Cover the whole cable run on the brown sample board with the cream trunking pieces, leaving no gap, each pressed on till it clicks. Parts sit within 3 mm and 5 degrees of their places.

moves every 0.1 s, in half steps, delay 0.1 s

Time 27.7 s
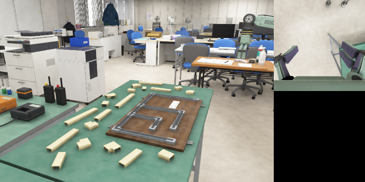C518 R680562618500600500439500421120e752519567

hold
R493500495
R483500484
R462500465500496500500
R441498446500494500500e482514527
R418498427500494500500
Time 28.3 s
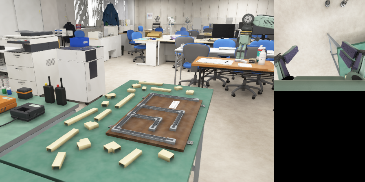C518 R673562612500600500440500420120e750520569

R404500415500494500500
R399498408500492500500
R395498405498492500500e433496553
R397498406498492500500
R395500405498492502500e409498556
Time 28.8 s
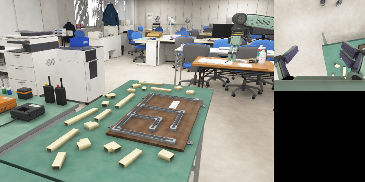C518 R647562588501600500445501416120e735518580

R397498406498492502500e401496551
R395498407498492502500e388492547
R395498407498492500500e373498545
R397498406498492500500
R395498405498492502500e358502525
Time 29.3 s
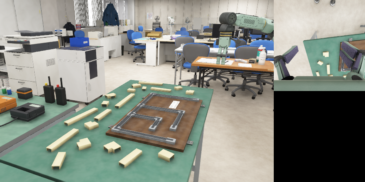C518 R621561564501600500451500413120e706516591

R393498405500492502500e354498512
R393500405498492502500e353504502
R393498405498492502500e349510488
R395498407498492502500
R397500408500492502500
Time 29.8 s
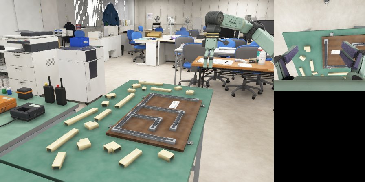C518 R595561540501600500458500409120e668516590

R400498412500492502500e374506454
R409498421500494502500e384520455
R431500442500496502500
R454500462
R475504482498498502500
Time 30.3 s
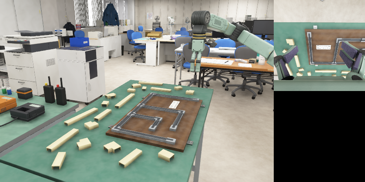C518 R575560522501600501462501408120e642518579

R491510493
R498512500
hold
hold
R498500502500500500460
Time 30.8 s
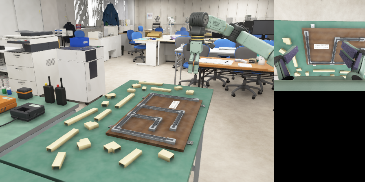C518 R574562521500600500462500407120e641519579

R494506513502500500460
R488512528502500502460
R476524554500500502460
R463536578500500500460e511524519
R452548600500502500460e509530519
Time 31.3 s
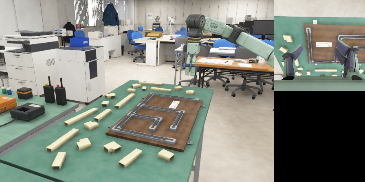C518 R569567531500600500462500407089e642523581

R448554609500502500460e505536517
R447556617500500500462e500540516
R446558621e496540511
R445556620e488538504
R445556620e479536497
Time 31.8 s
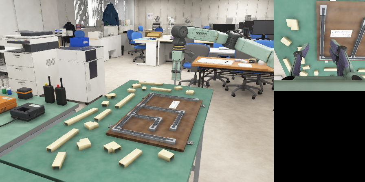C518 R555581560501600499462500407056e641533584

R445554618502502502500e476534491
R445554618e465534483
R450548609e460534476
R457538589e457526470
R467530566e461518471
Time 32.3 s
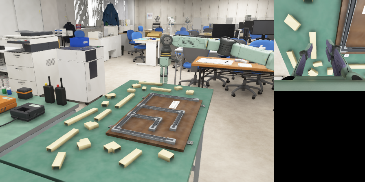C518 R542593588501600499461500408042e631541579

R478524540
R489520520
R495514505
R498508500
hold
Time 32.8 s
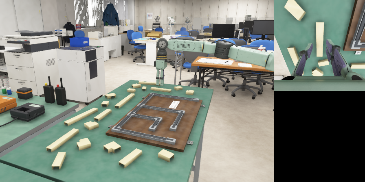C518 R540598593500600500461500408042e628544576

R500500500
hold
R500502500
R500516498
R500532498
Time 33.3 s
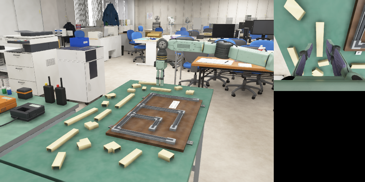C518 R540599593500600500461500408042e628544576

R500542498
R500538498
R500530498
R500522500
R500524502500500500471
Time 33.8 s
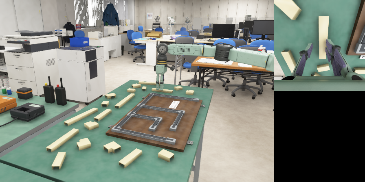C518 R539605593499600500461500408042e628548577

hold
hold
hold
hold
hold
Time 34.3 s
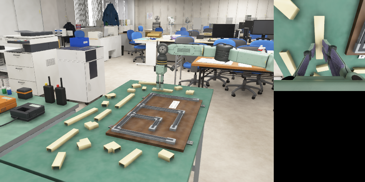C518 R539605592499600499461499408020e629548577

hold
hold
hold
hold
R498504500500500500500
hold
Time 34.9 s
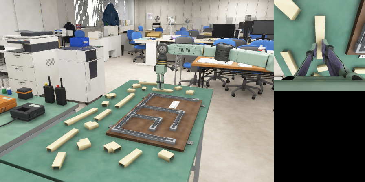C518 R539605593499600499461499408015e629548577

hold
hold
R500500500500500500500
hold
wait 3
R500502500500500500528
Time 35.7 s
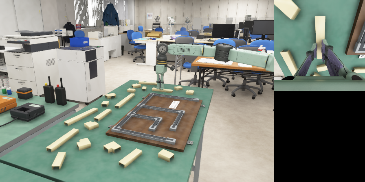C518 R539605593499600499461499408014e629548577

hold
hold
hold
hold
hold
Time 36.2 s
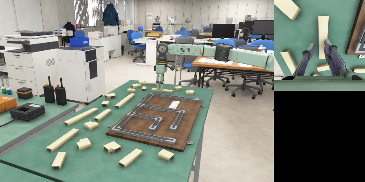C518 R539605593499600499461499408040e629548577

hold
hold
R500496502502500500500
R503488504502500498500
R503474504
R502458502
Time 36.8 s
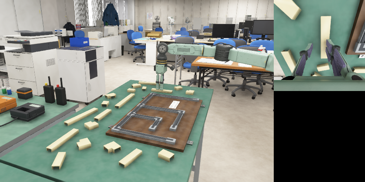C518 R539604593500600500461500408042e628547577

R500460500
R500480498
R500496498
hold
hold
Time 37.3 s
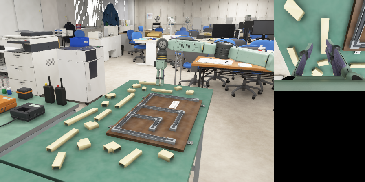C518 R540598593500600500461500408042e628545576

R502496490
R503494479502498500500
R504492473
R504494473500498500500
R504502483
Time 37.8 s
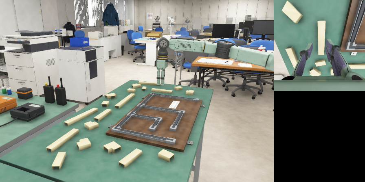C518 R540596588500600501462500407042e630544578

R501510494
R500510500
hold
hold
R500516498500498500500
R500534498
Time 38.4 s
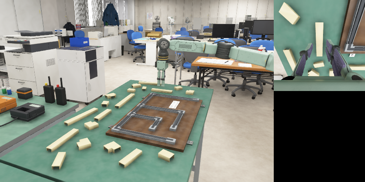C518 R541598587500600500462500407042e630545578

R500546500500498500500e501516504
R500544500
R500532500
R500520500
R500510502
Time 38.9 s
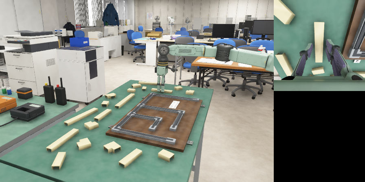C518 R540607587500600500464500407042e631549579

hold
hold
R500500500500500500472
hold
hold
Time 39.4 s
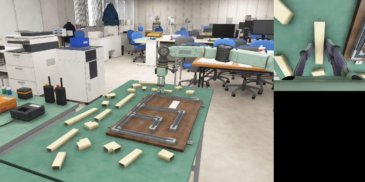C518 R540608587500600500464500407038e631549579

hold
hold
hold
hold
hold
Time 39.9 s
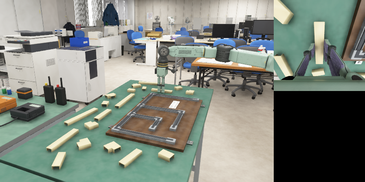C518 R540608587500600500464500407025e631549579

hold
hold
R500478500
R502458498
R502444486500494500500
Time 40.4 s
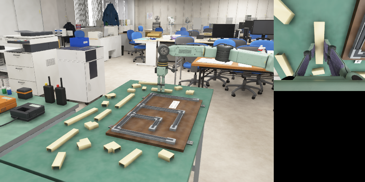C518 R541604587500600500464500407025e631548579

R501446469500488500500
R503452439500476500500e504470499
R505464410500464498500e499474496
R507478386500454498500e497482494
R507492372498450498500e491496491
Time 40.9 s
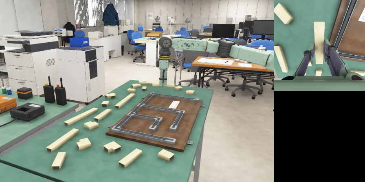C518 R542594570500600501487501401025e631542579

R506498366498446500500e486502488
R506500364498446500500e479500481
R507500359500444500500e467500471
R507500361500446498500e464502465
R508500365498446498500e460504460
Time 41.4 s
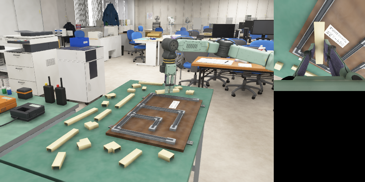C518 R544593535500600501534501406025e625541573

R507500361498446500500e459500454
R506500366500446500500e458500448
R506500364500446500500e455502440
R508500363498446500500e454500434
R508500363498446500500e455502428
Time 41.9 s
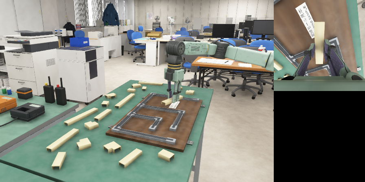C518 R546594500500600500574500433025e614542558

R506502380500452500500e464502433
R506506394500458500500e466506434
R505520424498470500500e477510455
R503528451498480500500
R501530480
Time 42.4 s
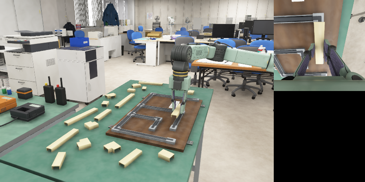C518 R547597476500600500592500460025e607543544

R499522494
R500510500
R500504500
hold
hold
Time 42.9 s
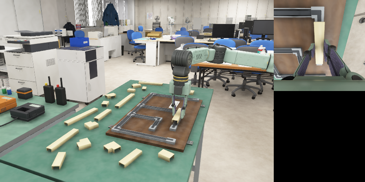C518 R547600475500600500592500461025e606545544

R500504500
R500508500
R500514500
R500518500
R500522502
R500522502
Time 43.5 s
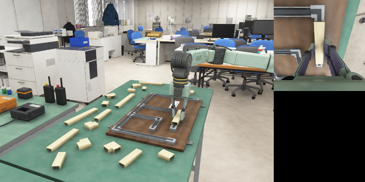C518 R547603475500600500592500461025e606547544

R500522500
R500520500
R500522500
R500524500
R500510500
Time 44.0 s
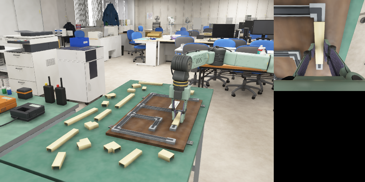C518 R547605476500600500592500461025e606548544

R500500500
R500496500
hold
hold
R500496500500500500513
hold
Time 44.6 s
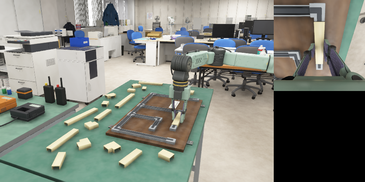C518 R547605476500600500592500461025e606548545

hold
hold
hold
hold
R500490500e500490498
R500470500e502476498
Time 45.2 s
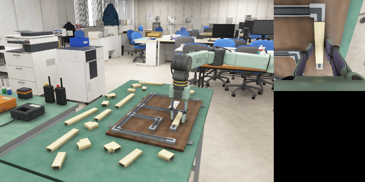C518 R547605476500600500592500461038e606548545

R501452508500498500504
R501444520
R503456546500498500500
R508478578500496500500
R510494608500494500500e540498577
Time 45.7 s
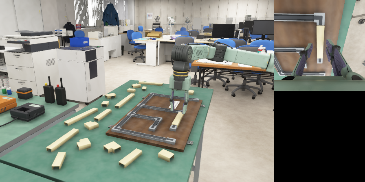C518 R548594482500600500593500463042e610543551

R513500625500492500500e549496584
R515500637500492498500e558500586
R515500641500492498500e561506582
R513500642500492500500e562504574
R515500637502492500500e562504565
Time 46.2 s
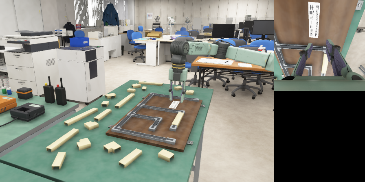C518 R551593515500600499595500469042e624543572

R515500641502492500500e559504558
R513500642502490498500e560504552
R513500642500490500500e557504546
R515502641500492500500e555504540
R516500643502492500500e547506533
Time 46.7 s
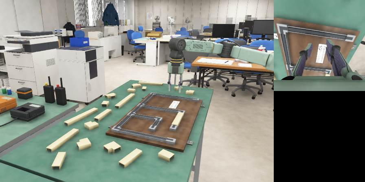C518 R554593551500600499597500477042e639544585

R515500639502492500500e540504526
R513500638500492500500e536500521
R513498640500492500500e531494516
R514496633502492500500
R511494616502494500500
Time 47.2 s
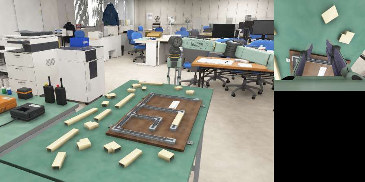C518 R558593587500600499599500484042e648544590

R508494594502496500500
R506496564502496502500
R503502534
R500510514
R500512502
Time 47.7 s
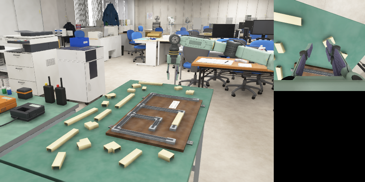C518 R560593605500600500599500488042e648545591

R500508498
hold
hold
hold
B505504500
B513512500
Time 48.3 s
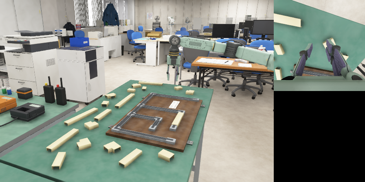C518 R560594605500600500599500487042e648546591

B522521500
B530530500
B537536499
B540539499
B541540499
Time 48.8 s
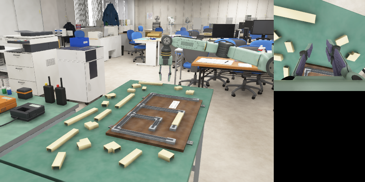C518 R541594603500600500599500487042e627546589

B540538500
B536534500
B530529500
B523522500
B514514500
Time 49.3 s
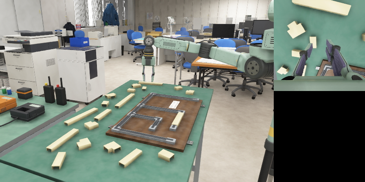C518 R515594600500600500599500487042e603546586

hold
hold
hold
hold
hold
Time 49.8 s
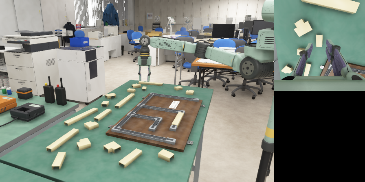C518 R513594600500600500599500487042e601546586

hold
hold
R500510500
R500522498
R500532498
R498532498
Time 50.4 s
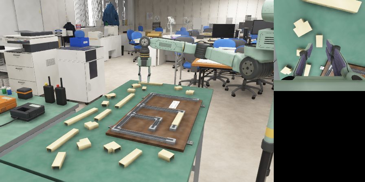C518 R512597600500600500599500487042e601548586

R498534500
R500534500
R500532500
R500530500
R500522500
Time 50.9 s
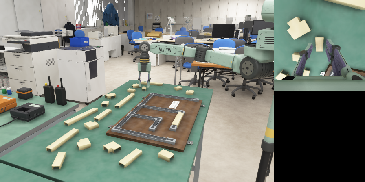C518 R512605599500600500599500487042e601553587

R500516500
hold
hold
hold
R500500500500500500472
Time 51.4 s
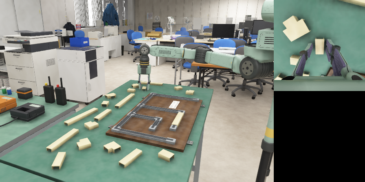C518 R512608599500600500599500487042e602554587

hold
hold
hold
hold
hold
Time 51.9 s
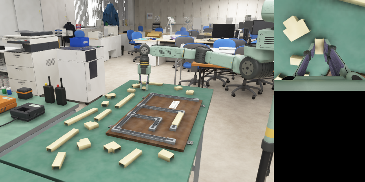C518 R512608599500600500599500487026e602554587

hold
hold
hold
hold
R500478500e500482500
R502458498e502472500
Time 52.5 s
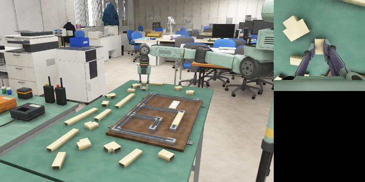C518 R512608599500600500599500487025e602553587

R502442486e500468500
R503448467500502500500e502474500
R502454435500504500500
R506462406500506498500
R508476377500506498500
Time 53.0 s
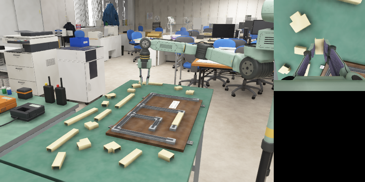C518 R513595590499600501599501485025e603546587

R509492361498508498500e493498497
R508502353498508500500e489494494
R508500355498508500500
R510500353498508498500
R508500351498508498500
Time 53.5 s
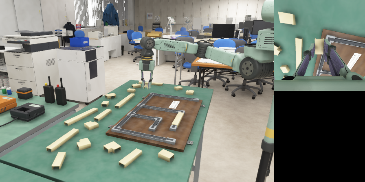C518 R515593555499600501598501479025e599545585

R508502355498508498500e449498469
R510502353498508500500e446490464
R510500353498508500500e441488456
R508500353498508500500e436494449
R508500355500508500500e430492438
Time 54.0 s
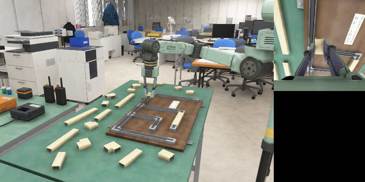C518 R518593518500600500596500471025e584544575

R510500351500508500500e429492430
R510500353498508500500e432492425
R508500355498508500500e432490415
R508502367498508500500
R507504386498506500500
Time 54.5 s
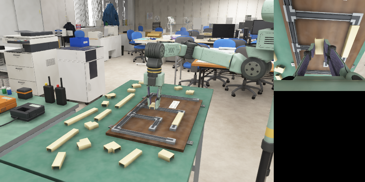C518 R520594481500600501594500465025e567541554

R504516420498504500500
R503530453
R501530480
R501522492
R500510500500502500500
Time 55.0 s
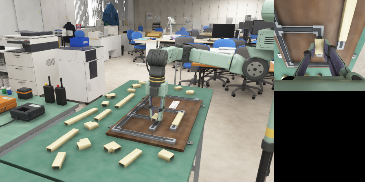C518 R521599465500600500593500462025e562544546

hold
hold
hold
R500504500
R500508502
R500514502e503500506
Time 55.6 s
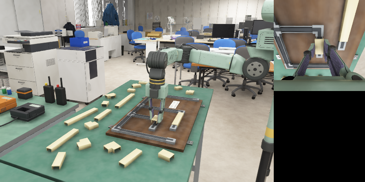C518 R522600465500600500592500461025e562545546

R500518502
R500522500
R500524500
R500526500
R500520500
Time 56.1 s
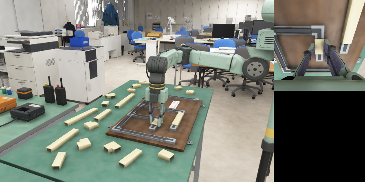C518 R522605465500600500592500461025e562547546

R500522500
hold
R500508502
R500498502
R500496502
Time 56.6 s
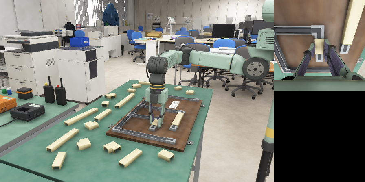C518 R522605465500600500592500461025e562547546

hold
R500494500
hold
R500500500
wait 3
R500500500500500500513
hold
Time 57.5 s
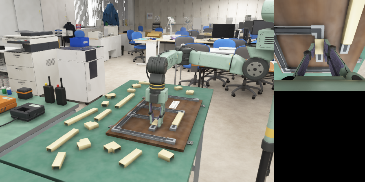C518 R522605465500600500592500461025e562547546

hold
hold
R500498500
R500480502
R500458502500500500504
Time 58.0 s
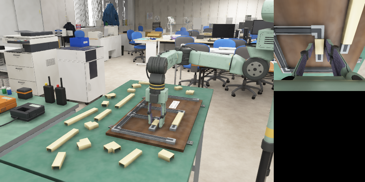C518 R522605465500600500592500461038e562547546

R498444510
R491446522
R479464548e516480524
R471486573e524488539
R462500597
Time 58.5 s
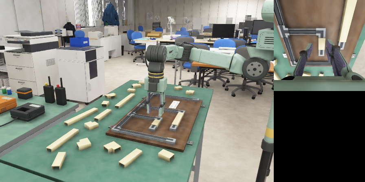C518 R519593472500600500592500461042e565542551

R456500612500498500500
R453500618
R452500621e536502547
R452500621e530500538
R452500621e527496530
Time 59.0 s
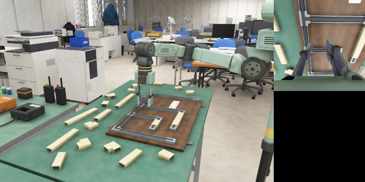C518 R507593501500600500593500462042e573543563

R454502620
R452500621
R452498621
R451500619e505498505
R458502606e500496500
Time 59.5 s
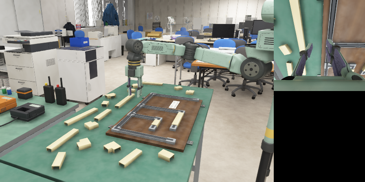C518 R495593531500600499593499462042e577545567

R462502597e495494495
R472508569
R480516543
R489520520
R495520507
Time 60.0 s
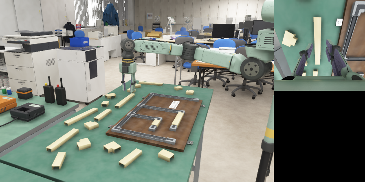C518 R487596551500600500593500462042e576546566

R498512500
hold
hold
R500516500
R500532502
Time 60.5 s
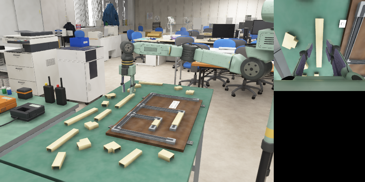C518 R487598551500600500593500462042e576547566

R500544502
R500542500
R500534500
R500520500
R500510500
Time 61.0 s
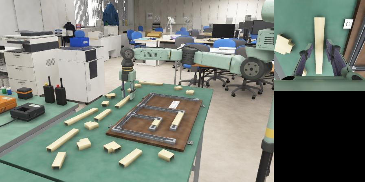C518 R487607551500600500593500462042e576552567

R500504500
hold
R500500500500500500472
hold
hold
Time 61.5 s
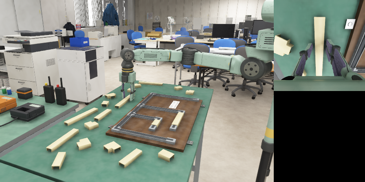C518 R487608551500600500593500462038e576552567

hold
hold
hold
hold
hold
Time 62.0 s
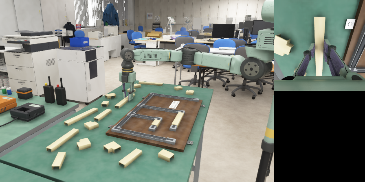C518 R487608551500600500593500462025e576552567

hold
hold
R500478500
R502458500500502500500e502472500
R512444498500508500500
R528446498500516500500
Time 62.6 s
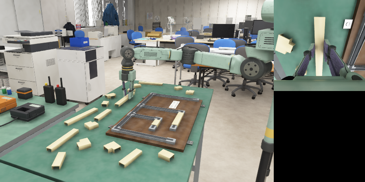C518 R487603551500600500592500461025e576548568

R552454498500532500500
R579462498500548500500e559480552
R603478496498562498500e583486564
R617490496498570498500e589492563
R621498496498572498500e594498558
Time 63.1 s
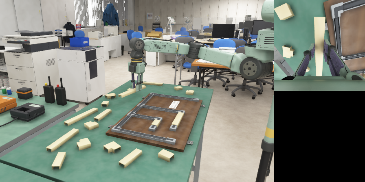C518 R505593550499600501571501429025e593544581

R622500493497574496500e595496550
R622500493497574496500e596496544
R623500495497574496500e599492537
R623500495498574498500
R623502495498574498500
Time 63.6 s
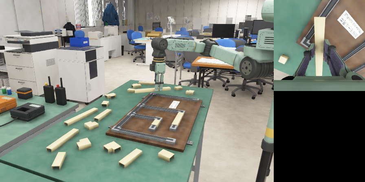C518 R536593549499600501514501401025e619542592

R610502493498568498500
R594506496499558496500e580490510
R568518496499542496500
R542530498500526498500
R520530499498514500500
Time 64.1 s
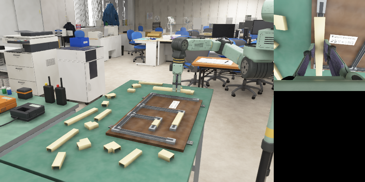C518 R560596548500600501466500406025e637542595

R506522499
R500510500
R500504500
hold
hold
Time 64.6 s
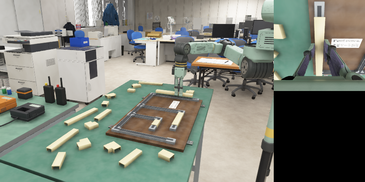C518 R561600548500600500462500408025e639544596

R500504500
R500508500
R500514500
R500518500
R500522500
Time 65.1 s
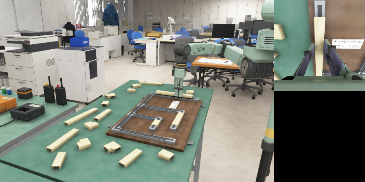C518 R561602548500600500462500408025e639545596

R500524500
R500524500
R500520500
R500520502
R500522502
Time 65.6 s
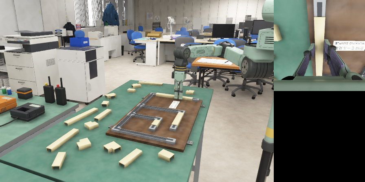C518 R561605548500600500462500408025e638547596

R500510502e500498498
R500500502e502490498
R500496502e500494498
hold
hold
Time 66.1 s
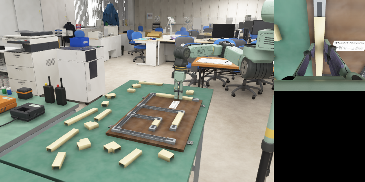C518 R561605548500600500462500408025e639546596

hold
R500500500
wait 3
R500500500500500500513
hold
hold
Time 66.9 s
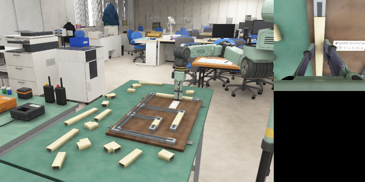C518 R561605548500600500462500408033e638546596

hold
R500498500
R500482500
R500460502500498500504
R496446511
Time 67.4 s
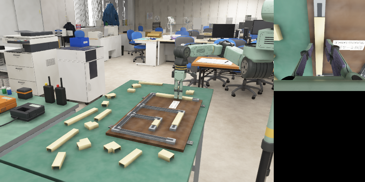C518 R561601548500600500462500407038e639545596

R490446526
R478464554
R466484580500498498500e502494500
R455498604e496502501
R448500621502496500500e488502500
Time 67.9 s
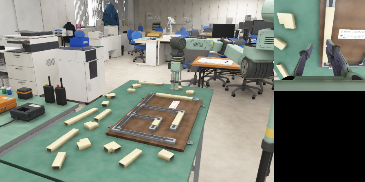C518 R555593564501600499464500407042e639542595

R445500632502496502500e482510501
R444500634502496502500e469504499
R444502634502496500500e457502496
R445502632502496500500e448500494
R444500634502496502500e438500491
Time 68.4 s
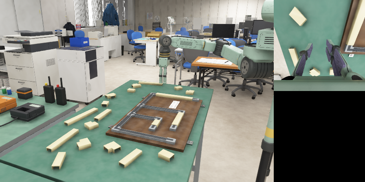C518 R541593597501600499467499406042e630544595

R443500632502496502500e429502487
R448500621e422498482
R454502606504496501500
R466508580
R478516552
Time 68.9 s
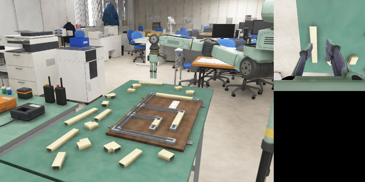C518 R529594625501600499470499405042e610544590

R488522526
R492520511502500502500
R496512503
hold
hold
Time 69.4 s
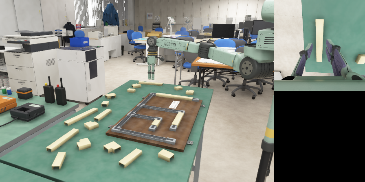C518 R527597629500600500470500405042e607546589

hold
R500518500
R500534500
R500546500
R498542500
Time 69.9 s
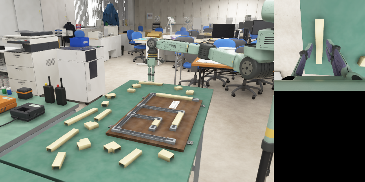C518 R527603629500600500470500405042e608549589

R500534500
R500522500
R500512500
hold
R500500500
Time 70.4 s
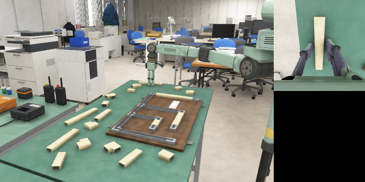C518 R527608629500600500470500405042e608552590

R500498500500502500472
hold
R500500500
hold
hold
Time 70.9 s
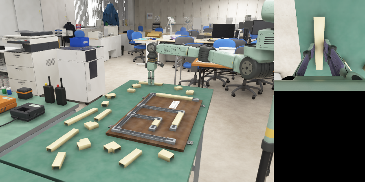C518 R527608629500600500469500405026e608552590

hold
hold
hold
hold
hold
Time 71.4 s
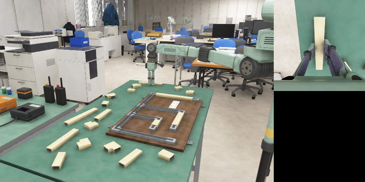C518 R527608629500600500469500405025e608552590

R500480500e502482500
R500458498
R500444488
R501446469
R503452441
R503460413e536478509
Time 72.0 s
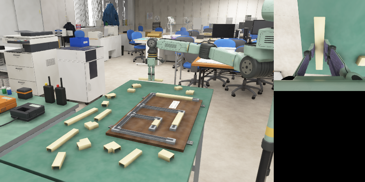C518 R527598625500600500469500405025e611546590

R505476388500502500500e538482510
R505492376e534494509
R506498368498502498500e523500507
R506500366498502498500e510500502
R506502366498504498500e502500500
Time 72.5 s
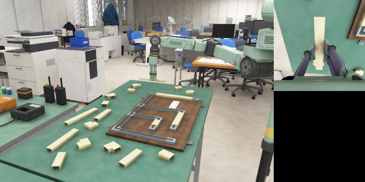C518 R529593595500600501468501405025e619543593

R505500364e493496497
R506500366e483494495
R506500366498502500500e474494492
R505500362e466496489
R504500366498504498500e457492484
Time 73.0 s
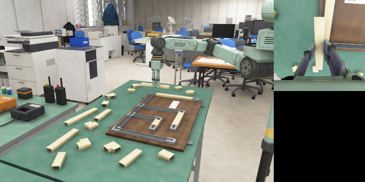C518 R531593561500600501465501406025e614542591

R504500366e448490480
R504500366498502500500e444492476
R505500364498502500500e437490469
R506500366
R506502382498502500500
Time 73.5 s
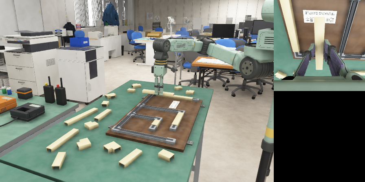C518 R532593527500600501463501407025e599539584

R504506394498502500500
R503520427
R501530453
R501530480
R501522494
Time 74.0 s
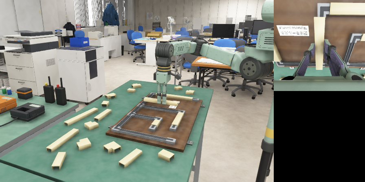C518 R533598506500600500462500407025e588541577

hold
hold
hold
R498504500e500496500
R498508500500502500500e500498500
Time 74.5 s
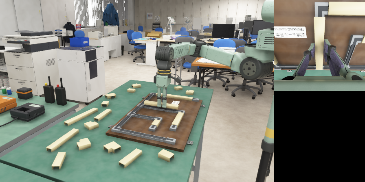C518 R533600506500600500462500407025e589542577

R498514500e498502498
R498520500
R500522500
R500522500
R500526500
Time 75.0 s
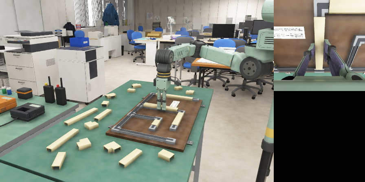C518 R533605506500600500462500408025e588543578

R500520500
R500524500
hold
R498510502
R498500502
R498498500
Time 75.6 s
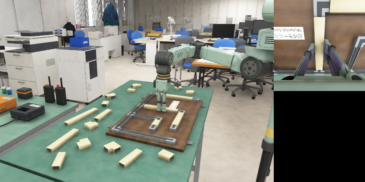C518 R533605506500600500461500408025e588544578

R498496500
hold
hold
R500500500500500500500
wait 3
R500500500500500500513
hold
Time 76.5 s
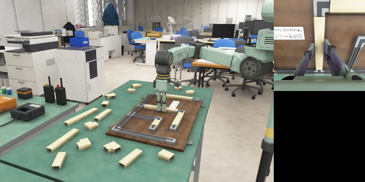C518 R533605506500600500461500408025e588544578

hold
hold
hold
hold
R500492500
R500470500
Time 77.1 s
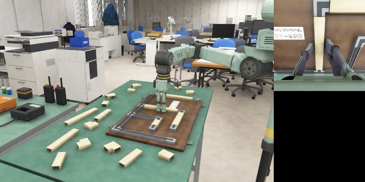C518 R533605506501600500461500408038e588544578

R503452506500498502527
R511444517500496502500
R523454533500490500500
R541472558500482500500e562490537
R561490584500474498500e591500551
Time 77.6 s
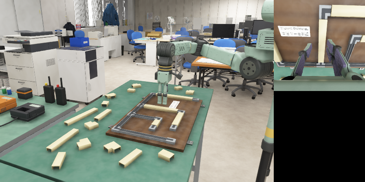C518 R536594511499600500466500406054e596540582

R574498602502470498500
R582500613500466500500
R587502616500464500500
R584502615500464498500e641530533
R585500617502464498500e644512518
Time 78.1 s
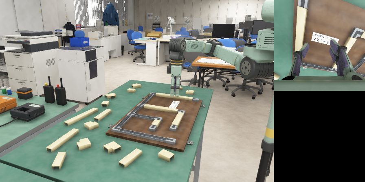C518 R556593537499600499494499400065e629546595

R587500618502464498500e654488505
R587500616502464500500e646496492
R584502611502466500500e635510483
R574502600502468498500e614494476
R561504584502474498500e587484475
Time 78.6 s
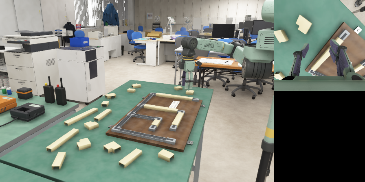C518 R577593566499600500525500403065e665547593

R541512558502482498500e554492482
R521520533500490500500
R509522517
R503516504
hold
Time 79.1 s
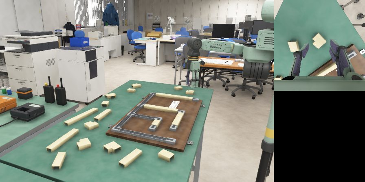C518 R585597577500600500536500407065e674548590

hold
hold
R500516502500502500500
R500534502
R500544500500502500500
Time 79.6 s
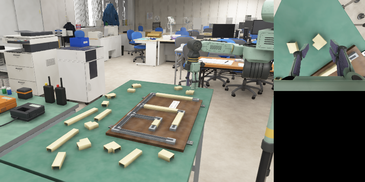C518 R585601578500600500535500406065e674550590

R498540500
R500532500
R500522500
R500510500
hold
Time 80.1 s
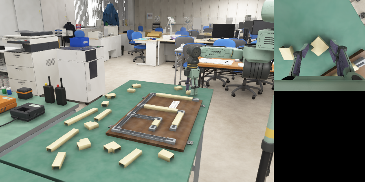C518 R585608578500600500535500406065e674554591

R500500500
R500500500500500500472
hold
hold
hold
hold
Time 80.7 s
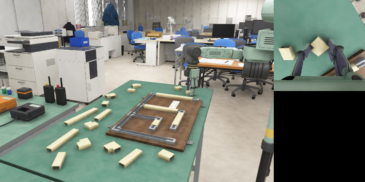C518 R585608578500600500535500406050e674554591

hold
hold
hold
hold
hold
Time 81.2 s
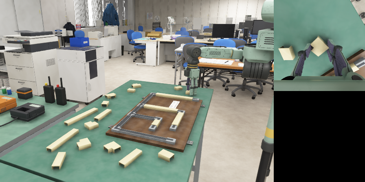C518 R585608578500600500535500406049e674554591

R500478500e500484500
R500458498e496470501
R494446489500492500500
R486448472500484498500
R469454444500466498500
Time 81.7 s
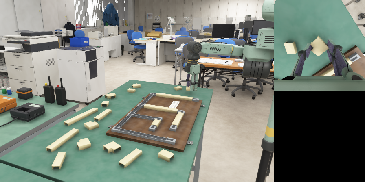C518 R583599575500600500540500408049e672548591

R455462418500450500500
R445480395500438500500e404484521
R441492380500430500500e383486518
R440500370500426500500e371492514
R443500367498424500500e361494503
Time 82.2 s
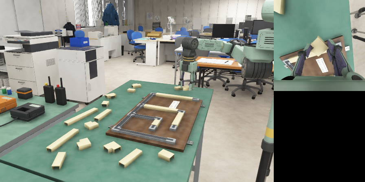C518 R570593548500600501581500442049e646544596

R449500366498424500500e357494492
R453500366498424500500e355494480
R456502361498424500500e349496464
R461502366498428500500e358502455
R466502374498432500500e366502444
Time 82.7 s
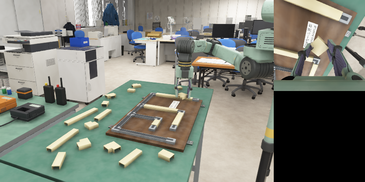C518 R559593514500600501600500505049e608542589

R473504391498440500500e390500444
R482516422498458502500
R489530453498474502500
R495532479498488500500
R497522494
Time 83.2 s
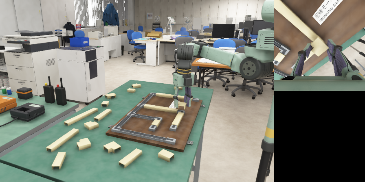C518 R555598496500600500592500538049e590544579

R500510500
hold
hold
R500504500
R498508500
R500514500
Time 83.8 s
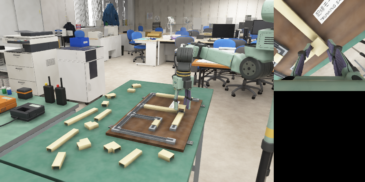C518 R555600496500600500593500538049e590546579

R500520500
R500524500
R500522500
R500522500
R500520500
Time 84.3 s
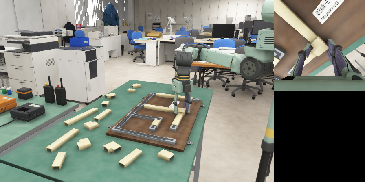C518 R554605496500600500593500538049e590548579

R500522500
hold
R500510500
R500498500
R500496500
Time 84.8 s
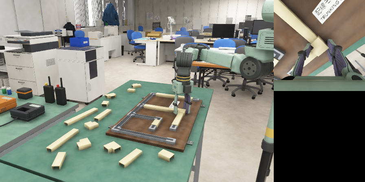C518 R555605496500600500593500538049e590549579

hold
hold
R500500500
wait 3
R500500500500500500513
hold
hold
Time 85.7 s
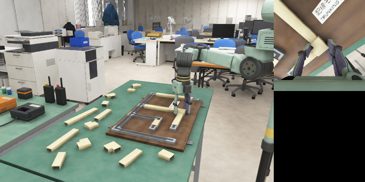C518 R555605496500600500593500538050e590549579

hold
hold
hold
R500490500
R500470500
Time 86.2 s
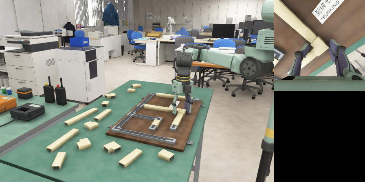C518 R555605496500600500593500538062e590549579

R501452506500502500486
R503446520500508500500
R506454542500518500500
R511474573500532500500e571484540
R516492603500544500500
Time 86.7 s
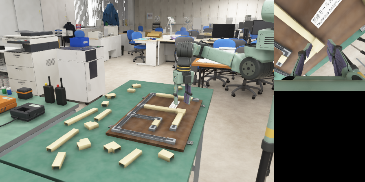C518 R556594504500600500596501526048e597544584

R520500630500556500500
R522500642500562500500
R522500642502562498500e633506538
R522500644502562498500e625500523
R522500646502562500500e620504514
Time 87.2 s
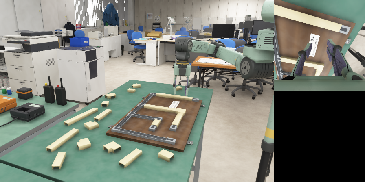C518 R561593539500600499597500475048e630546595

R523500648502564500500e606508506
R522500644502564500500e593502500
R521500649502564500500e580500496
R522500644502562500500e560498493
R522500642502560498500e545496493
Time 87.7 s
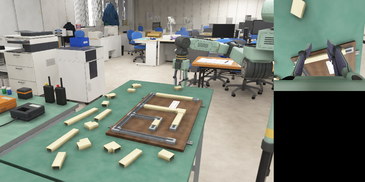C518 R566593576500600500568500427048e654548595

R519500625502554500500e534498495
R514504603502544500500e522498497
R509512571502532500500
R504520542502518500500
R500522516502508500500
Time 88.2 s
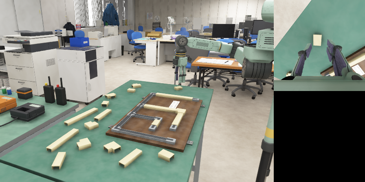C518 R570595599500600499539499408048e659548595

R499516504
hold
hold
hold
R500516498
R500534498
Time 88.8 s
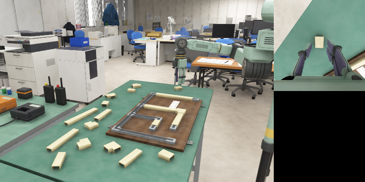C518 R570598600500600500538500408048e659550595

R500544500
R498542500e504518501
R500532500e502510500
R500524500
hold
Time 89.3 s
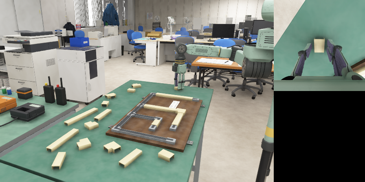C518 R570607600500600500538500408048e659554595

hold
R500500498500502502472
hold
R500500500500500500500
hold
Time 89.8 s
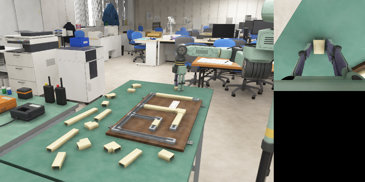C518 R569608600500600500537501407041e660554595

hold
hold
hold
hold
hold
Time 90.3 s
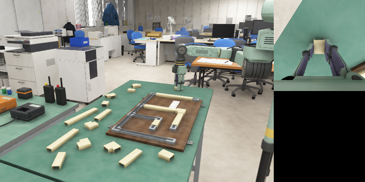C518 R569608600500600500538500407031e660554595

hold
R500480500
R500458498
R498446486500498500500
R493446469500494500500
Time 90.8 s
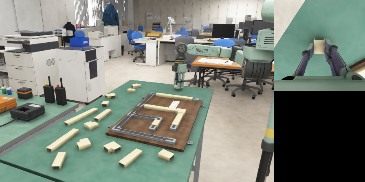C518 R569603600500600500538500407031e659551595

R486452437500490500500e482468501
R480464410500486500500e474472502
R474480385500482500500e460482504
R469492365498478498500e444490507
R469500361498478498500e434490506
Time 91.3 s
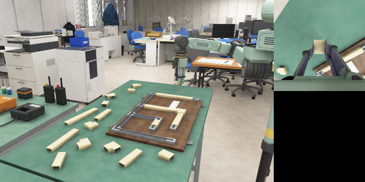C518 R565593579500600501548501412031e651546595

R468502359498478500500e424492504
R468500359498478500500e411492499
R470500359498478500500e400490493
R470500357498478500500e388486485
R469500361498478500500e383486477
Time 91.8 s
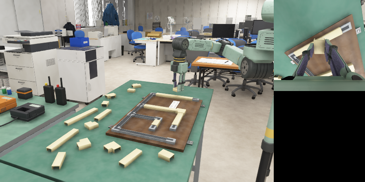C518 R557593543500600501565501424031e627542594

R468500359498476500500e373486465
R468502359498478500500e371484453
R468502359498478500500e372486441
R468500357498478500500e372486429
R468500359498478500500e376492416
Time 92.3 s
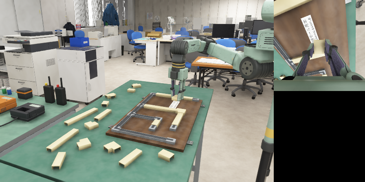C518 R550594507500600501578500438031e594538581

R468498359498478500500e384490406
R468500359498478502500e393492397
R469500361498478502500e404494391
R470502373498480502500e421496395
R473504393498482502500
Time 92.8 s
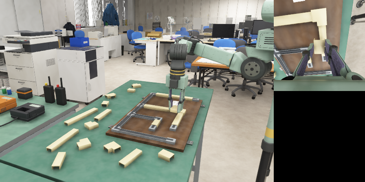C518 R543594471501600501589500454031e568536554

R480516422498486502500
R487528453498492500500
R493530479
R497522494
R500510500
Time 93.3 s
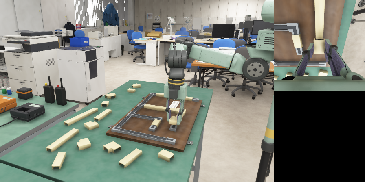C518 R539599456500600500592500462031e562539544

hold
hold
R500504500
R500508500
R500516500
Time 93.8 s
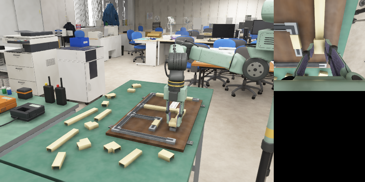C518 R539600456500600500592500462031e562540544

R500520500
R500524500
R500524500e500502502
R500522500e500502502
R500518500
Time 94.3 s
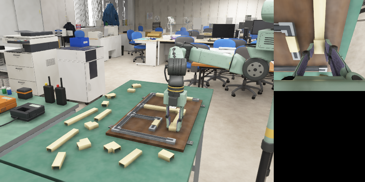C518 R539605456500600500592500462031e561541544

R500522502
R500522502
R500510500
R500500500
R500496500
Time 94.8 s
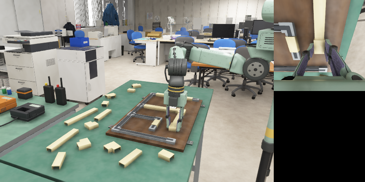C518 R539605456500600500592500462031e561542544

hold
hold
R500500500
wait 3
R500500500500500500513
hold
hold
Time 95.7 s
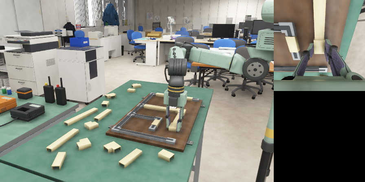C518 R539605456500600500592500462037e561542544

hold
R500498500
R500482500
R500460500
R500460500500504500500
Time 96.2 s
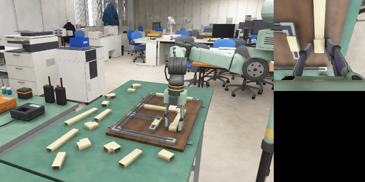C518 R539601456500600500592500462044e562540544

R500476498500510500497
R499482496500522500500
R501476492500532500500e501478492
R501478492500530500500e500478490
R501486494500522500500e501484494
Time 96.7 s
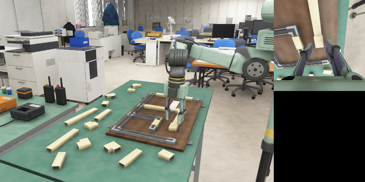C518 R540595455500600500584500445041e562536543

R500494498500512500500
hold
hold
R500500500
B500502500
B501507500
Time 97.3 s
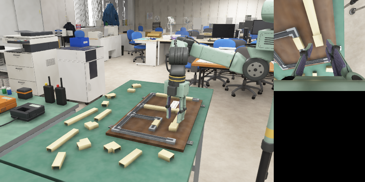C518 R539594455499600500580500441041e562535542

B501513500
B502520500
B502525500
B503530500
B503534500
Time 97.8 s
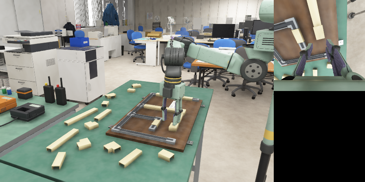C518 R532594447499600500581500441041e555535535

B503539500
B503542500
R500500500 B504543500
B504544500
B504544500
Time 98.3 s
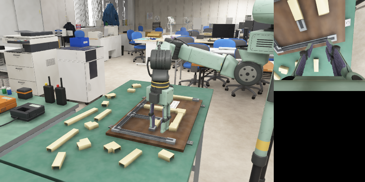C518 R518594432500600500581500441041e541535519

B504544500
B504542500
B504540500
B503537500
B503532500
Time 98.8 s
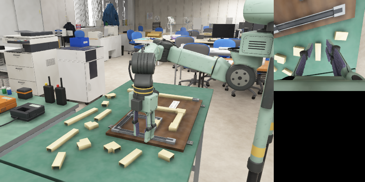C518 R503594416500600500581500441041e526535504

B502528500
B502523500
B501517500
B501511500
hold
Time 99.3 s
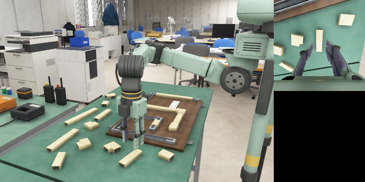C518 R496594408500600500581500441041e519535496

hold
hold
hold
hold
E499501
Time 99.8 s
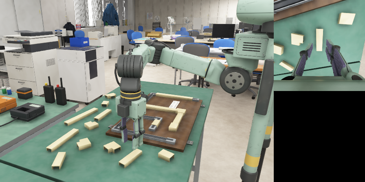C518 R496594408500600500581500441041e519535496

E488515
E470538
E454560
E451564
E464548
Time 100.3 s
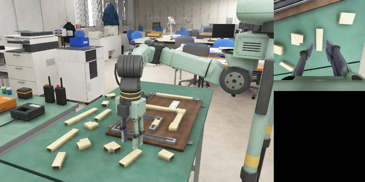C518 R496594408500600500581500441041e519535496

hold
hold
hold
hold
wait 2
R500510500
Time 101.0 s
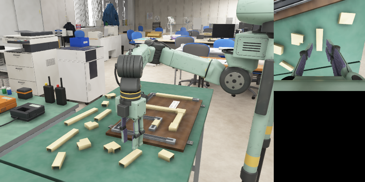C518 R496594408500600500581500441041e519535496

R500522500500502500500
R500532500
R500534500
R500534500
R500534500
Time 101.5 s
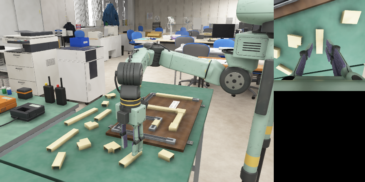C518 R496601408500600500580500440041e518539496

R500532500
R500530500e499510503
R500522500e499502498
R500514500
R500508500
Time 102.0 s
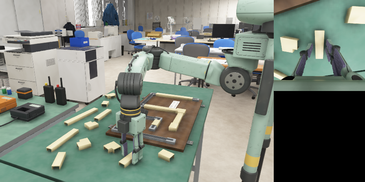C518 R496608408500600500580501440041e517541496

hold
hold
R500500500500500500473
hold
hold
hold
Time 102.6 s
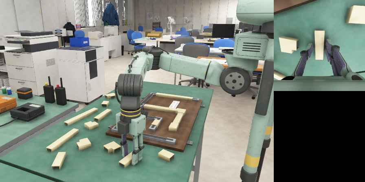C518 R496608408499600500580501440033e517541496

hold
hold
hold
hold
hold
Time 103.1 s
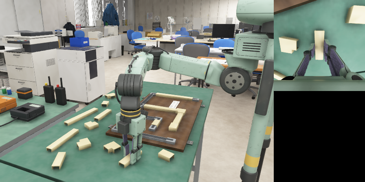C518 R496608408500600500580500440025e517541496

hold
R500478500
R501456502500502500500
R503444514500508500500
R507446534500516500500
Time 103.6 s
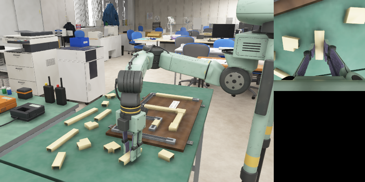C518 R496603408499600500579500439025e518539497

R512452566500532500500e539466558
R518462596499548498500e557470583
R524478624499562498500e578478603
R526492640501572497500e594488612
R528500646501574497500e607490607
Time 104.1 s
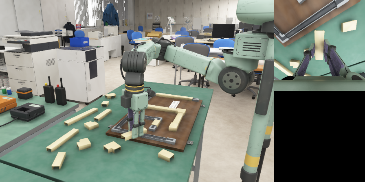C518 R500593431499600499551500414025e535532519

R528502646502574499500e616492597
R528502646502574499500e625492587
R528502646501572497500e629496573
R526502636501568497500e621498559
R524506617502560499500e604500542
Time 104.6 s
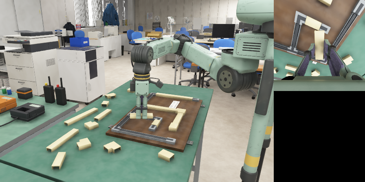C518 R507593467500600500489500401025e566531540

R516520582502542499500e572504526
R510532550502526499500
R502530523
R501520508500504500500
R500510500
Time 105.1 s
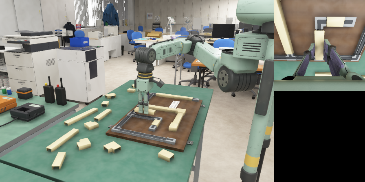C518 R510599483500600500462501408025e576534544

hold
hold
hold
R500504500
R498510501
R500516500
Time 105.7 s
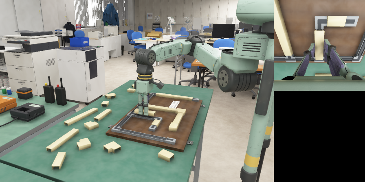C518 R510600483500600500462500408025e576534544

R500520500
R500522500
R500522500
R500522500
R500520500
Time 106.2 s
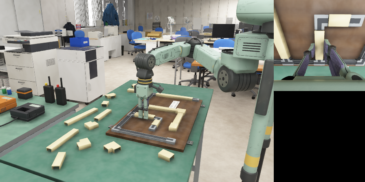C518 R510605483500600500462500408025e576537545

R500524500
hold
R498510501
R498500501
R500496500
Re502492499
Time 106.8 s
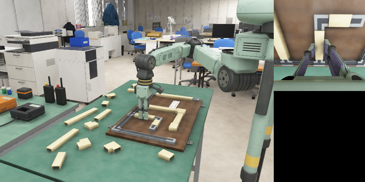C518 R510605483500600500462500408025e576537545

hold
hold
R500500500500500500500
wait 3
R500500500500500500513
hold
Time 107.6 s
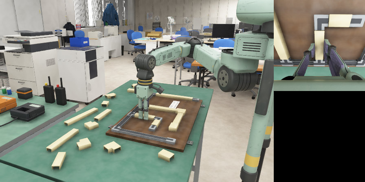C518 R510605483500600500462500408025e576536544

hold
hold
hold
hold
R500498500
R500482500
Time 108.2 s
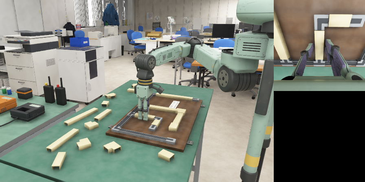C518 R510605483500600500462500408038e576536544

R498460501500498500504
R488446502500494500500
R474446506500486500500
R443462509500468500500
R414484516500452500500e440510482
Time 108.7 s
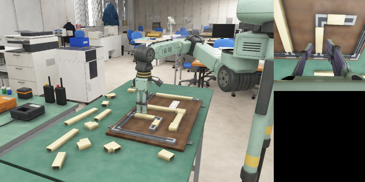C518 R506594484500600500468500405042e573533543

R383498519500436500500e420516475
R369500522500428500500e410520466
R357500523500420500500e403526458
R356502525501420502500e403522449
R357502525501420504500e404518440
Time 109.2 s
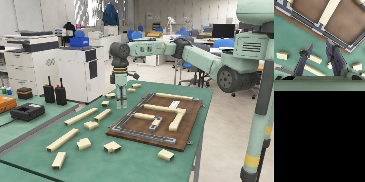C518 R475593489501600499528499404042e550539533

R361502523501422504500e404514430
R371500522501428504500
R384502521501436504500
R412508517501450504500
R442518510503468503500
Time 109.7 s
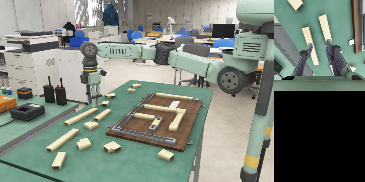C518 R443593494501600499579498439042e528543514

R471520507503484503500
R488520502
hold
R500506500
hold
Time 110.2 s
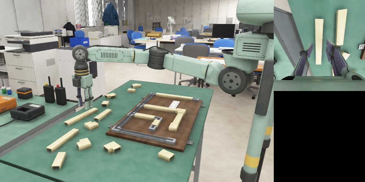C518 R437598495500600500585500447042e526545511

hold
R498516501500502500500
R498532501500504500500
R498544501e501518504
R499542503e504514505
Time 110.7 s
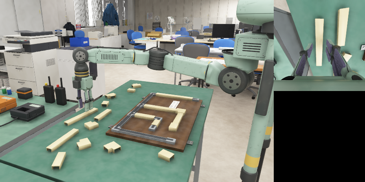C518 R437602495500600500584500446042e526547512

R500534500
R500522500
R500510500
R500504500
hold
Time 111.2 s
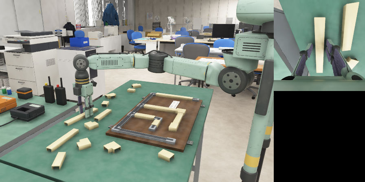C518 R437608495500600500584500446042e526550512

R500500500500500500472
hold
hold
hold
hold
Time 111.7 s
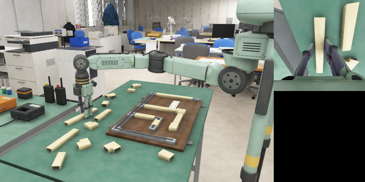C518 R437608495500600500584500446026e526550512

hold
hold
hold
hold
hold
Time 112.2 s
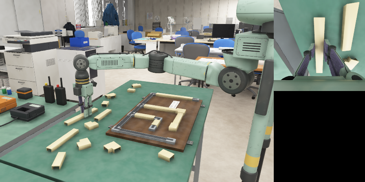C518 R437608495500600500584500446025e526550512

R499480498
R501458497
R510444492500506500500
R523446483500512500500
R545454466500524500500e531468531
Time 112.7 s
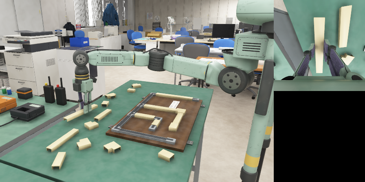C518 R438600494500600500583500444025e527545513

R567462451500536500500e539470541
R586476435499548498500e548476546
R598492426497552499500e544484543
R603500422497556499500e540486536
R603500422497556499500e535488529
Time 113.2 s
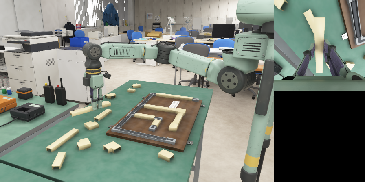C518 R458593479498600501557502418025e538539524

R604500419499558496500e527484520
R603500422499556496500e522480513
R604500419497556499500e518480508
R604500419497556499500e511478502
R604500419497558499500e504474494
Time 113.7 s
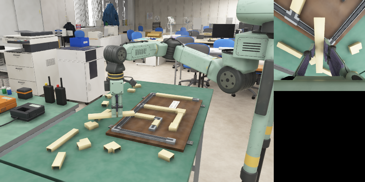C518 R484593459499600501511501401025e544534528

R601500423499556498500e501468491
R594502427497552499500e497470486
R579504438497544497500e492476484
R559518454497532497500
R534528472499520498500
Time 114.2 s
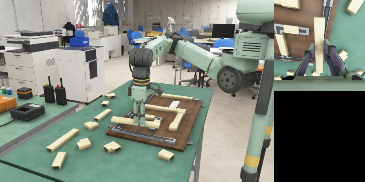C518 R508594442499600501467500405025e543527525

R518530485
R504522494
hold
hold
R500500500
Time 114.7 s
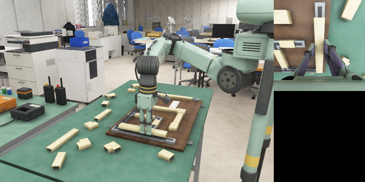C518 R511600439500600500462500408025e541529524

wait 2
R500502500500502500500
R499508498
R499514498
R500520500
R500524500
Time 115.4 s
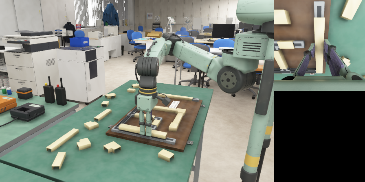C518 R511602439500600500461500408025e541530524

R500524500
R500522500
R500520500
R500522500
hold
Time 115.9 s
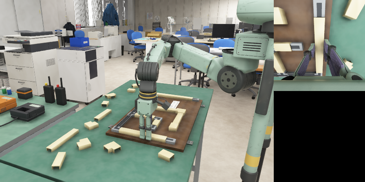C518 R511605439500600500461500408025e540532524

R500512500
R500500500e502494499
R500498500e502494499
Re502494499
hold
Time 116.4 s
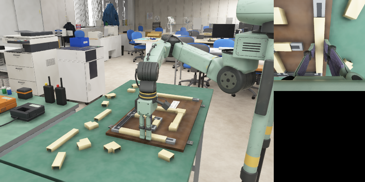C518 R511605439500600500461500408025e540531524

hold
hold
hold
R500498500500500500513
hold
hold
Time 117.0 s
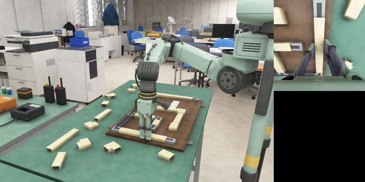C518 R511605439500600500461500408032e541531524

hold
hold
hold
R500488500
R500468500
R492452497500504500504
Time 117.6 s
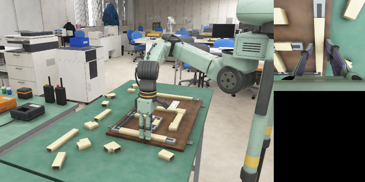C518 R511602439500600500461500408038e541530524

R482448492500508500500
R459458482500516500500
R433478470500526500500e464480456
R408492456500538500500
R390500448500546500500
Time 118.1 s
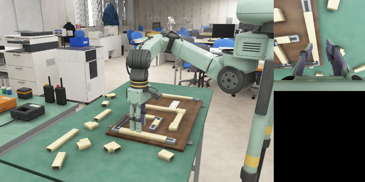C518 R498593433500600500445500417042e535525516

R382502444500550500500
R378502444501550502500e438506410
R375500443501552502500e445504406
R377500442500552504500e448512402
R375500443500552504500e452518396
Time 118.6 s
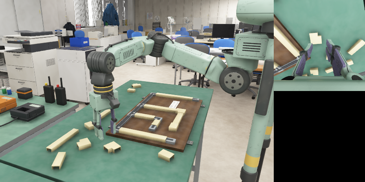C518 R468593419501600500414501449042e519528492

R378502444501550502500e456524386
R383502446501548502500e462528378
R393502451501544504500e472532378
R415506462500534504500e483528395
R443516475500524504500e491526426
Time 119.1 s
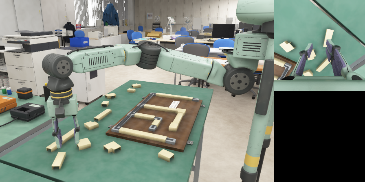C518 R441593406502600500401502485042e511535462

R467522487501514504500
R485522495
R496516500
hold
R500502500
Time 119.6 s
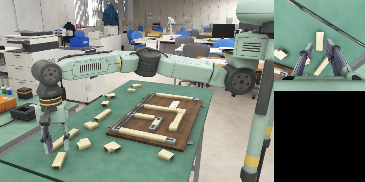C518 R436598404500600501400500491042e510538456

hold
hold
R498516501500504500500
R498534501500506500500
R500546500
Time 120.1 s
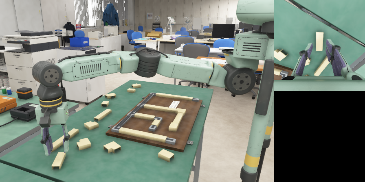C518 R436601404500600501400500493042e510540456

R500542500498502501500
R499534498
R500520500500500500500
R500512500
R500504500
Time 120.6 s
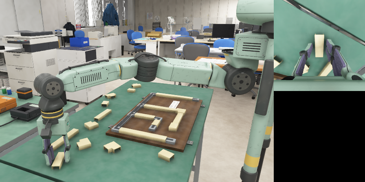C518 R436608404500600500400500494042e509544457

hold
R500498500500500500472
R500500500
R500500500
hold
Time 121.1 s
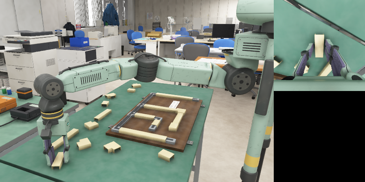C518 R436608404500600500400500494029e509544457

hold
hold
hold
hold
hold
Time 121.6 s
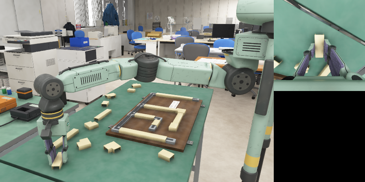C518 R436608404500600500400500494025e509544457

hold
R500478500
R501458502
R509444512500502500500e506464517
R519446527500504500500e507458540
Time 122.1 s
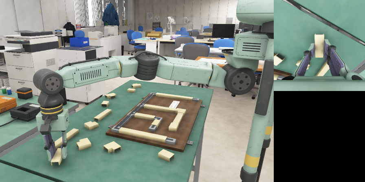C518 R437601405500600500400500494025e510540458

R534452555500508500500e514454582
R550462579499510498500e523456611
R565478603499514498500e537458636
R574490615499516498500e547466640
R580500624499516498500e559468638
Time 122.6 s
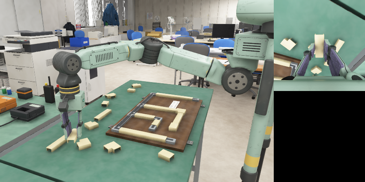C518 R450593425499600500400499504025e517529487

R580500624500516496500e569470624
R579500622500516496500e575486617
R580500624501516497500e579508617
R580500624499516498500e587508610
R578502620499516498500e594498595
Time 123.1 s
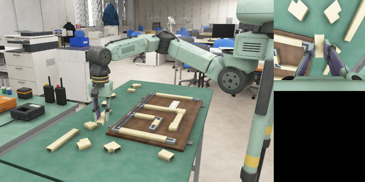C518 R470593457499600500402499518025e537526518

R579500622499516498500e605488584
R580500624501516497500e610492576
R577500623501516497500e613494566
R576502621501516497500e614498557
R570502610499516498500e607500545
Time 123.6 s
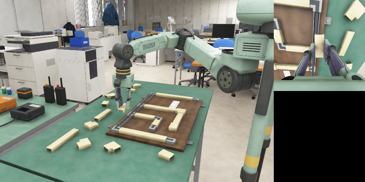C518 R489593487500600500405499531025e565524537

R563506596499514498500e595504534
R544520571e567510524
R525530544502504499500
R512530519
R505520507500502500500
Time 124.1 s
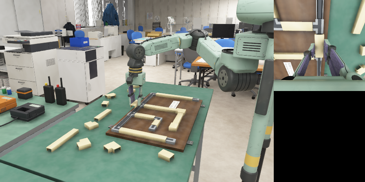C518 R499598503500600500407500538025e580526543

R500512500
hold
hold
R500498500
hold
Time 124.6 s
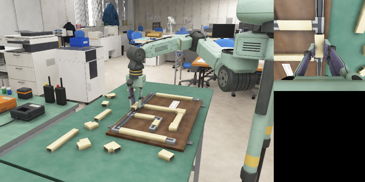C518 R499600503500600500408500538025e580527543

hold
R500504500
R500508500
R500514500
R498518501
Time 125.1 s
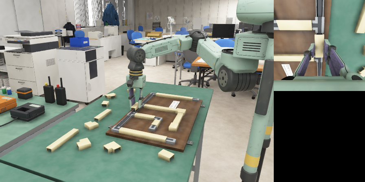C518 R500601503500600500408500538025e580528543

R498522501
R500524500
R502522499
R500518500
R500522500
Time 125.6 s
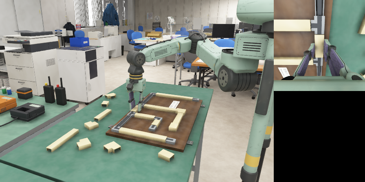C518 R499605503500600500408500538025e579530544

hold
R500510500
R500498500e504494499
R500496500e503490497
R500494500e501492497
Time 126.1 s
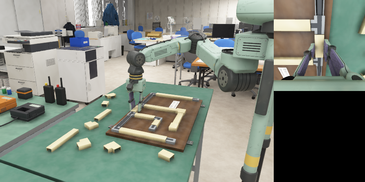C518 R499605504500600500408500538025e579530544

Re500498500
hold
hold
R500500500
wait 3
R500500500500500500513
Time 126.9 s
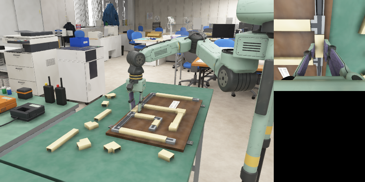C518 R499605504500600500408500538025e579530544

hold
hold
hold
R500498500
R500480500
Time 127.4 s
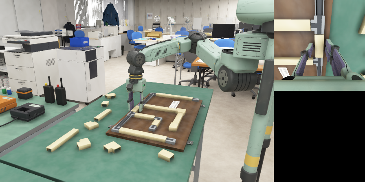C518 R499605504500600500408500538038e579530544

R500458500500500500504
R490446497
R476446494
R448464488e452484482
R418484482500502500500e424494476
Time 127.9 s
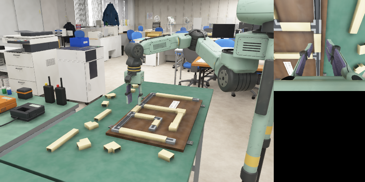C518 R494594502500600500408500538042e576525541

R394498476e399506466
R380502473500502500500e389516457
R382502472e393518451
R394502476501502502500
R421508483
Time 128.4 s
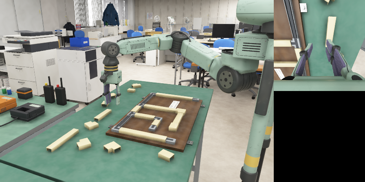C518 R466593496501600499408501540042e549529530

R449518490
R474522495
R490518497
R498512501
hold
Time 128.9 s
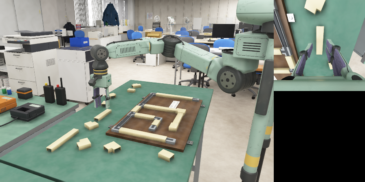C518 R459597494500600500408500540042e543532527

hold
hold
R501516502500504500500
R501534502500506500500
R501546502e497518503
R498542501e496514501
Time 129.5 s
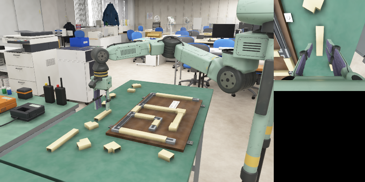C518 R459602495500600500409500543042e543535527

R500532500
R500522500
hold
R500504500
hold
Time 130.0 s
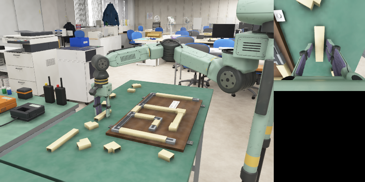C518 R459608495500600500409500543042e543537528

R500500500500500500472
hold
hold
hold
hold
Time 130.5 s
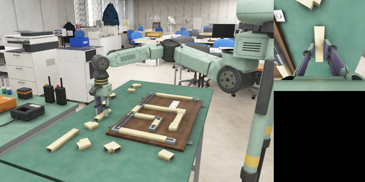C518 R459608495500600500409500543026e543537528

hold
hold
hold
hold
hold
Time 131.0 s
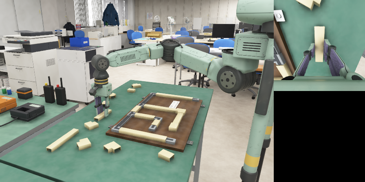C518 R459608495500600500409500543025e543537528

R500478500
R502458499
R508444493
R521448483e513466499
R538454466500498500500e520462503
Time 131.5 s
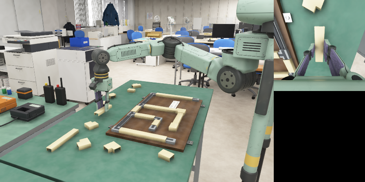C518 R461599493500600500409500543025e545532528

R556462451e529464508
R574476435500496500500e532470511
R580492431499496498500e530476510
R579502431499496498500e522482507
R567506440499496498500e515488505
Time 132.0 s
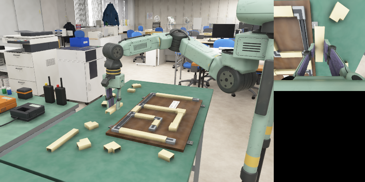C518 R479594478499600501408499540025e552524530

R548518458e508496503
R530530473499498498500
R513530489
R504522494
hold
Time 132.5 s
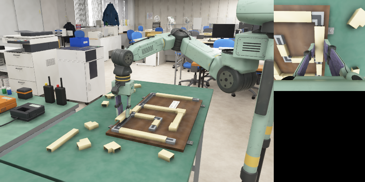C518 R486599471500600500408500538025e553525531

R500504500
hold
hold
R500504500
R500508500
R500516500
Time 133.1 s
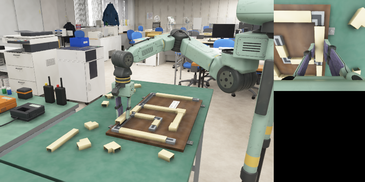C518 R486600471500600500408500538025e553526531

R500520500
R500524500
R500524500
R500522500
R500520500
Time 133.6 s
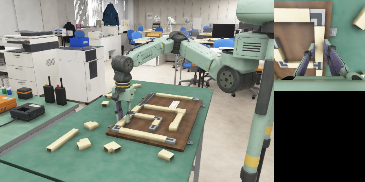C518 R486605471500600500408500538025e552529531

R500522500
hold
R500512500
R500500500
R500498500
hold
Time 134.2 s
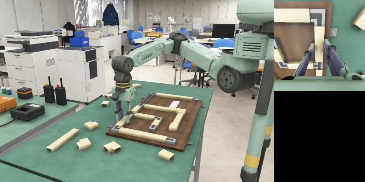C518 R486605471500600500408500538025e552529532

hold
R500496500500498500513
hold
R500498500
hold
hold
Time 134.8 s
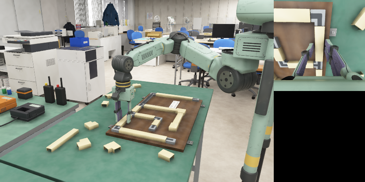C518 R486605471500600500407500538038e552529532

hold
R500488500e503486497
R500468500
R495452498500500500504
R484446491
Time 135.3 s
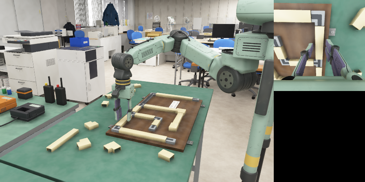C518 R486599471500600500407500538039e553526531

R462458478
R439478463
R417494451e424504441
R400500440e412510427
R391500435e410518417
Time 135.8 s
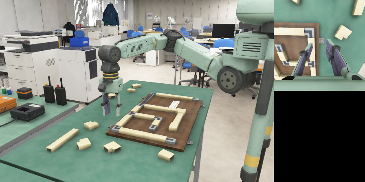C518 R469593461501600500407501538042e538525519

R391500435e414524409
R389502433e418526399
R390502435e426528391
R392502436e431532383
R404500445e445530384
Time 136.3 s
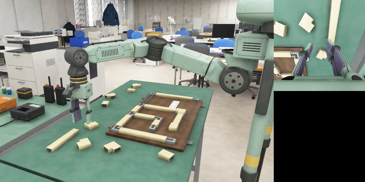C518 R441593444501600500407501538042e518533492

R425506456e459528400
R450514470e475522428
R471522485
R487520494
R496514500
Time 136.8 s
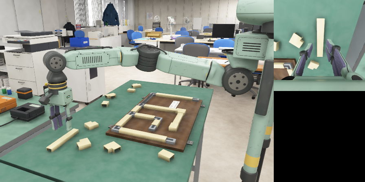C518 R430597437501600500407501538042e511538475

hold
hold
R500500500
hold
R500510500
R497524499
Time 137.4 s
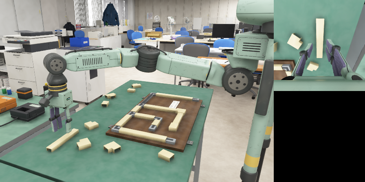C518 R430598437500600500407500538042e511539476

R497538499500502500500
R498544501
R500540500
R500530500
R500516500
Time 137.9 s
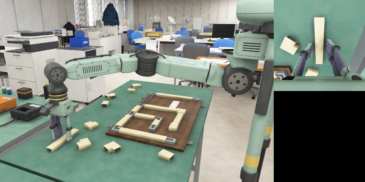C518 R429607437500600500408500538042e511544476

hold
hold
R500500500500500500472
hold
hold
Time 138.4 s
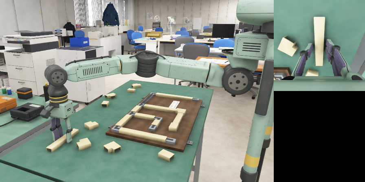C518 R429608437500600500408500538036e511544477

hold
hold
hold
hold
hold
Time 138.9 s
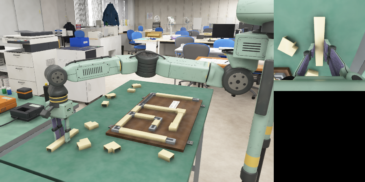C518 R429608437500600500408500538025e511544477

hold
hold
R500478500
R503458501e504472499
R511444511
R521446526
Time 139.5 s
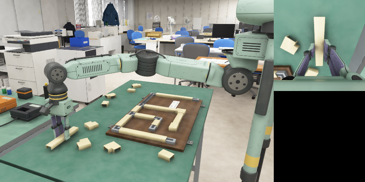C518 R430603437500600500408500538025e512540477

R541452551
R560462573
R580478596e561462625
R588492606e573468624
R595500614e585472622
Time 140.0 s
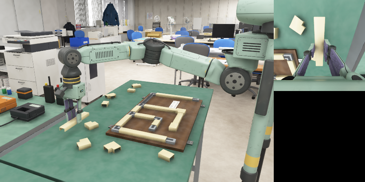C518 R443593454499600500408499538025e524531504

R597500613e592482612
R594500612e596484598
R595500614e603486591
R595500614e608486581
R594500612e611492571
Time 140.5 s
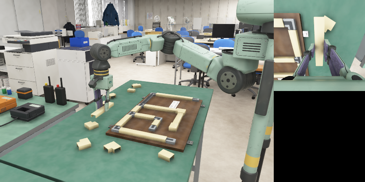C518 R467593483499600500408499538025e549526529

R596500615e617496564
R594500612e614498553
R594500612e618502545
R594502612e615500533
R592502612
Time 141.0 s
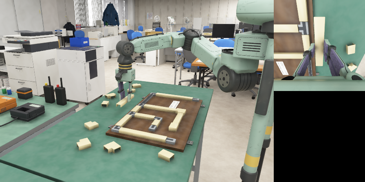C518 R491593512499600500408499538025e580526542

R591500609
R586502602e601508511
R572506586e581506503
R551520562e552510501
R532530539
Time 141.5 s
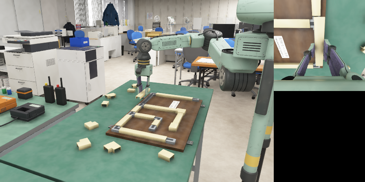C518 R512594537500600500408500538025e603528545

R513530518
R504520505
R500512500
hold
R500500500
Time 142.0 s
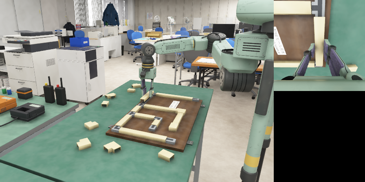C518 R515600540500600500408500538025e605531546

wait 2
R500504500
R498508501
R498514501
R498516501
R500522500
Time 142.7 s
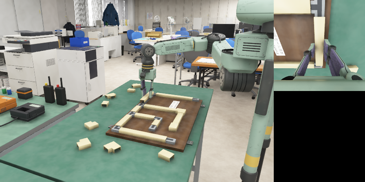C518 R515602541500600500408500538025e605532546

R500524500
R500522500
R500520500
R500522500
hold
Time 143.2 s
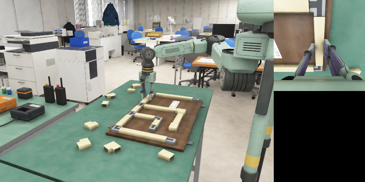C518 R515605541500600500408500538025e604534547

R500510500
R500498500e501492497
R500496500
hold
hold
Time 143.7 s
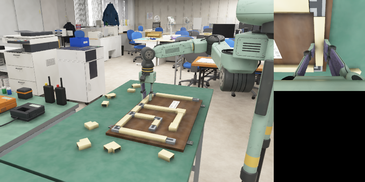C518 R515605541500600500408500538025e604533547

R500496500500500500513
hold
hold
hold
R500496500
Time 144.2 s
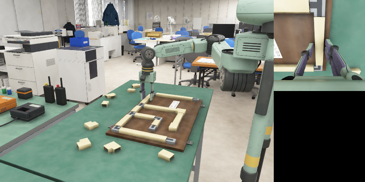C518 R515605541500600500408500538038e604533546

R500478500
R498458501500500500510
R488448507500504500500
R473450514500508500500
R447468529500516500500e450486498
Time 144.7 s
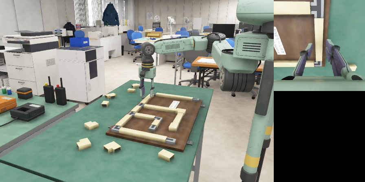C518 R513596541500600500408500540047e603529546

R422486543500524500500e422494498
R400500553500532500500e398506496
R387502563500536500500e383516491
R379502565502538499500e373518480
R381502565503536501500
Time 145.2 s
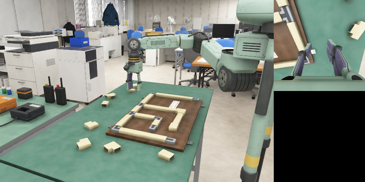C518 R490593554501600499421501561048e577531543

R389502557503534501500
R406504551503530501500
R433510537503522501500
R456518525503514503500
R480522514
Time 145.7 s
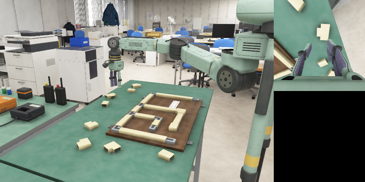C518 R467594566501600498439502579048e550539534

R493520505
R499512503
hold
hold
hold
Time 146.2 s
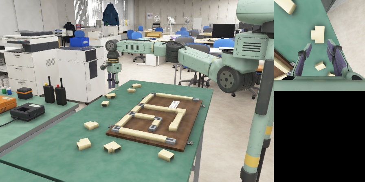C518 R466597567500600500440500580048e550540534

R500516500
R500534500e497510503
R500546500
R498542501
R500532500
R500522500
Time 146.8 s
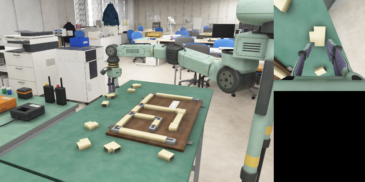C518 R465606567500600500440500580048e550544534

R501512502
hold
R500500500
R499498498500500500472
hold
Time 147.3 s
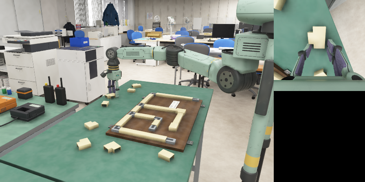C518 R466608567500600500440500580048e550545535

R500500500
hold
hold
hold
hold
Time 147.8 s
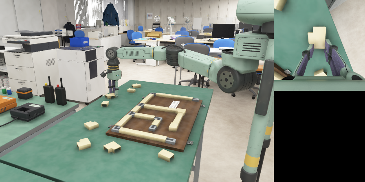C518 R466608567500600500440500580031e550545535

hold
hold
hold
R500480500
R501458497
R504442488500498500500
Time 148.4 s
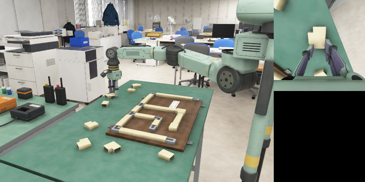C518 R466606567500600500440500580031e550543534

R512444474500496500500e517460506
R521454449499490498500
R532462426499484498500
R541480405500478500500
R548492391500476500500e566470522
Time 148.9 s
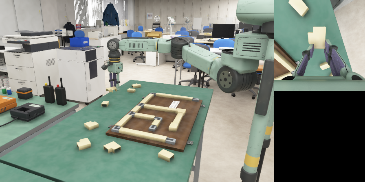C518 R471594555500600501433499574031e562533539

R550500384497476499500e555472515
R549500383497474497500e544476509
R549500381497474499500e537482507
R549500383497474499500e529484504
R551500382497474499500e522486502
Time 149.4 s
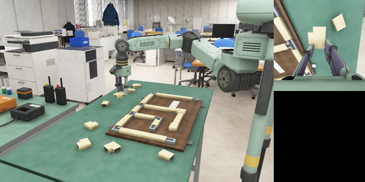C518 R483593526499600501418499558031e573527541

R549500387497476499500e513488499
R543502396497478499500e506488498
R538504408497480499500
R526518434497486499500
R516530458497492499500
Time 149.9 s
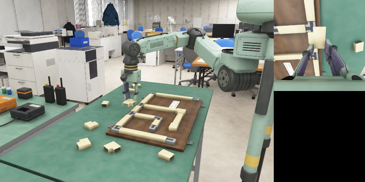C518 R495594500500600501409499541031e575525541

R507530480497496499500
R502522493
hold
hold
hold
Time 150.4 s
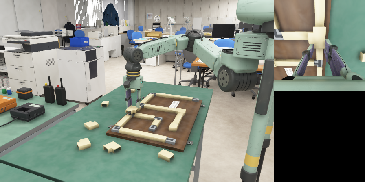C518 R496600496500600500408500538031e574527541

R498504501
R498508501
R498516501
R500520500
R500522500
R500524500
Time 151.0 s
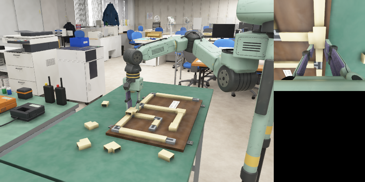C518 R496603496500600499408500538031e573529542

R500522500e497502499
R500520500
R500522500502500499500
hold
R500510500
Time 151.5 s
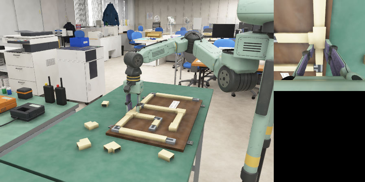C518 R496605496500600500408500538031e573529542

R500498500
R500496500
hold
hold
R500500500500500500500
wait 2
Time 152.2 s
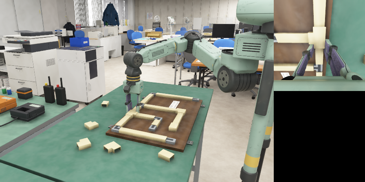C518 R496605496500600500408500538031e573529542

hold
R500500500500500500513
hold
hold
hold
R500490500
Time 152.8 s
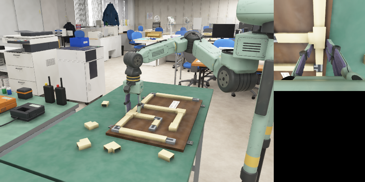C518 R496605496500600500408500538044e573529542

R500470500
R500452504500498500504
R498446518500492500500
R497454537500482500500
R497474565500466500500
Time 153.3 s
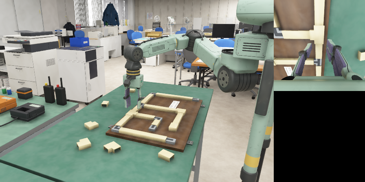C518 R496596498500600500406500535048e576526542

R496492591500454500500e530516512
R494500614500442500500
R494502624502436499500
R495500626502436499500
R494502631502434499500e514526509
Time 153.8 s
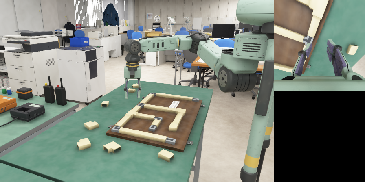C518 R495593524500600500401500490048e583533545

R493500627500434500500e507520506
R494500629502434499500e497518503
R494500629503434501500e486522503
R493502627503436501500e481522501
R493500631503434501500e469516497
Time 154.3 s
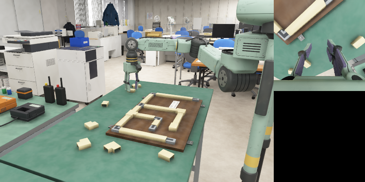C518 R493593557500600499422499437048e582539546

R493502622502436499500e459512492
R494500614503440501500e456510491
R495504592503452501500
R494512562503468501500
R495520536503480501500
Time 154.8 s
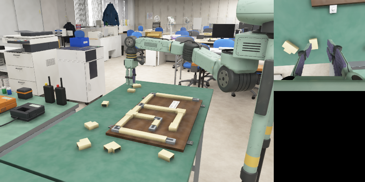C518 R492594585500600499461499408048e571542544

R496520517
R498514505
R497508499502500499500
hold
R500500500
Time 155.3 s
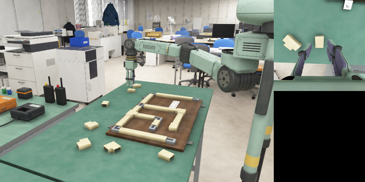C518 R491598588500600500466500406048e570544544

hold
R500506500
R499522498
R500536500
R498542501
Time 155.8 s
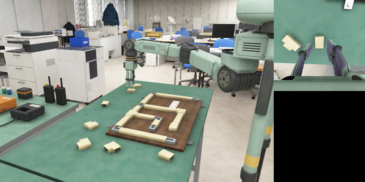C518 R491600588500600500466500406048e570546544

R498538501
R500530500
R500518500
R500508500
hold
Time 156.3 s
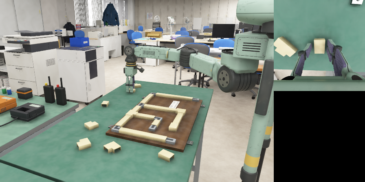C518 R491608588500600500466500406048e570550545

R500500500500500500472
hold
hold
hold
hold
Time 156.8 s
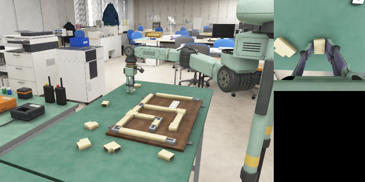C518 R491608588500600500466500406034e570550545

hold
hold
hold
hold
hold
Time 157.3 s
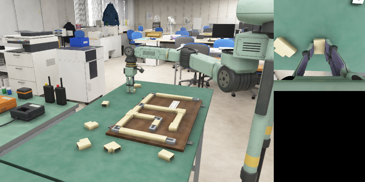C518 R491608588500600500466500406031e570550545

R500478500e501482497
R502456499e505470496
R512444493
R528446485
R557454470500502500500
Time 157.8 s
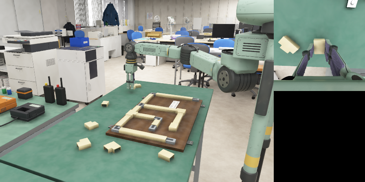C518 R493600587500600500466500406031e574544545

R584464457e612474517
R609478443e638482514
R621492434497502499500e641486504
R630500431e645494494
R630500431e637494482
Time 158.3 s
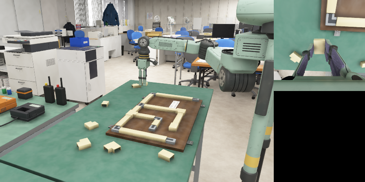C518 R517593574499600502465501406031e608539548

R630500431497502499500e635498472
R630500431e629498461
R628500432496504500500e629504451
R628502432e623504440
R630500431497502497500e623506429
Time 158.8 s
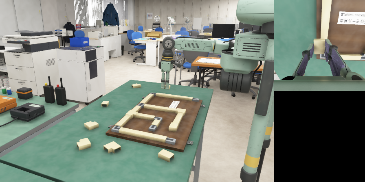C518 R550593557499600501463500407031e642539537

R628500432e617508419
R615502437497502499500e604514415
R601506444e590516416
R573518461497502499500e560520438
R545530476e538520460
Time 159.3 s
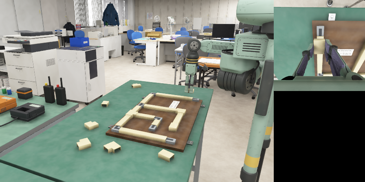C518 R579594541499600501462500408031e667543517

R522532490
R507520497
R500510500
hold
hold
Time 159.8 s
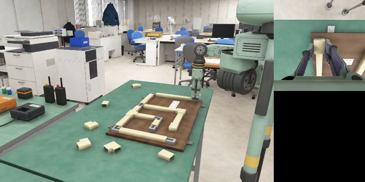C518 R583600539500600500462500408031e670546514

hold
R500504500
R500508500
R500514500
R500518500
R500522500
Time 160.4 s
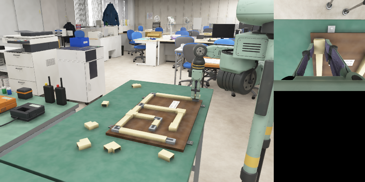C518 R583602539500600500462500408031e670547515

R500522500
R500522500
R500520500
R500522500
hold
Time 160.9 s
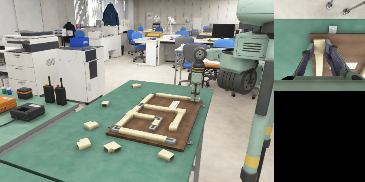C518 R583605539500600500462500408031e670549515

R500510500
R500498500
R502496499
hold
hold
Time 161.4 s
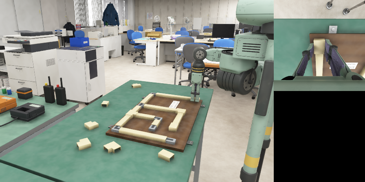C518 R583605539500600500462500408031e670549515

R500500500
hold
hold
hold
R500500500500500500513
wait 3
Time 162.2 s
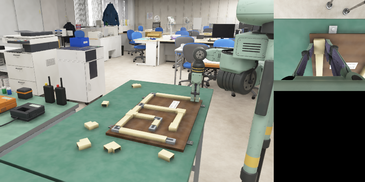C518 R583605539500600500461500408041e670549515

hold
hold
R500490500
R500470500
R495450498500500500504
R484446493
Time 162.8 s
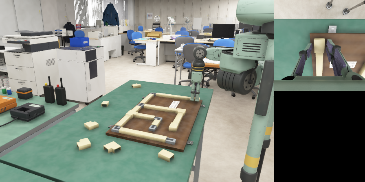C518 R583601539500600500461500408044e669547515

R463456488500502500500
R434476478500504500500e450468549
R408494467500504500500e427466567
R388500453500506500500e403462578
R380500445500506500500
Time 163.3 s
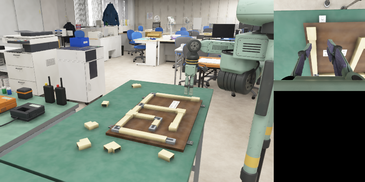C518 R568593534500600500459500409048e655538528

R378500438500506500500
R381500434499506503500e367472562
R386500426499508503500e367470549
R391500417499508503500e364470537
R398500408499506503500e362474525
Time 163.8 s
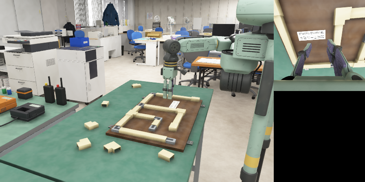C518 R538593517501600500453501412048e620530543

R406500399501506502500e359474513
R415500391501508502500e358486505
R430500385499508503500e363512501
R441500375498506501500
R456500369498506501500
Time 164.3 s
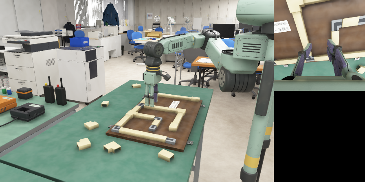C518 R516593489500600501448501415048e584528544

R473500367499506503500e378502467
R487500366499506503500e383514463
R500502365498506501500e387502451
R510500363498508501500e392486436
R521500365498508501500e393506434
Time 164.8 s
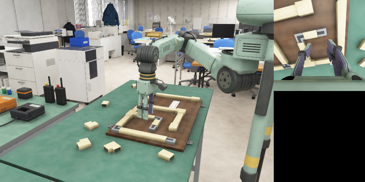C518 R512594455500600501443501418048e553526531

R531500368498506501500e396512424
R539500367498506501500e402498413
R542500375498506501500e413494407
R543500389497506499500e421514412
R537504413497506499500e439518425
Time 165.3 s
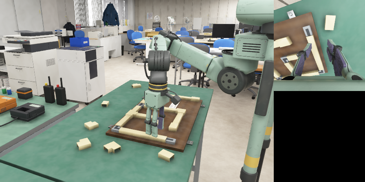C518 R521593422500600501438500421048e529527509

R526512441e461508444
R517518466
R508520486
R503516497
R500508500500500500500
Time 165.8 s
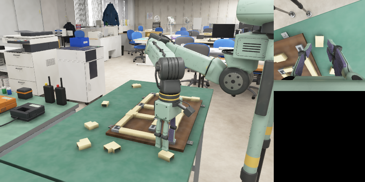C518 R526597410500600500437500423048e523529501

hold
hold
hold
R498516501
R498532501
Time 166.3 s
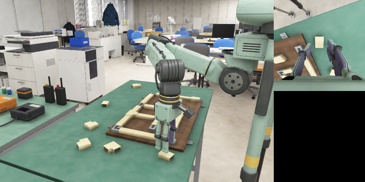C518 R526598410500600500437500423048e523529500

R500544500
R500540500
R500532500
R500522500
hold
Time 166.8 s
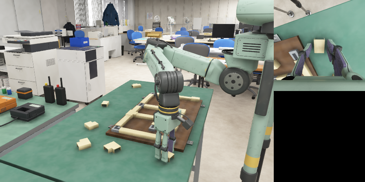C518 R526608411500600500437500423048e521534500

hold
R500500500
R500500500500500500472
hold
hold
hold
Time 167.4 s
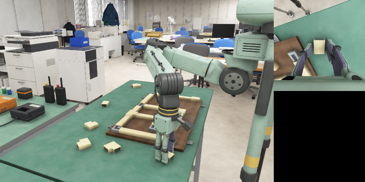C518 R526608410500600500437500423038e521534500

hold
hold
hold
hold
hold
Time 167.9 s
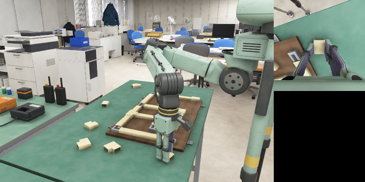C518 R526608410500600500437500423031e521534500

hold
R500478500
R499458503
R498446507500494500500e515472511
R498448516500484500500
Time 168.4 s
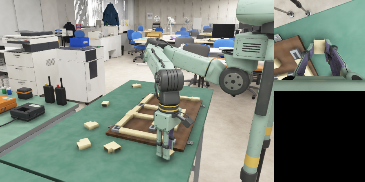C518 R526602411500600500437500422031e523531501

R496452527500466500500
R492464541500452500500
R490480553500438500500
R489494560502428499500
R488500564502424499500e534534555
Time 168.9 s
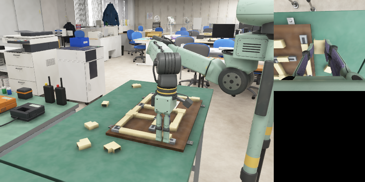C518 R524593420500600499471499404031e529535513

R488502564502426499500
R488500563502426499500
R489500562500424500500
R490500564501424502500
R490502564501424502500e544536543
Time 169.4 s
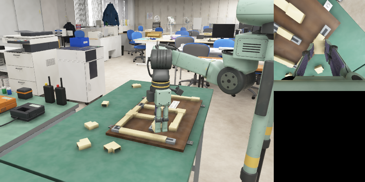C518 R521593437500600499537499407031e539545527

R488502563503426501500e551508543
R488500563502426499500e556490541
R490500557502432499500e550498535
R493504548500442500500e542502525
R494518534500458500500e535492519
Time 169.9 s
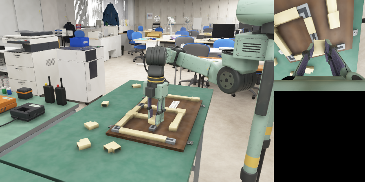C518 R518594452500600499584500446031e552547536

R496528523501474502500e527492513
R499528509501488502500
R499520503
R500512500
hold
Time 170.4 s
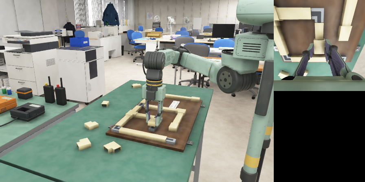C518 R518599456500600500592500461031e555547538

hold
hold
R500502500
R500508500500498500500
R500514500
R500518500
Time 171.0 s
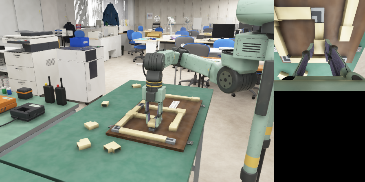C518 R518601456500600500592500462031e555548538

R500522500
R500524500
R500522500
R500520500
R500520500
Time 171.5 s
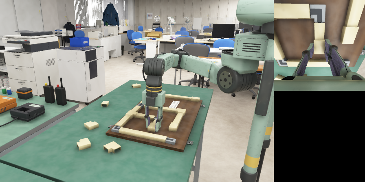C518 R518605456500600500593500462031e555551538

hold
R500510500
R500498500
R500496500
hold
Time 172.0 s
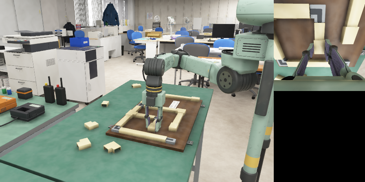C518 R518605456500600500593500462031e555551538

hold
R500500500
hold
hold
hold
R500500500500500500513
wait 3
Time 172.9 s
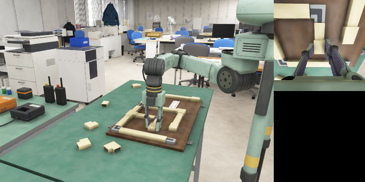C518 R518605456500600500593500462041e555551538

hold
hold
R500490500
R500470500
R497452497500500500521
R486444491
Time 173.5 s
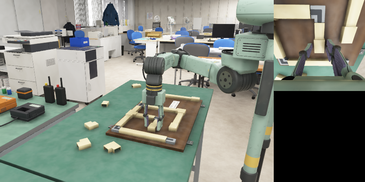C518 R518601456500600500593500462044e555549538

R466454479
R436474462502498499500
R413494448502496499500e420484441
R393502434500494500500e409490426
R382502427498494501500e410494417
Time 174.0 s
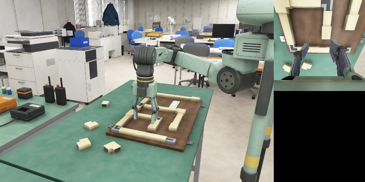C518 R504593447501600500593500464065e539544526

R377500425499494503500e414494409
R378500427501494502500e424494407
R380502426501494502500e430498401
R377502425499494503500e432502391
R374500424500494504500e441500385
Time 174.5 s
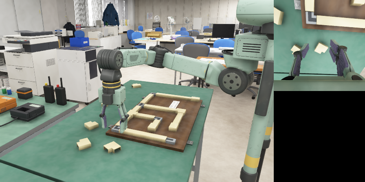C518 R473593428502600500595499469065e520543501

R380498428500494504500e447500379
R394496436e460498385
R413496447499496503500e475496400
R437498464e484498425
R462500480
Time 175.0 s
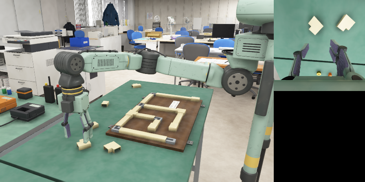C518 R447592412502600500596498473065e510543473

R482508492
R495512498
R500510500
hold
hold
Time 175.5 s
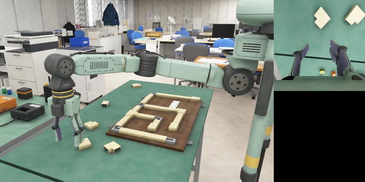C518 R444594410500600500596500473065e510544471

hold
B501498500
B502492500
B505482500
B508473500
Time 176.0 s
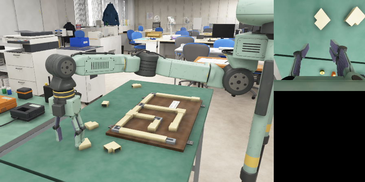C518 R445594413500600500596500473065e511544474

B510467500
B510467500
B509470500
B506478500
B503488500
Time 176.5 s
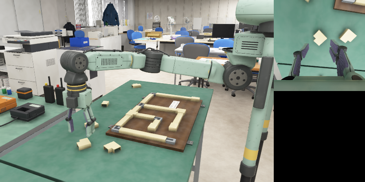C518 R451594428500600499596500473065e517544489

hold
hold
hold
hold
hold
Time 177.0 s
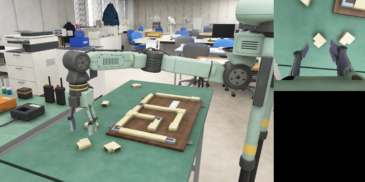C518 R451594428500600500596500473065e517544489

hold
R500512500
R500522500
R500532500
R500532500
R500534500
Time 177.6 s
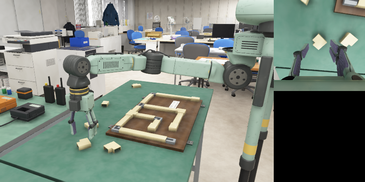C518 R451599428500600500596500473065e517547490

R500534500
R500534500
R500528500
R500524500
R500516500500498500500
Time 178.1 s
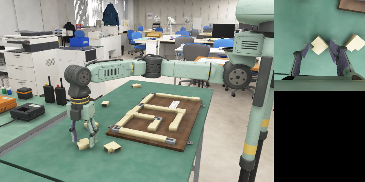C518 R451607428500600500596500473065e517551491

hold
hold
hold
R500500500500500500472
hold
hold
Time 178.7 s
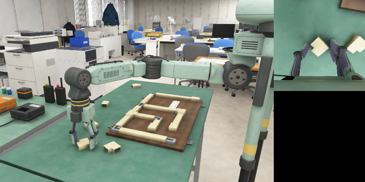C518 R451608428500600500597500474062e517552491

hold
hold
hold
hold
hold
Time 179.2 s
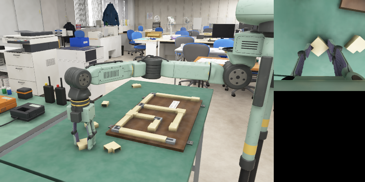C518 R451608428500600500597500474049e517552491

hold
hold
R500478500e503482501
R503458501e503472501
R512444508500498500500e505468513
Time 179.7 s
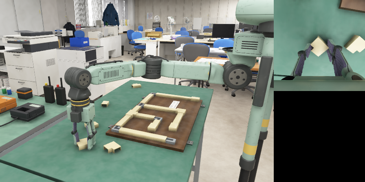C518 R451605428500600500597500474049e517549491

R528448517500494500500
R552452534500486500500
R577462550500480500500
R600476566499474498500e540488615
R614492574501472497500e550492618
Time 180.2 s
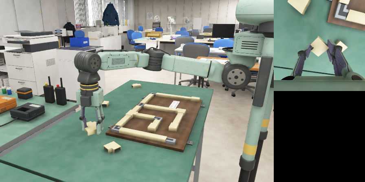C518 R464594436498600500599501484049e522544510

R619500576500470496500e557502615
R619502576500468496500e562508607
R623500579500468496500e569512602
R624500579501468497500e578508598
R621500576501470497500e580512587
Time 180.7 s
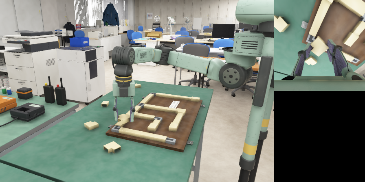C518 R494593456499600500599501511049e539545538

R619502575500470496500e588516584
R608502570500472496500e589516575
R594506560501474497500e585500560
R570518544501482497500e573484545
R545530528499488498500e551492527
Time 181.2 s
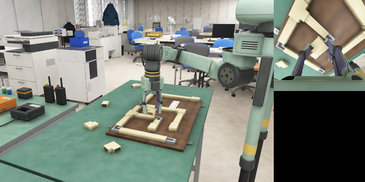C518 R521594474499600500594501535049e561546555

R520530512e525504514
R506522504
R500510500
hold
hold
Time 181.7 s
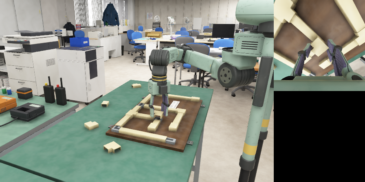C518 R525600476500600500593500538049e564547557

hold
R498504501
R498510501
R500516500
R500520500
R500522500
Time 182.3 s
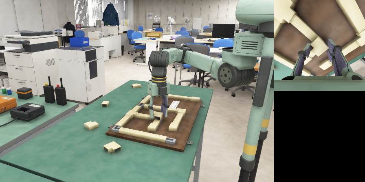C518 R525602476500600500593500538049e564548557

R500524500
R500524500
R500520500
R500520500
hold
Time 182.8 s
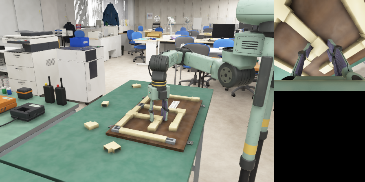C518 R525605476500600500593500538049e564550557

R500510500
R500498500
R500496500
hold
hold
R500500500500500500500
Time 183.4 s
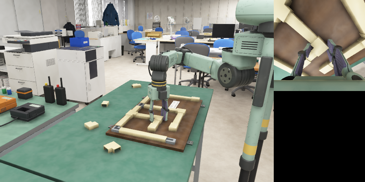C518 R525605476500600500593500538049e564550557

hold
hold
hold
R500500500500500500513
hold
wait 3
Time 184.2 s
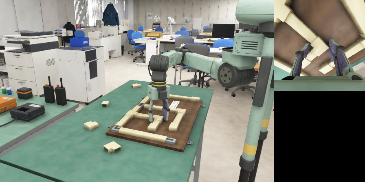C518 R525605476500600500593500538062e564550557

hold
R500492500
R500470500
R497450497500498500486
R490444485
R477454468500494500500
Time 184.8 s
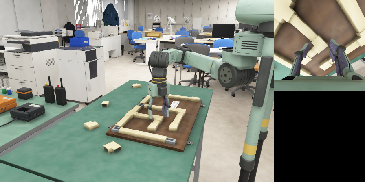C518 R524598475500600500592500538060e562547556

R458474446500490500500e436474456
R441492424500486500500e415478436
R429500403500484500500
R422500393500482500500
R418500388500482500500e405496397
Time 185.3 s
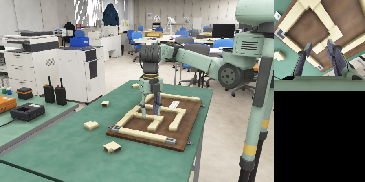C518 R511593457501600500588499548048e541542538

R417500388499482503500e415498391
R417502390499482503500e429500392
R421502395499482503500e439502391
R429502405499484503500e453500400
R441504420499486503500e464502413
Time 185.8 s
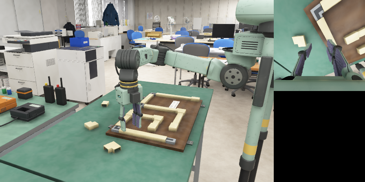C518 R491593430501600501579498561048e523542510

R458512447499490503500e478508442
R476520471499494503500e489512470
R489520487e496510491
R497516497e501504502
Re501500504
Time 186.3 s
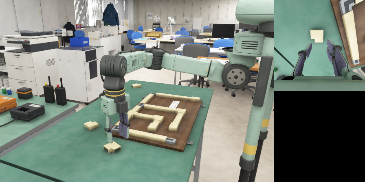C518 R483597419501600500575499566048e520544501

R501504502
hold
hold
R498516501e499500503
R497532499
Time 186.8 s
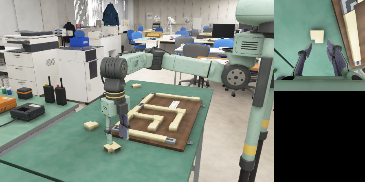C518 R483598420500600500575500566048e520544502

R499544498
R500544500
R500532500
R500520500
R500510500
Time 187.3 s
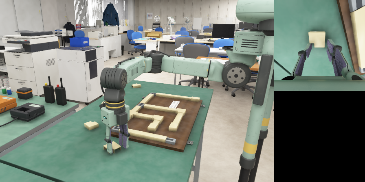C518 R483607419500600500575500566048e519548502

hold
hold
R500500500500500500472
hold
hold
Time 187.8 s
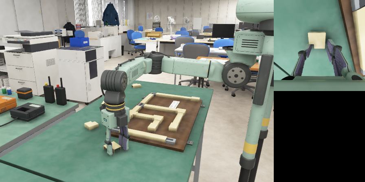C518 R483608419500600500575500566044e519549502

hold
hold
hold
hold
hold
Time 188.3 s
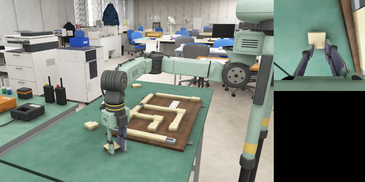C518 R483608419500600500575500566031e519549502

hold
hold
R500478500
R501458502e503474503
R505444513e507468512
R509446529500498500500e513468529
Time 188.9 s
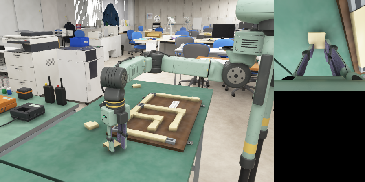C518 R483603420500600500575500566031e520545503

R519452555500494500500
R527462582500492500500
R536480606499490498500
R540494620499490498500e559500610
R544500627501488497500
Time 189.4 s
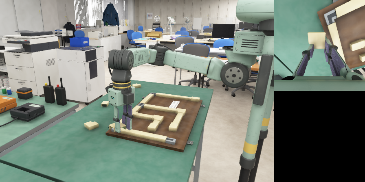C518 R490593439499600499571501570031e529542524

R544500625502488499500
R544500627502488499500e583514599
R543502629501488497500e592510593
R544500625501488497500e596508583
R544502627501488497500e605512580
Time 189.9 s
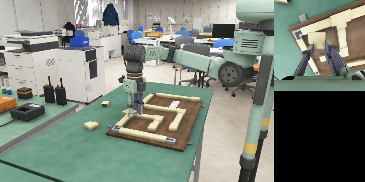C518 R500593471500600500563501577031e551544549

R542502627502488499500
R542500625502488499500
R542500627500488500500e619488549
R544500627499488498500e622474539
R544500627502490499500e617490530
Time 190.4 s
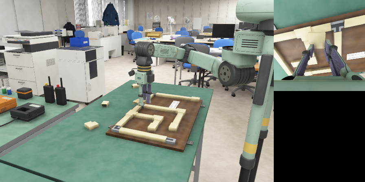C518 R511593503500600500555501584031e581545564

R544500625502490499500e607516523
R542500625502488499500e600518515
R541500624502488499500e593506507
R542500627502488499500e594480500
R543500623500490500500e586476495
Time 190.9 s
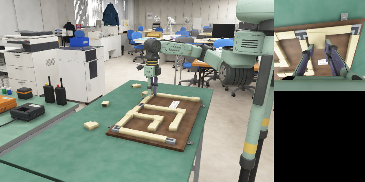C518 R522593535500600500546500589031e607546568

R540502615500490500500e571494494
R533506597500492500500e552506495
R523518571502494499500e529516497
R514528542502496499500e519520499
R505530519e506514500
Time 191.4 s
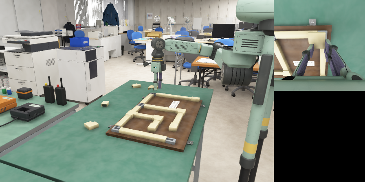C518 R530596559500600499539501592031e620548567

R500522506e506506500
R500512500e500504500
Re500502500
hold
hold
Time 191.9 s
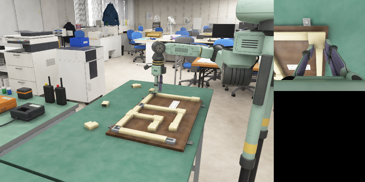C518 R531600561500600500539500592031e620549567

R498502501
R498508501
R500514500500498500500
R499518498
R500522500
R500524500
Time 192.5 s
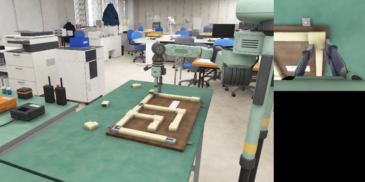C518 R530603561500600500538500593031e620551567

R500522500
R500520500
R500520500
R500520500
R498508501
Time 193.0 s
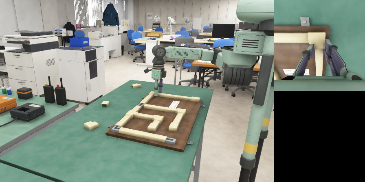C518 R531605561499600500538500592031e621552567

R498496501
R498494501
hold
hold
R500500500500500500500
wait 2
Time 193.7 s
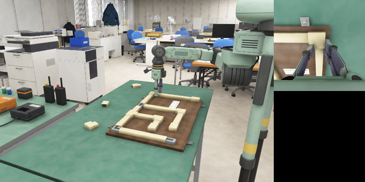C518 R531605561500600500538500592031e621552567

hold
R500500500500500500513
hold
hold
hold
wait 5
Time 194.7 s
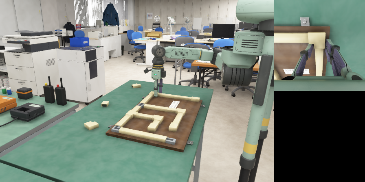C518 R531605561500600500538500592044e621552567

hold
R500490500
R500468500
R493450498500502500504
R483444494500508500500
R465456486500518500500e460468502
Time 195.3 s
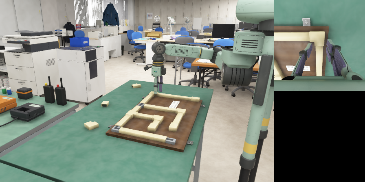C518 R530598561500600500539500592046e619549567

R439474474500530500500e439472504
R415492462500542500500e413478503
R396500457500552500500e390488499
R385502452500558500500e381488492
R379502448500560500500e378486483
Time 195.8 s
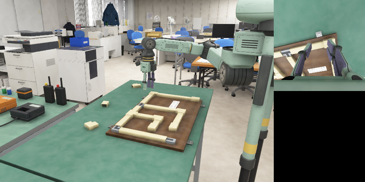C518 R510593553500600500568500574048e595543567

R377500448501560502500e379486474
R380500450501560502500e379490465
R381500451501560502500e383496457
R380500450501560502500e386494447
R383500451501558502500e389494440
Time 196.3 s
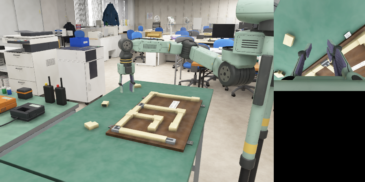C518 R480593539501600500596499529048e564541556

R393500455501552502500e405494438
R411504463501544502500e420502443
R439514476501530502500
R465520488501518502500
R486522497
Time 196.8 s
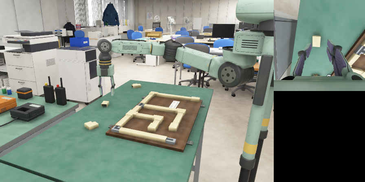C518 R458595530501600499600499492048e546542544

R496516501
R501508502501500502500
hold
R500500500
hold
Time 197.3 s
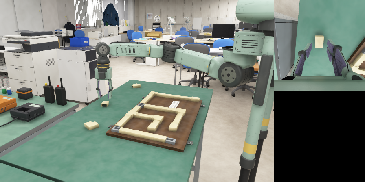C518 R457598530500600500599500490048e546543544

R500506500
R500522500500502500500
R500536500
R500544500
R500538500
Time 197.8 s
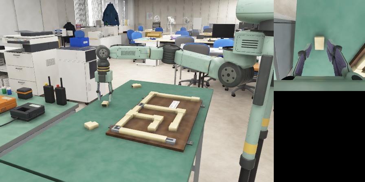C518 R457604530500600500599500489048e546546544

R500530500e498508501
R500518500
R500508500
hold
hold
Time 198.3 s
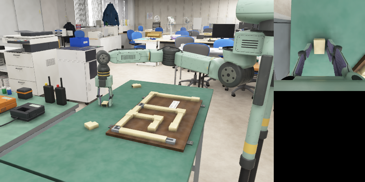C518 R457608529500600500599500489048e546548545

R500498500500502500472
hold
hold
hold
hold
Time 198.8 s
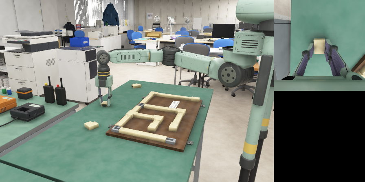C518 R457608529500600500599500488032e546548545

hold
hold
hold
hold
hold
R500480500
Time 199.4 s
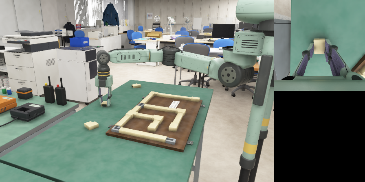C518 R457608529500600500599500488031e546548545

R502458499
R509444490500504500500
R519448476500512500500
R535454452500526500500e520468512
R553464431499538498500e525470516
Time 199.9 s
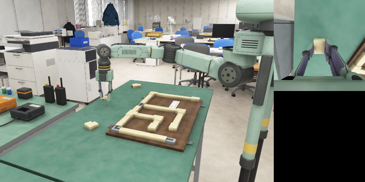C518 R459597526499600500598501482031e549542546

R567478412499548498500e528474517
R578492395499554498500e528482517
R581500392499556498500e521482511
R581500392497558499500e515480505
R582500389497560499500e506478498
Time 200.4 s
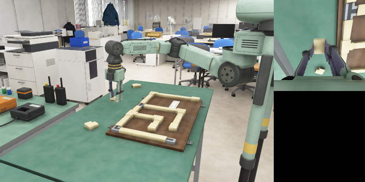C518 R477593503499600501581501442031e555536550

R584500389497560499500e499476492
R582500389497558497500e492472486
R582502389497558497500e486470480
R580500390499558498500e476468471
R582500389499560498500e471466464
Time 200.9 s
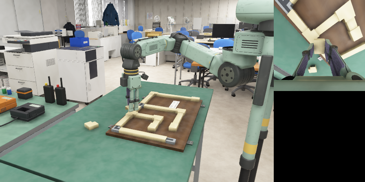C518 R498593475500600500542501409031e553528546

R583500387497560499500e460490462
R582500389497558499500e451500457
R582500389497558499500e442504445
R580500390499558498500e436506434
R573502401499552498500e444496432
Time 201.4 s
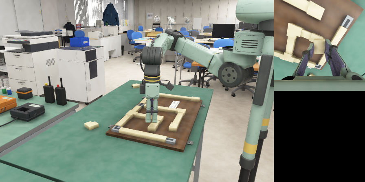C518 R519593447499600501492500400031e540526533

R566506415497546499500e451500433
R547516439498534501500e457520450
R528528461498520501500e468530467
R513530482499510498500
R504522494
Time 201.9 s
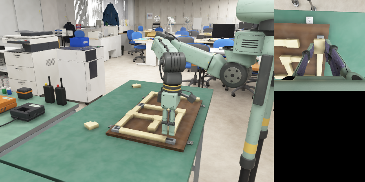C518 R532597431500600500462500407031e531529521

R499510498
R498504501
hold
hold
R500504500
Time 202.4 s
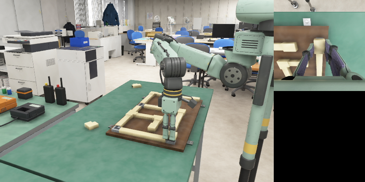C518 R532600431500600500461500408031e531530521

R500508500
R500514500
R500518500
R500522500
R500524500
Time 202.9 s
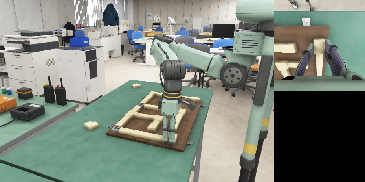C518 R532603431500600500461500408031e530532520

R500522500
R500520500
R500520500
hold
R500510500
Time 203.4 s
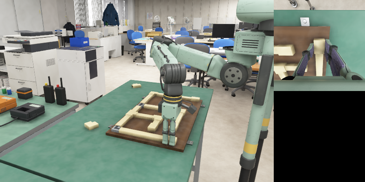C518 R532605431500600500461500408031e529533520

R500498500
R500496500
hold
hold
R500500500500500500500
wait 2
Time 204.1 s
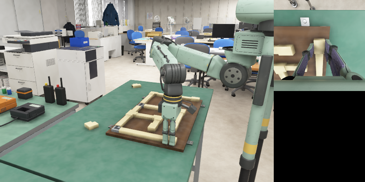C518 R532605431500600500461500408031e530533520

hold
R500500500500500500513
hold
hold
hold
hold
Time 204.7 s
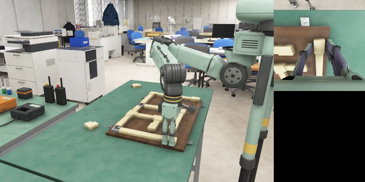C518 R532605431500600500461500408044e530533520

hold
R500492500
R500470500
R498450505500498500504
R496444519
R492454540500496500500
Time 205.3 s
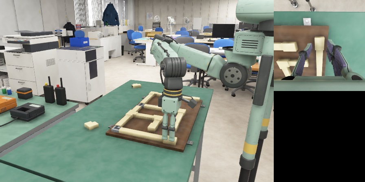C518 R532597432500600500462500407048e532530522

R486476570500492500500
R480492598500488500500e565518591
R476500623500486500500e588524606
R475502632502484499500e597530602
R473500637502484499500e605534595
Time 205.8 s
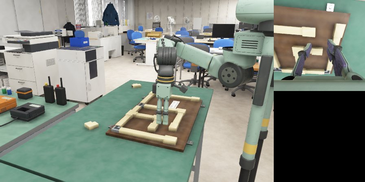C518 R527593457500600499472499404048e550534545

R474500639502484499500e609536584
R475500636502484499500e608530570
R476502638502484499500
R475502642502484499500
R478500637503484501500
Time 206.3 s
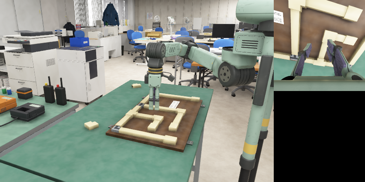C518 R520593492500600499486499401048e577544562

R478500639503484501500e582518524
R478500637502484499500
R479500641502484499500
R480502638503484501500e554496507
R481502640503484501500e548472503
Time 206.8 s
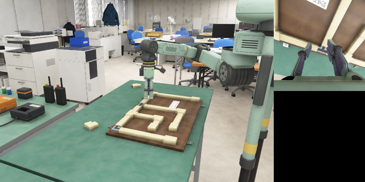C518 R515594528500600499500499400048e595548567

R481498640503484501500e532476500
R482498642503486501500e520494501
R482502642503484501500e509502501
R483502639503484501500
R483500639503484501500
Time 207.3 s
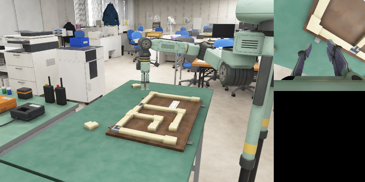C518 R510593564500600499514499401048e600546567

R482500638502484499500
R483500641502484499500e462496495
R485500639503484501500e455492494
R486500636503486503500e443490492
R488500620503486501500
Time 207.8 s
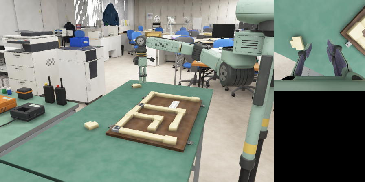C518 R507593599500600498528498404048e590545566

R490504602504488500500
R490512568504492500500
R492518540
R494520517
R496516506
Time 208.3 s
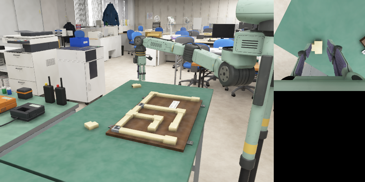C518 R506596615500600499533499406048e578547563

hold
R497502499
hold
hold
R499516498
R497532499
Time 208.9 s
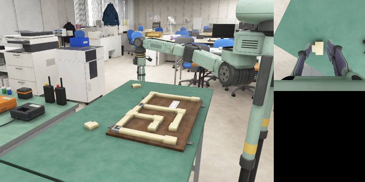C518 R505598615500600500533500406048e579548563

R499544498
R500542500
R500534500
R500522500
R500512500
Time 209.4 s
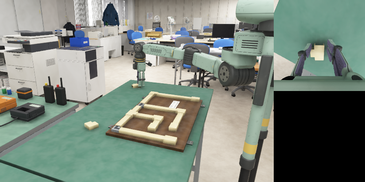C518 R505607615500600500533500406048e580553564

hold
hold
R500498500500498500472
hold
R500500500500500500500
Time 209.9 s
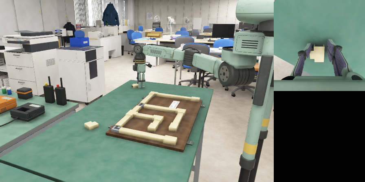C518 R505608615500600500534500406045e580553564

hold
hold
hold
hold
hold
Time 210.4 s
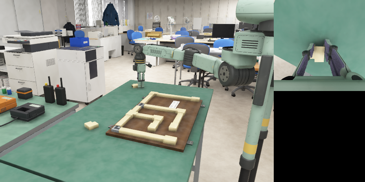C518 R505608615500600500534500406031e580553564

hold
hold
R500480500e500482500
R499458498
R500442489500508500500
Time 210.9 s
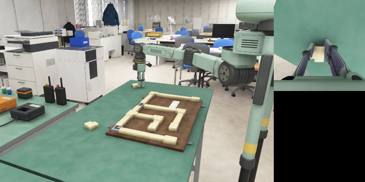C518 R505604615500600500534500406031e580550564

R499448475500516500500
R498454451500532500500
R497462426498546501500e537480507
R498476405498560501500
R496492394497568499500
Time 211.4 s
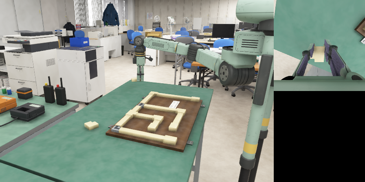C518 R505594601500600501503501400031e588545565

R495498386497572499500
R496502384497574499500e527502504
R497502386498572501500e520494503
R496500388498572501500
R494502384497574499500
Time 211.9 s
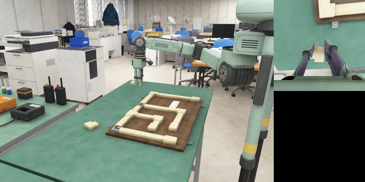C518 R504594572500600501442501418031e594545567

R496500388497572499500
R495500386498572501500e486490497
R496500388498572501500e483486496
R495500386498572501500e476484494
R494500384498574501500e471480492
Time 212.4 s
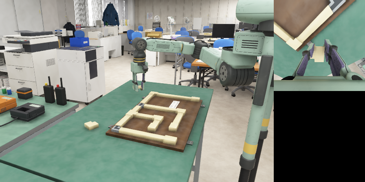C518 R503594543500600501405500469031e590542566

R495500386498574501500
R496500390498570501500
R496500399498566501500
R497504413498558501500
R497518437497542499500e470490490
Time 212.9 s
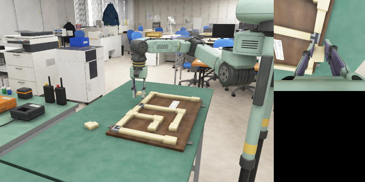C518 R503594517500600501404500527031e581538562

R499530458497526499500
R500528483498512501500
R500522494
hold
hold
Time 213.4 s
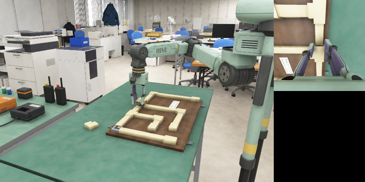C518 R503600511500600500408500538031e578539562

hold
R501504502
R501508502
R500514500
R500518500
R500524500
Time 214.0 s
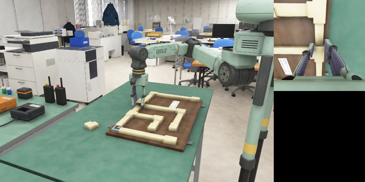C518 R503601511500600500408500538031e578540562

R500524500
R500522500
R500520500
R500522500
hold
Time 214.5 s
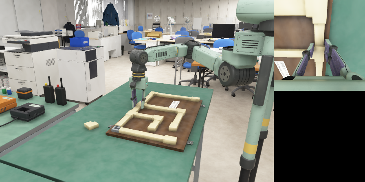C518 R503605511500600501407500538031e577542562

R498510501
R498498501
R498496501
hold
hold
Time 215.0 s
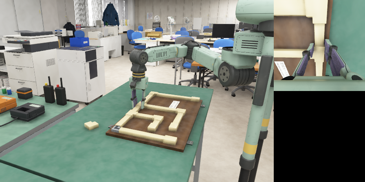C518 R503605511500600500407500538031e578542562

R500500500
hold
hold
hold
R500500500500500500513
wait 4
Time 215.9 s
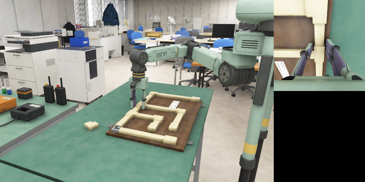C518 R503605511500600500407500538044e578542562

hold
R500490500
R500470500
R495450498500498500522
R490444491500492500500
R478454483502480499500
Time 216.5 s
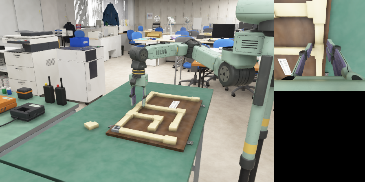C518 R502598511500600500407500537047e577539562

R464476469502462499500
R446492454500446500500e434500472
R435502443499434498500e419506462
R430502439500428500500e417508457
R429500437500426500500e417512452
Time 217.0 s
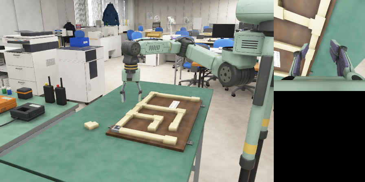C518 R490593501501600500400501495066e560539553

R429500437501426502500e422510448
R426500434501424502500e422512442
R426502434501424502500e427510438
R426500436499424503500e430510435
R429500437499426503500e438506434
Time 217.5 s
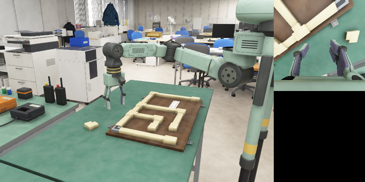C518 R472593484501600500424501435066e540541538

R426500436499424503500e437506426
R430500439501428502500e443508423
R436500445501434502500e450504425
R449504455501446502500
R463512471501464502500
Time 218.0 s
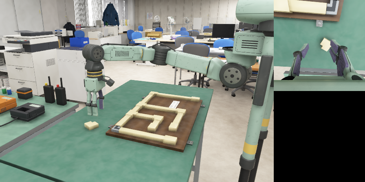C518 R454594469501600500478500403066e527543519

R478520483499480503500
R491520493499492503500
R497516499
hold
hold
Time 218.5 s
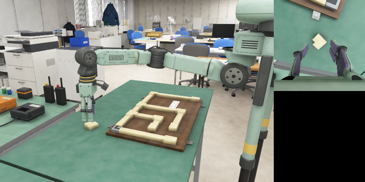C518 R450598465500600500491500400066e525545516

R500500500
hold
R500506500
R500522500
R500536500500498500500
R500544500
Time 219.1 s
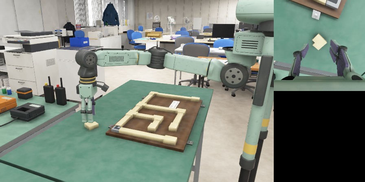C518 R450600465500600500491500400066e525548517

R500540500e501512504
R500530500e501510504
R501518502e498508501
R500508500e501506502
hold
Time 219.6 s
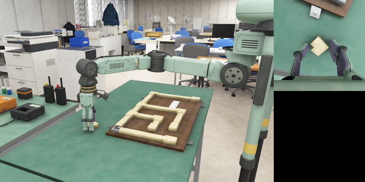C518 R450608465500600500492500400066e525550517

R500500500500500500472
hold
R500500500
hold
hold
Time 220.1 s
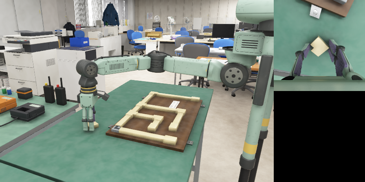C518 R450608465500600500492500400050e525550517

hold
hold
hold
hold
hold
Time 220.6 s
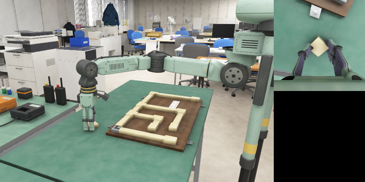C518 R450608465500600500492500400049e525550517

R500478500
R502458499500502500500
R507444497500508500500
R517446494500518500500
R532452488500534500500e509468512
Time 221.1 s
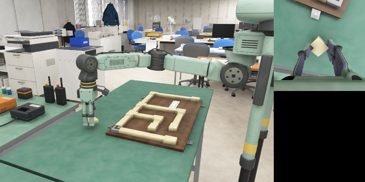C518 R451600465499600500488500401049e525546518

R546460480499550498500e513468517
R559478475499562498500
R567492472499572498500
R570500471499576498500
R570500471499576498500e514488520
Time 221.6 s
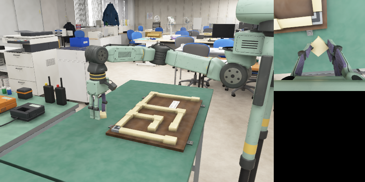C518 R465593460499600500441500419049e530542524

R564502471499568498500e512484515
R555508477499560498500e512488515
R539520483499542498500
R524530491499528498500
R511528496500514500500
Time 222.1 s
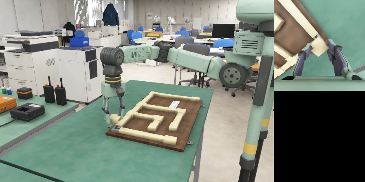C518 R479596454500600500409500458049e532540527

R504522499
R502512499500500500500
hold
hold
hold
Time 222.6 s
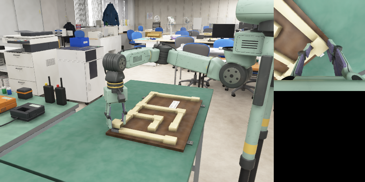C518 R480600454500600500408500462049e532542527

R499504498
R499508498
R500514500
R500518500
R500522500
R500524500
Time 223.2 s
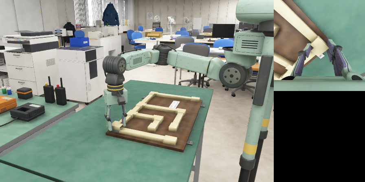C518 R480603453500600500408500462049e532544527

R500522500
R500520500
R500520500
R500522500
R500508500
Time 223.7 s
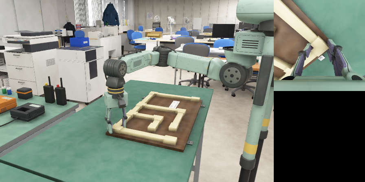C518 R480605453500600500408500462049e531545528

R500498500e503490501
R500494500
hold
hold
R500500500
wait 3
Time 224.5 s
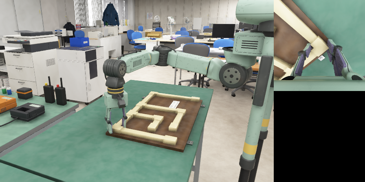C518 R480605453500600500408500462049e532544528

R500500500500500500513
hold
hold
hold
R500498500
R500480500
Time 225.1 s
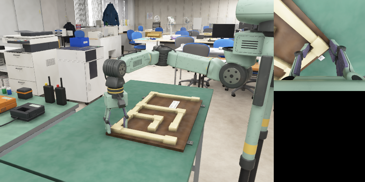C518 R480605453500600500408500462062e532544528

R500458500500500500518
R504456500
R509468501
R519466504
R528452506e515470511
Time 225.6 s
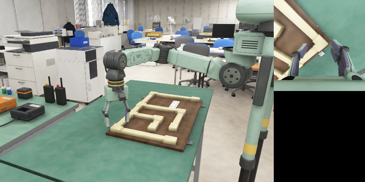C518 R481597454500600500408500462080e533540528

R539432507e521462516
R546424508e524460517
R543426507e523462515
R540434508e522466513
R530452506e516474509
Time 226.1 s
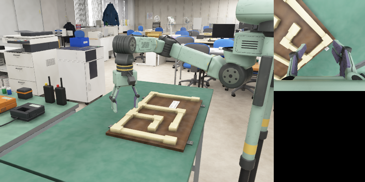C518 R491580456499600500408499462080e539531532

R519470504
R509490501
R503506501
R501512502
hold
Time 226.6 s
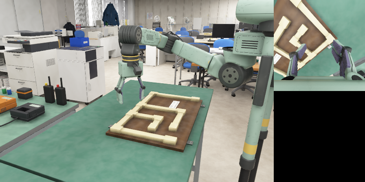C518 R495576456500600500408500462080e540529533

hold
hold
hold
hold
hold
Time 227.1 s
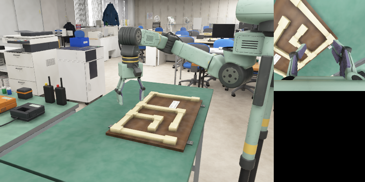C518 R495576456500600500408500462080e540529533

hold
hold
hold
hold
hold
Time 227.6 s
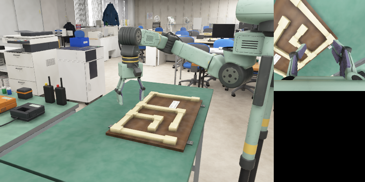C518 R495576456500600500408500462080e540529533

done
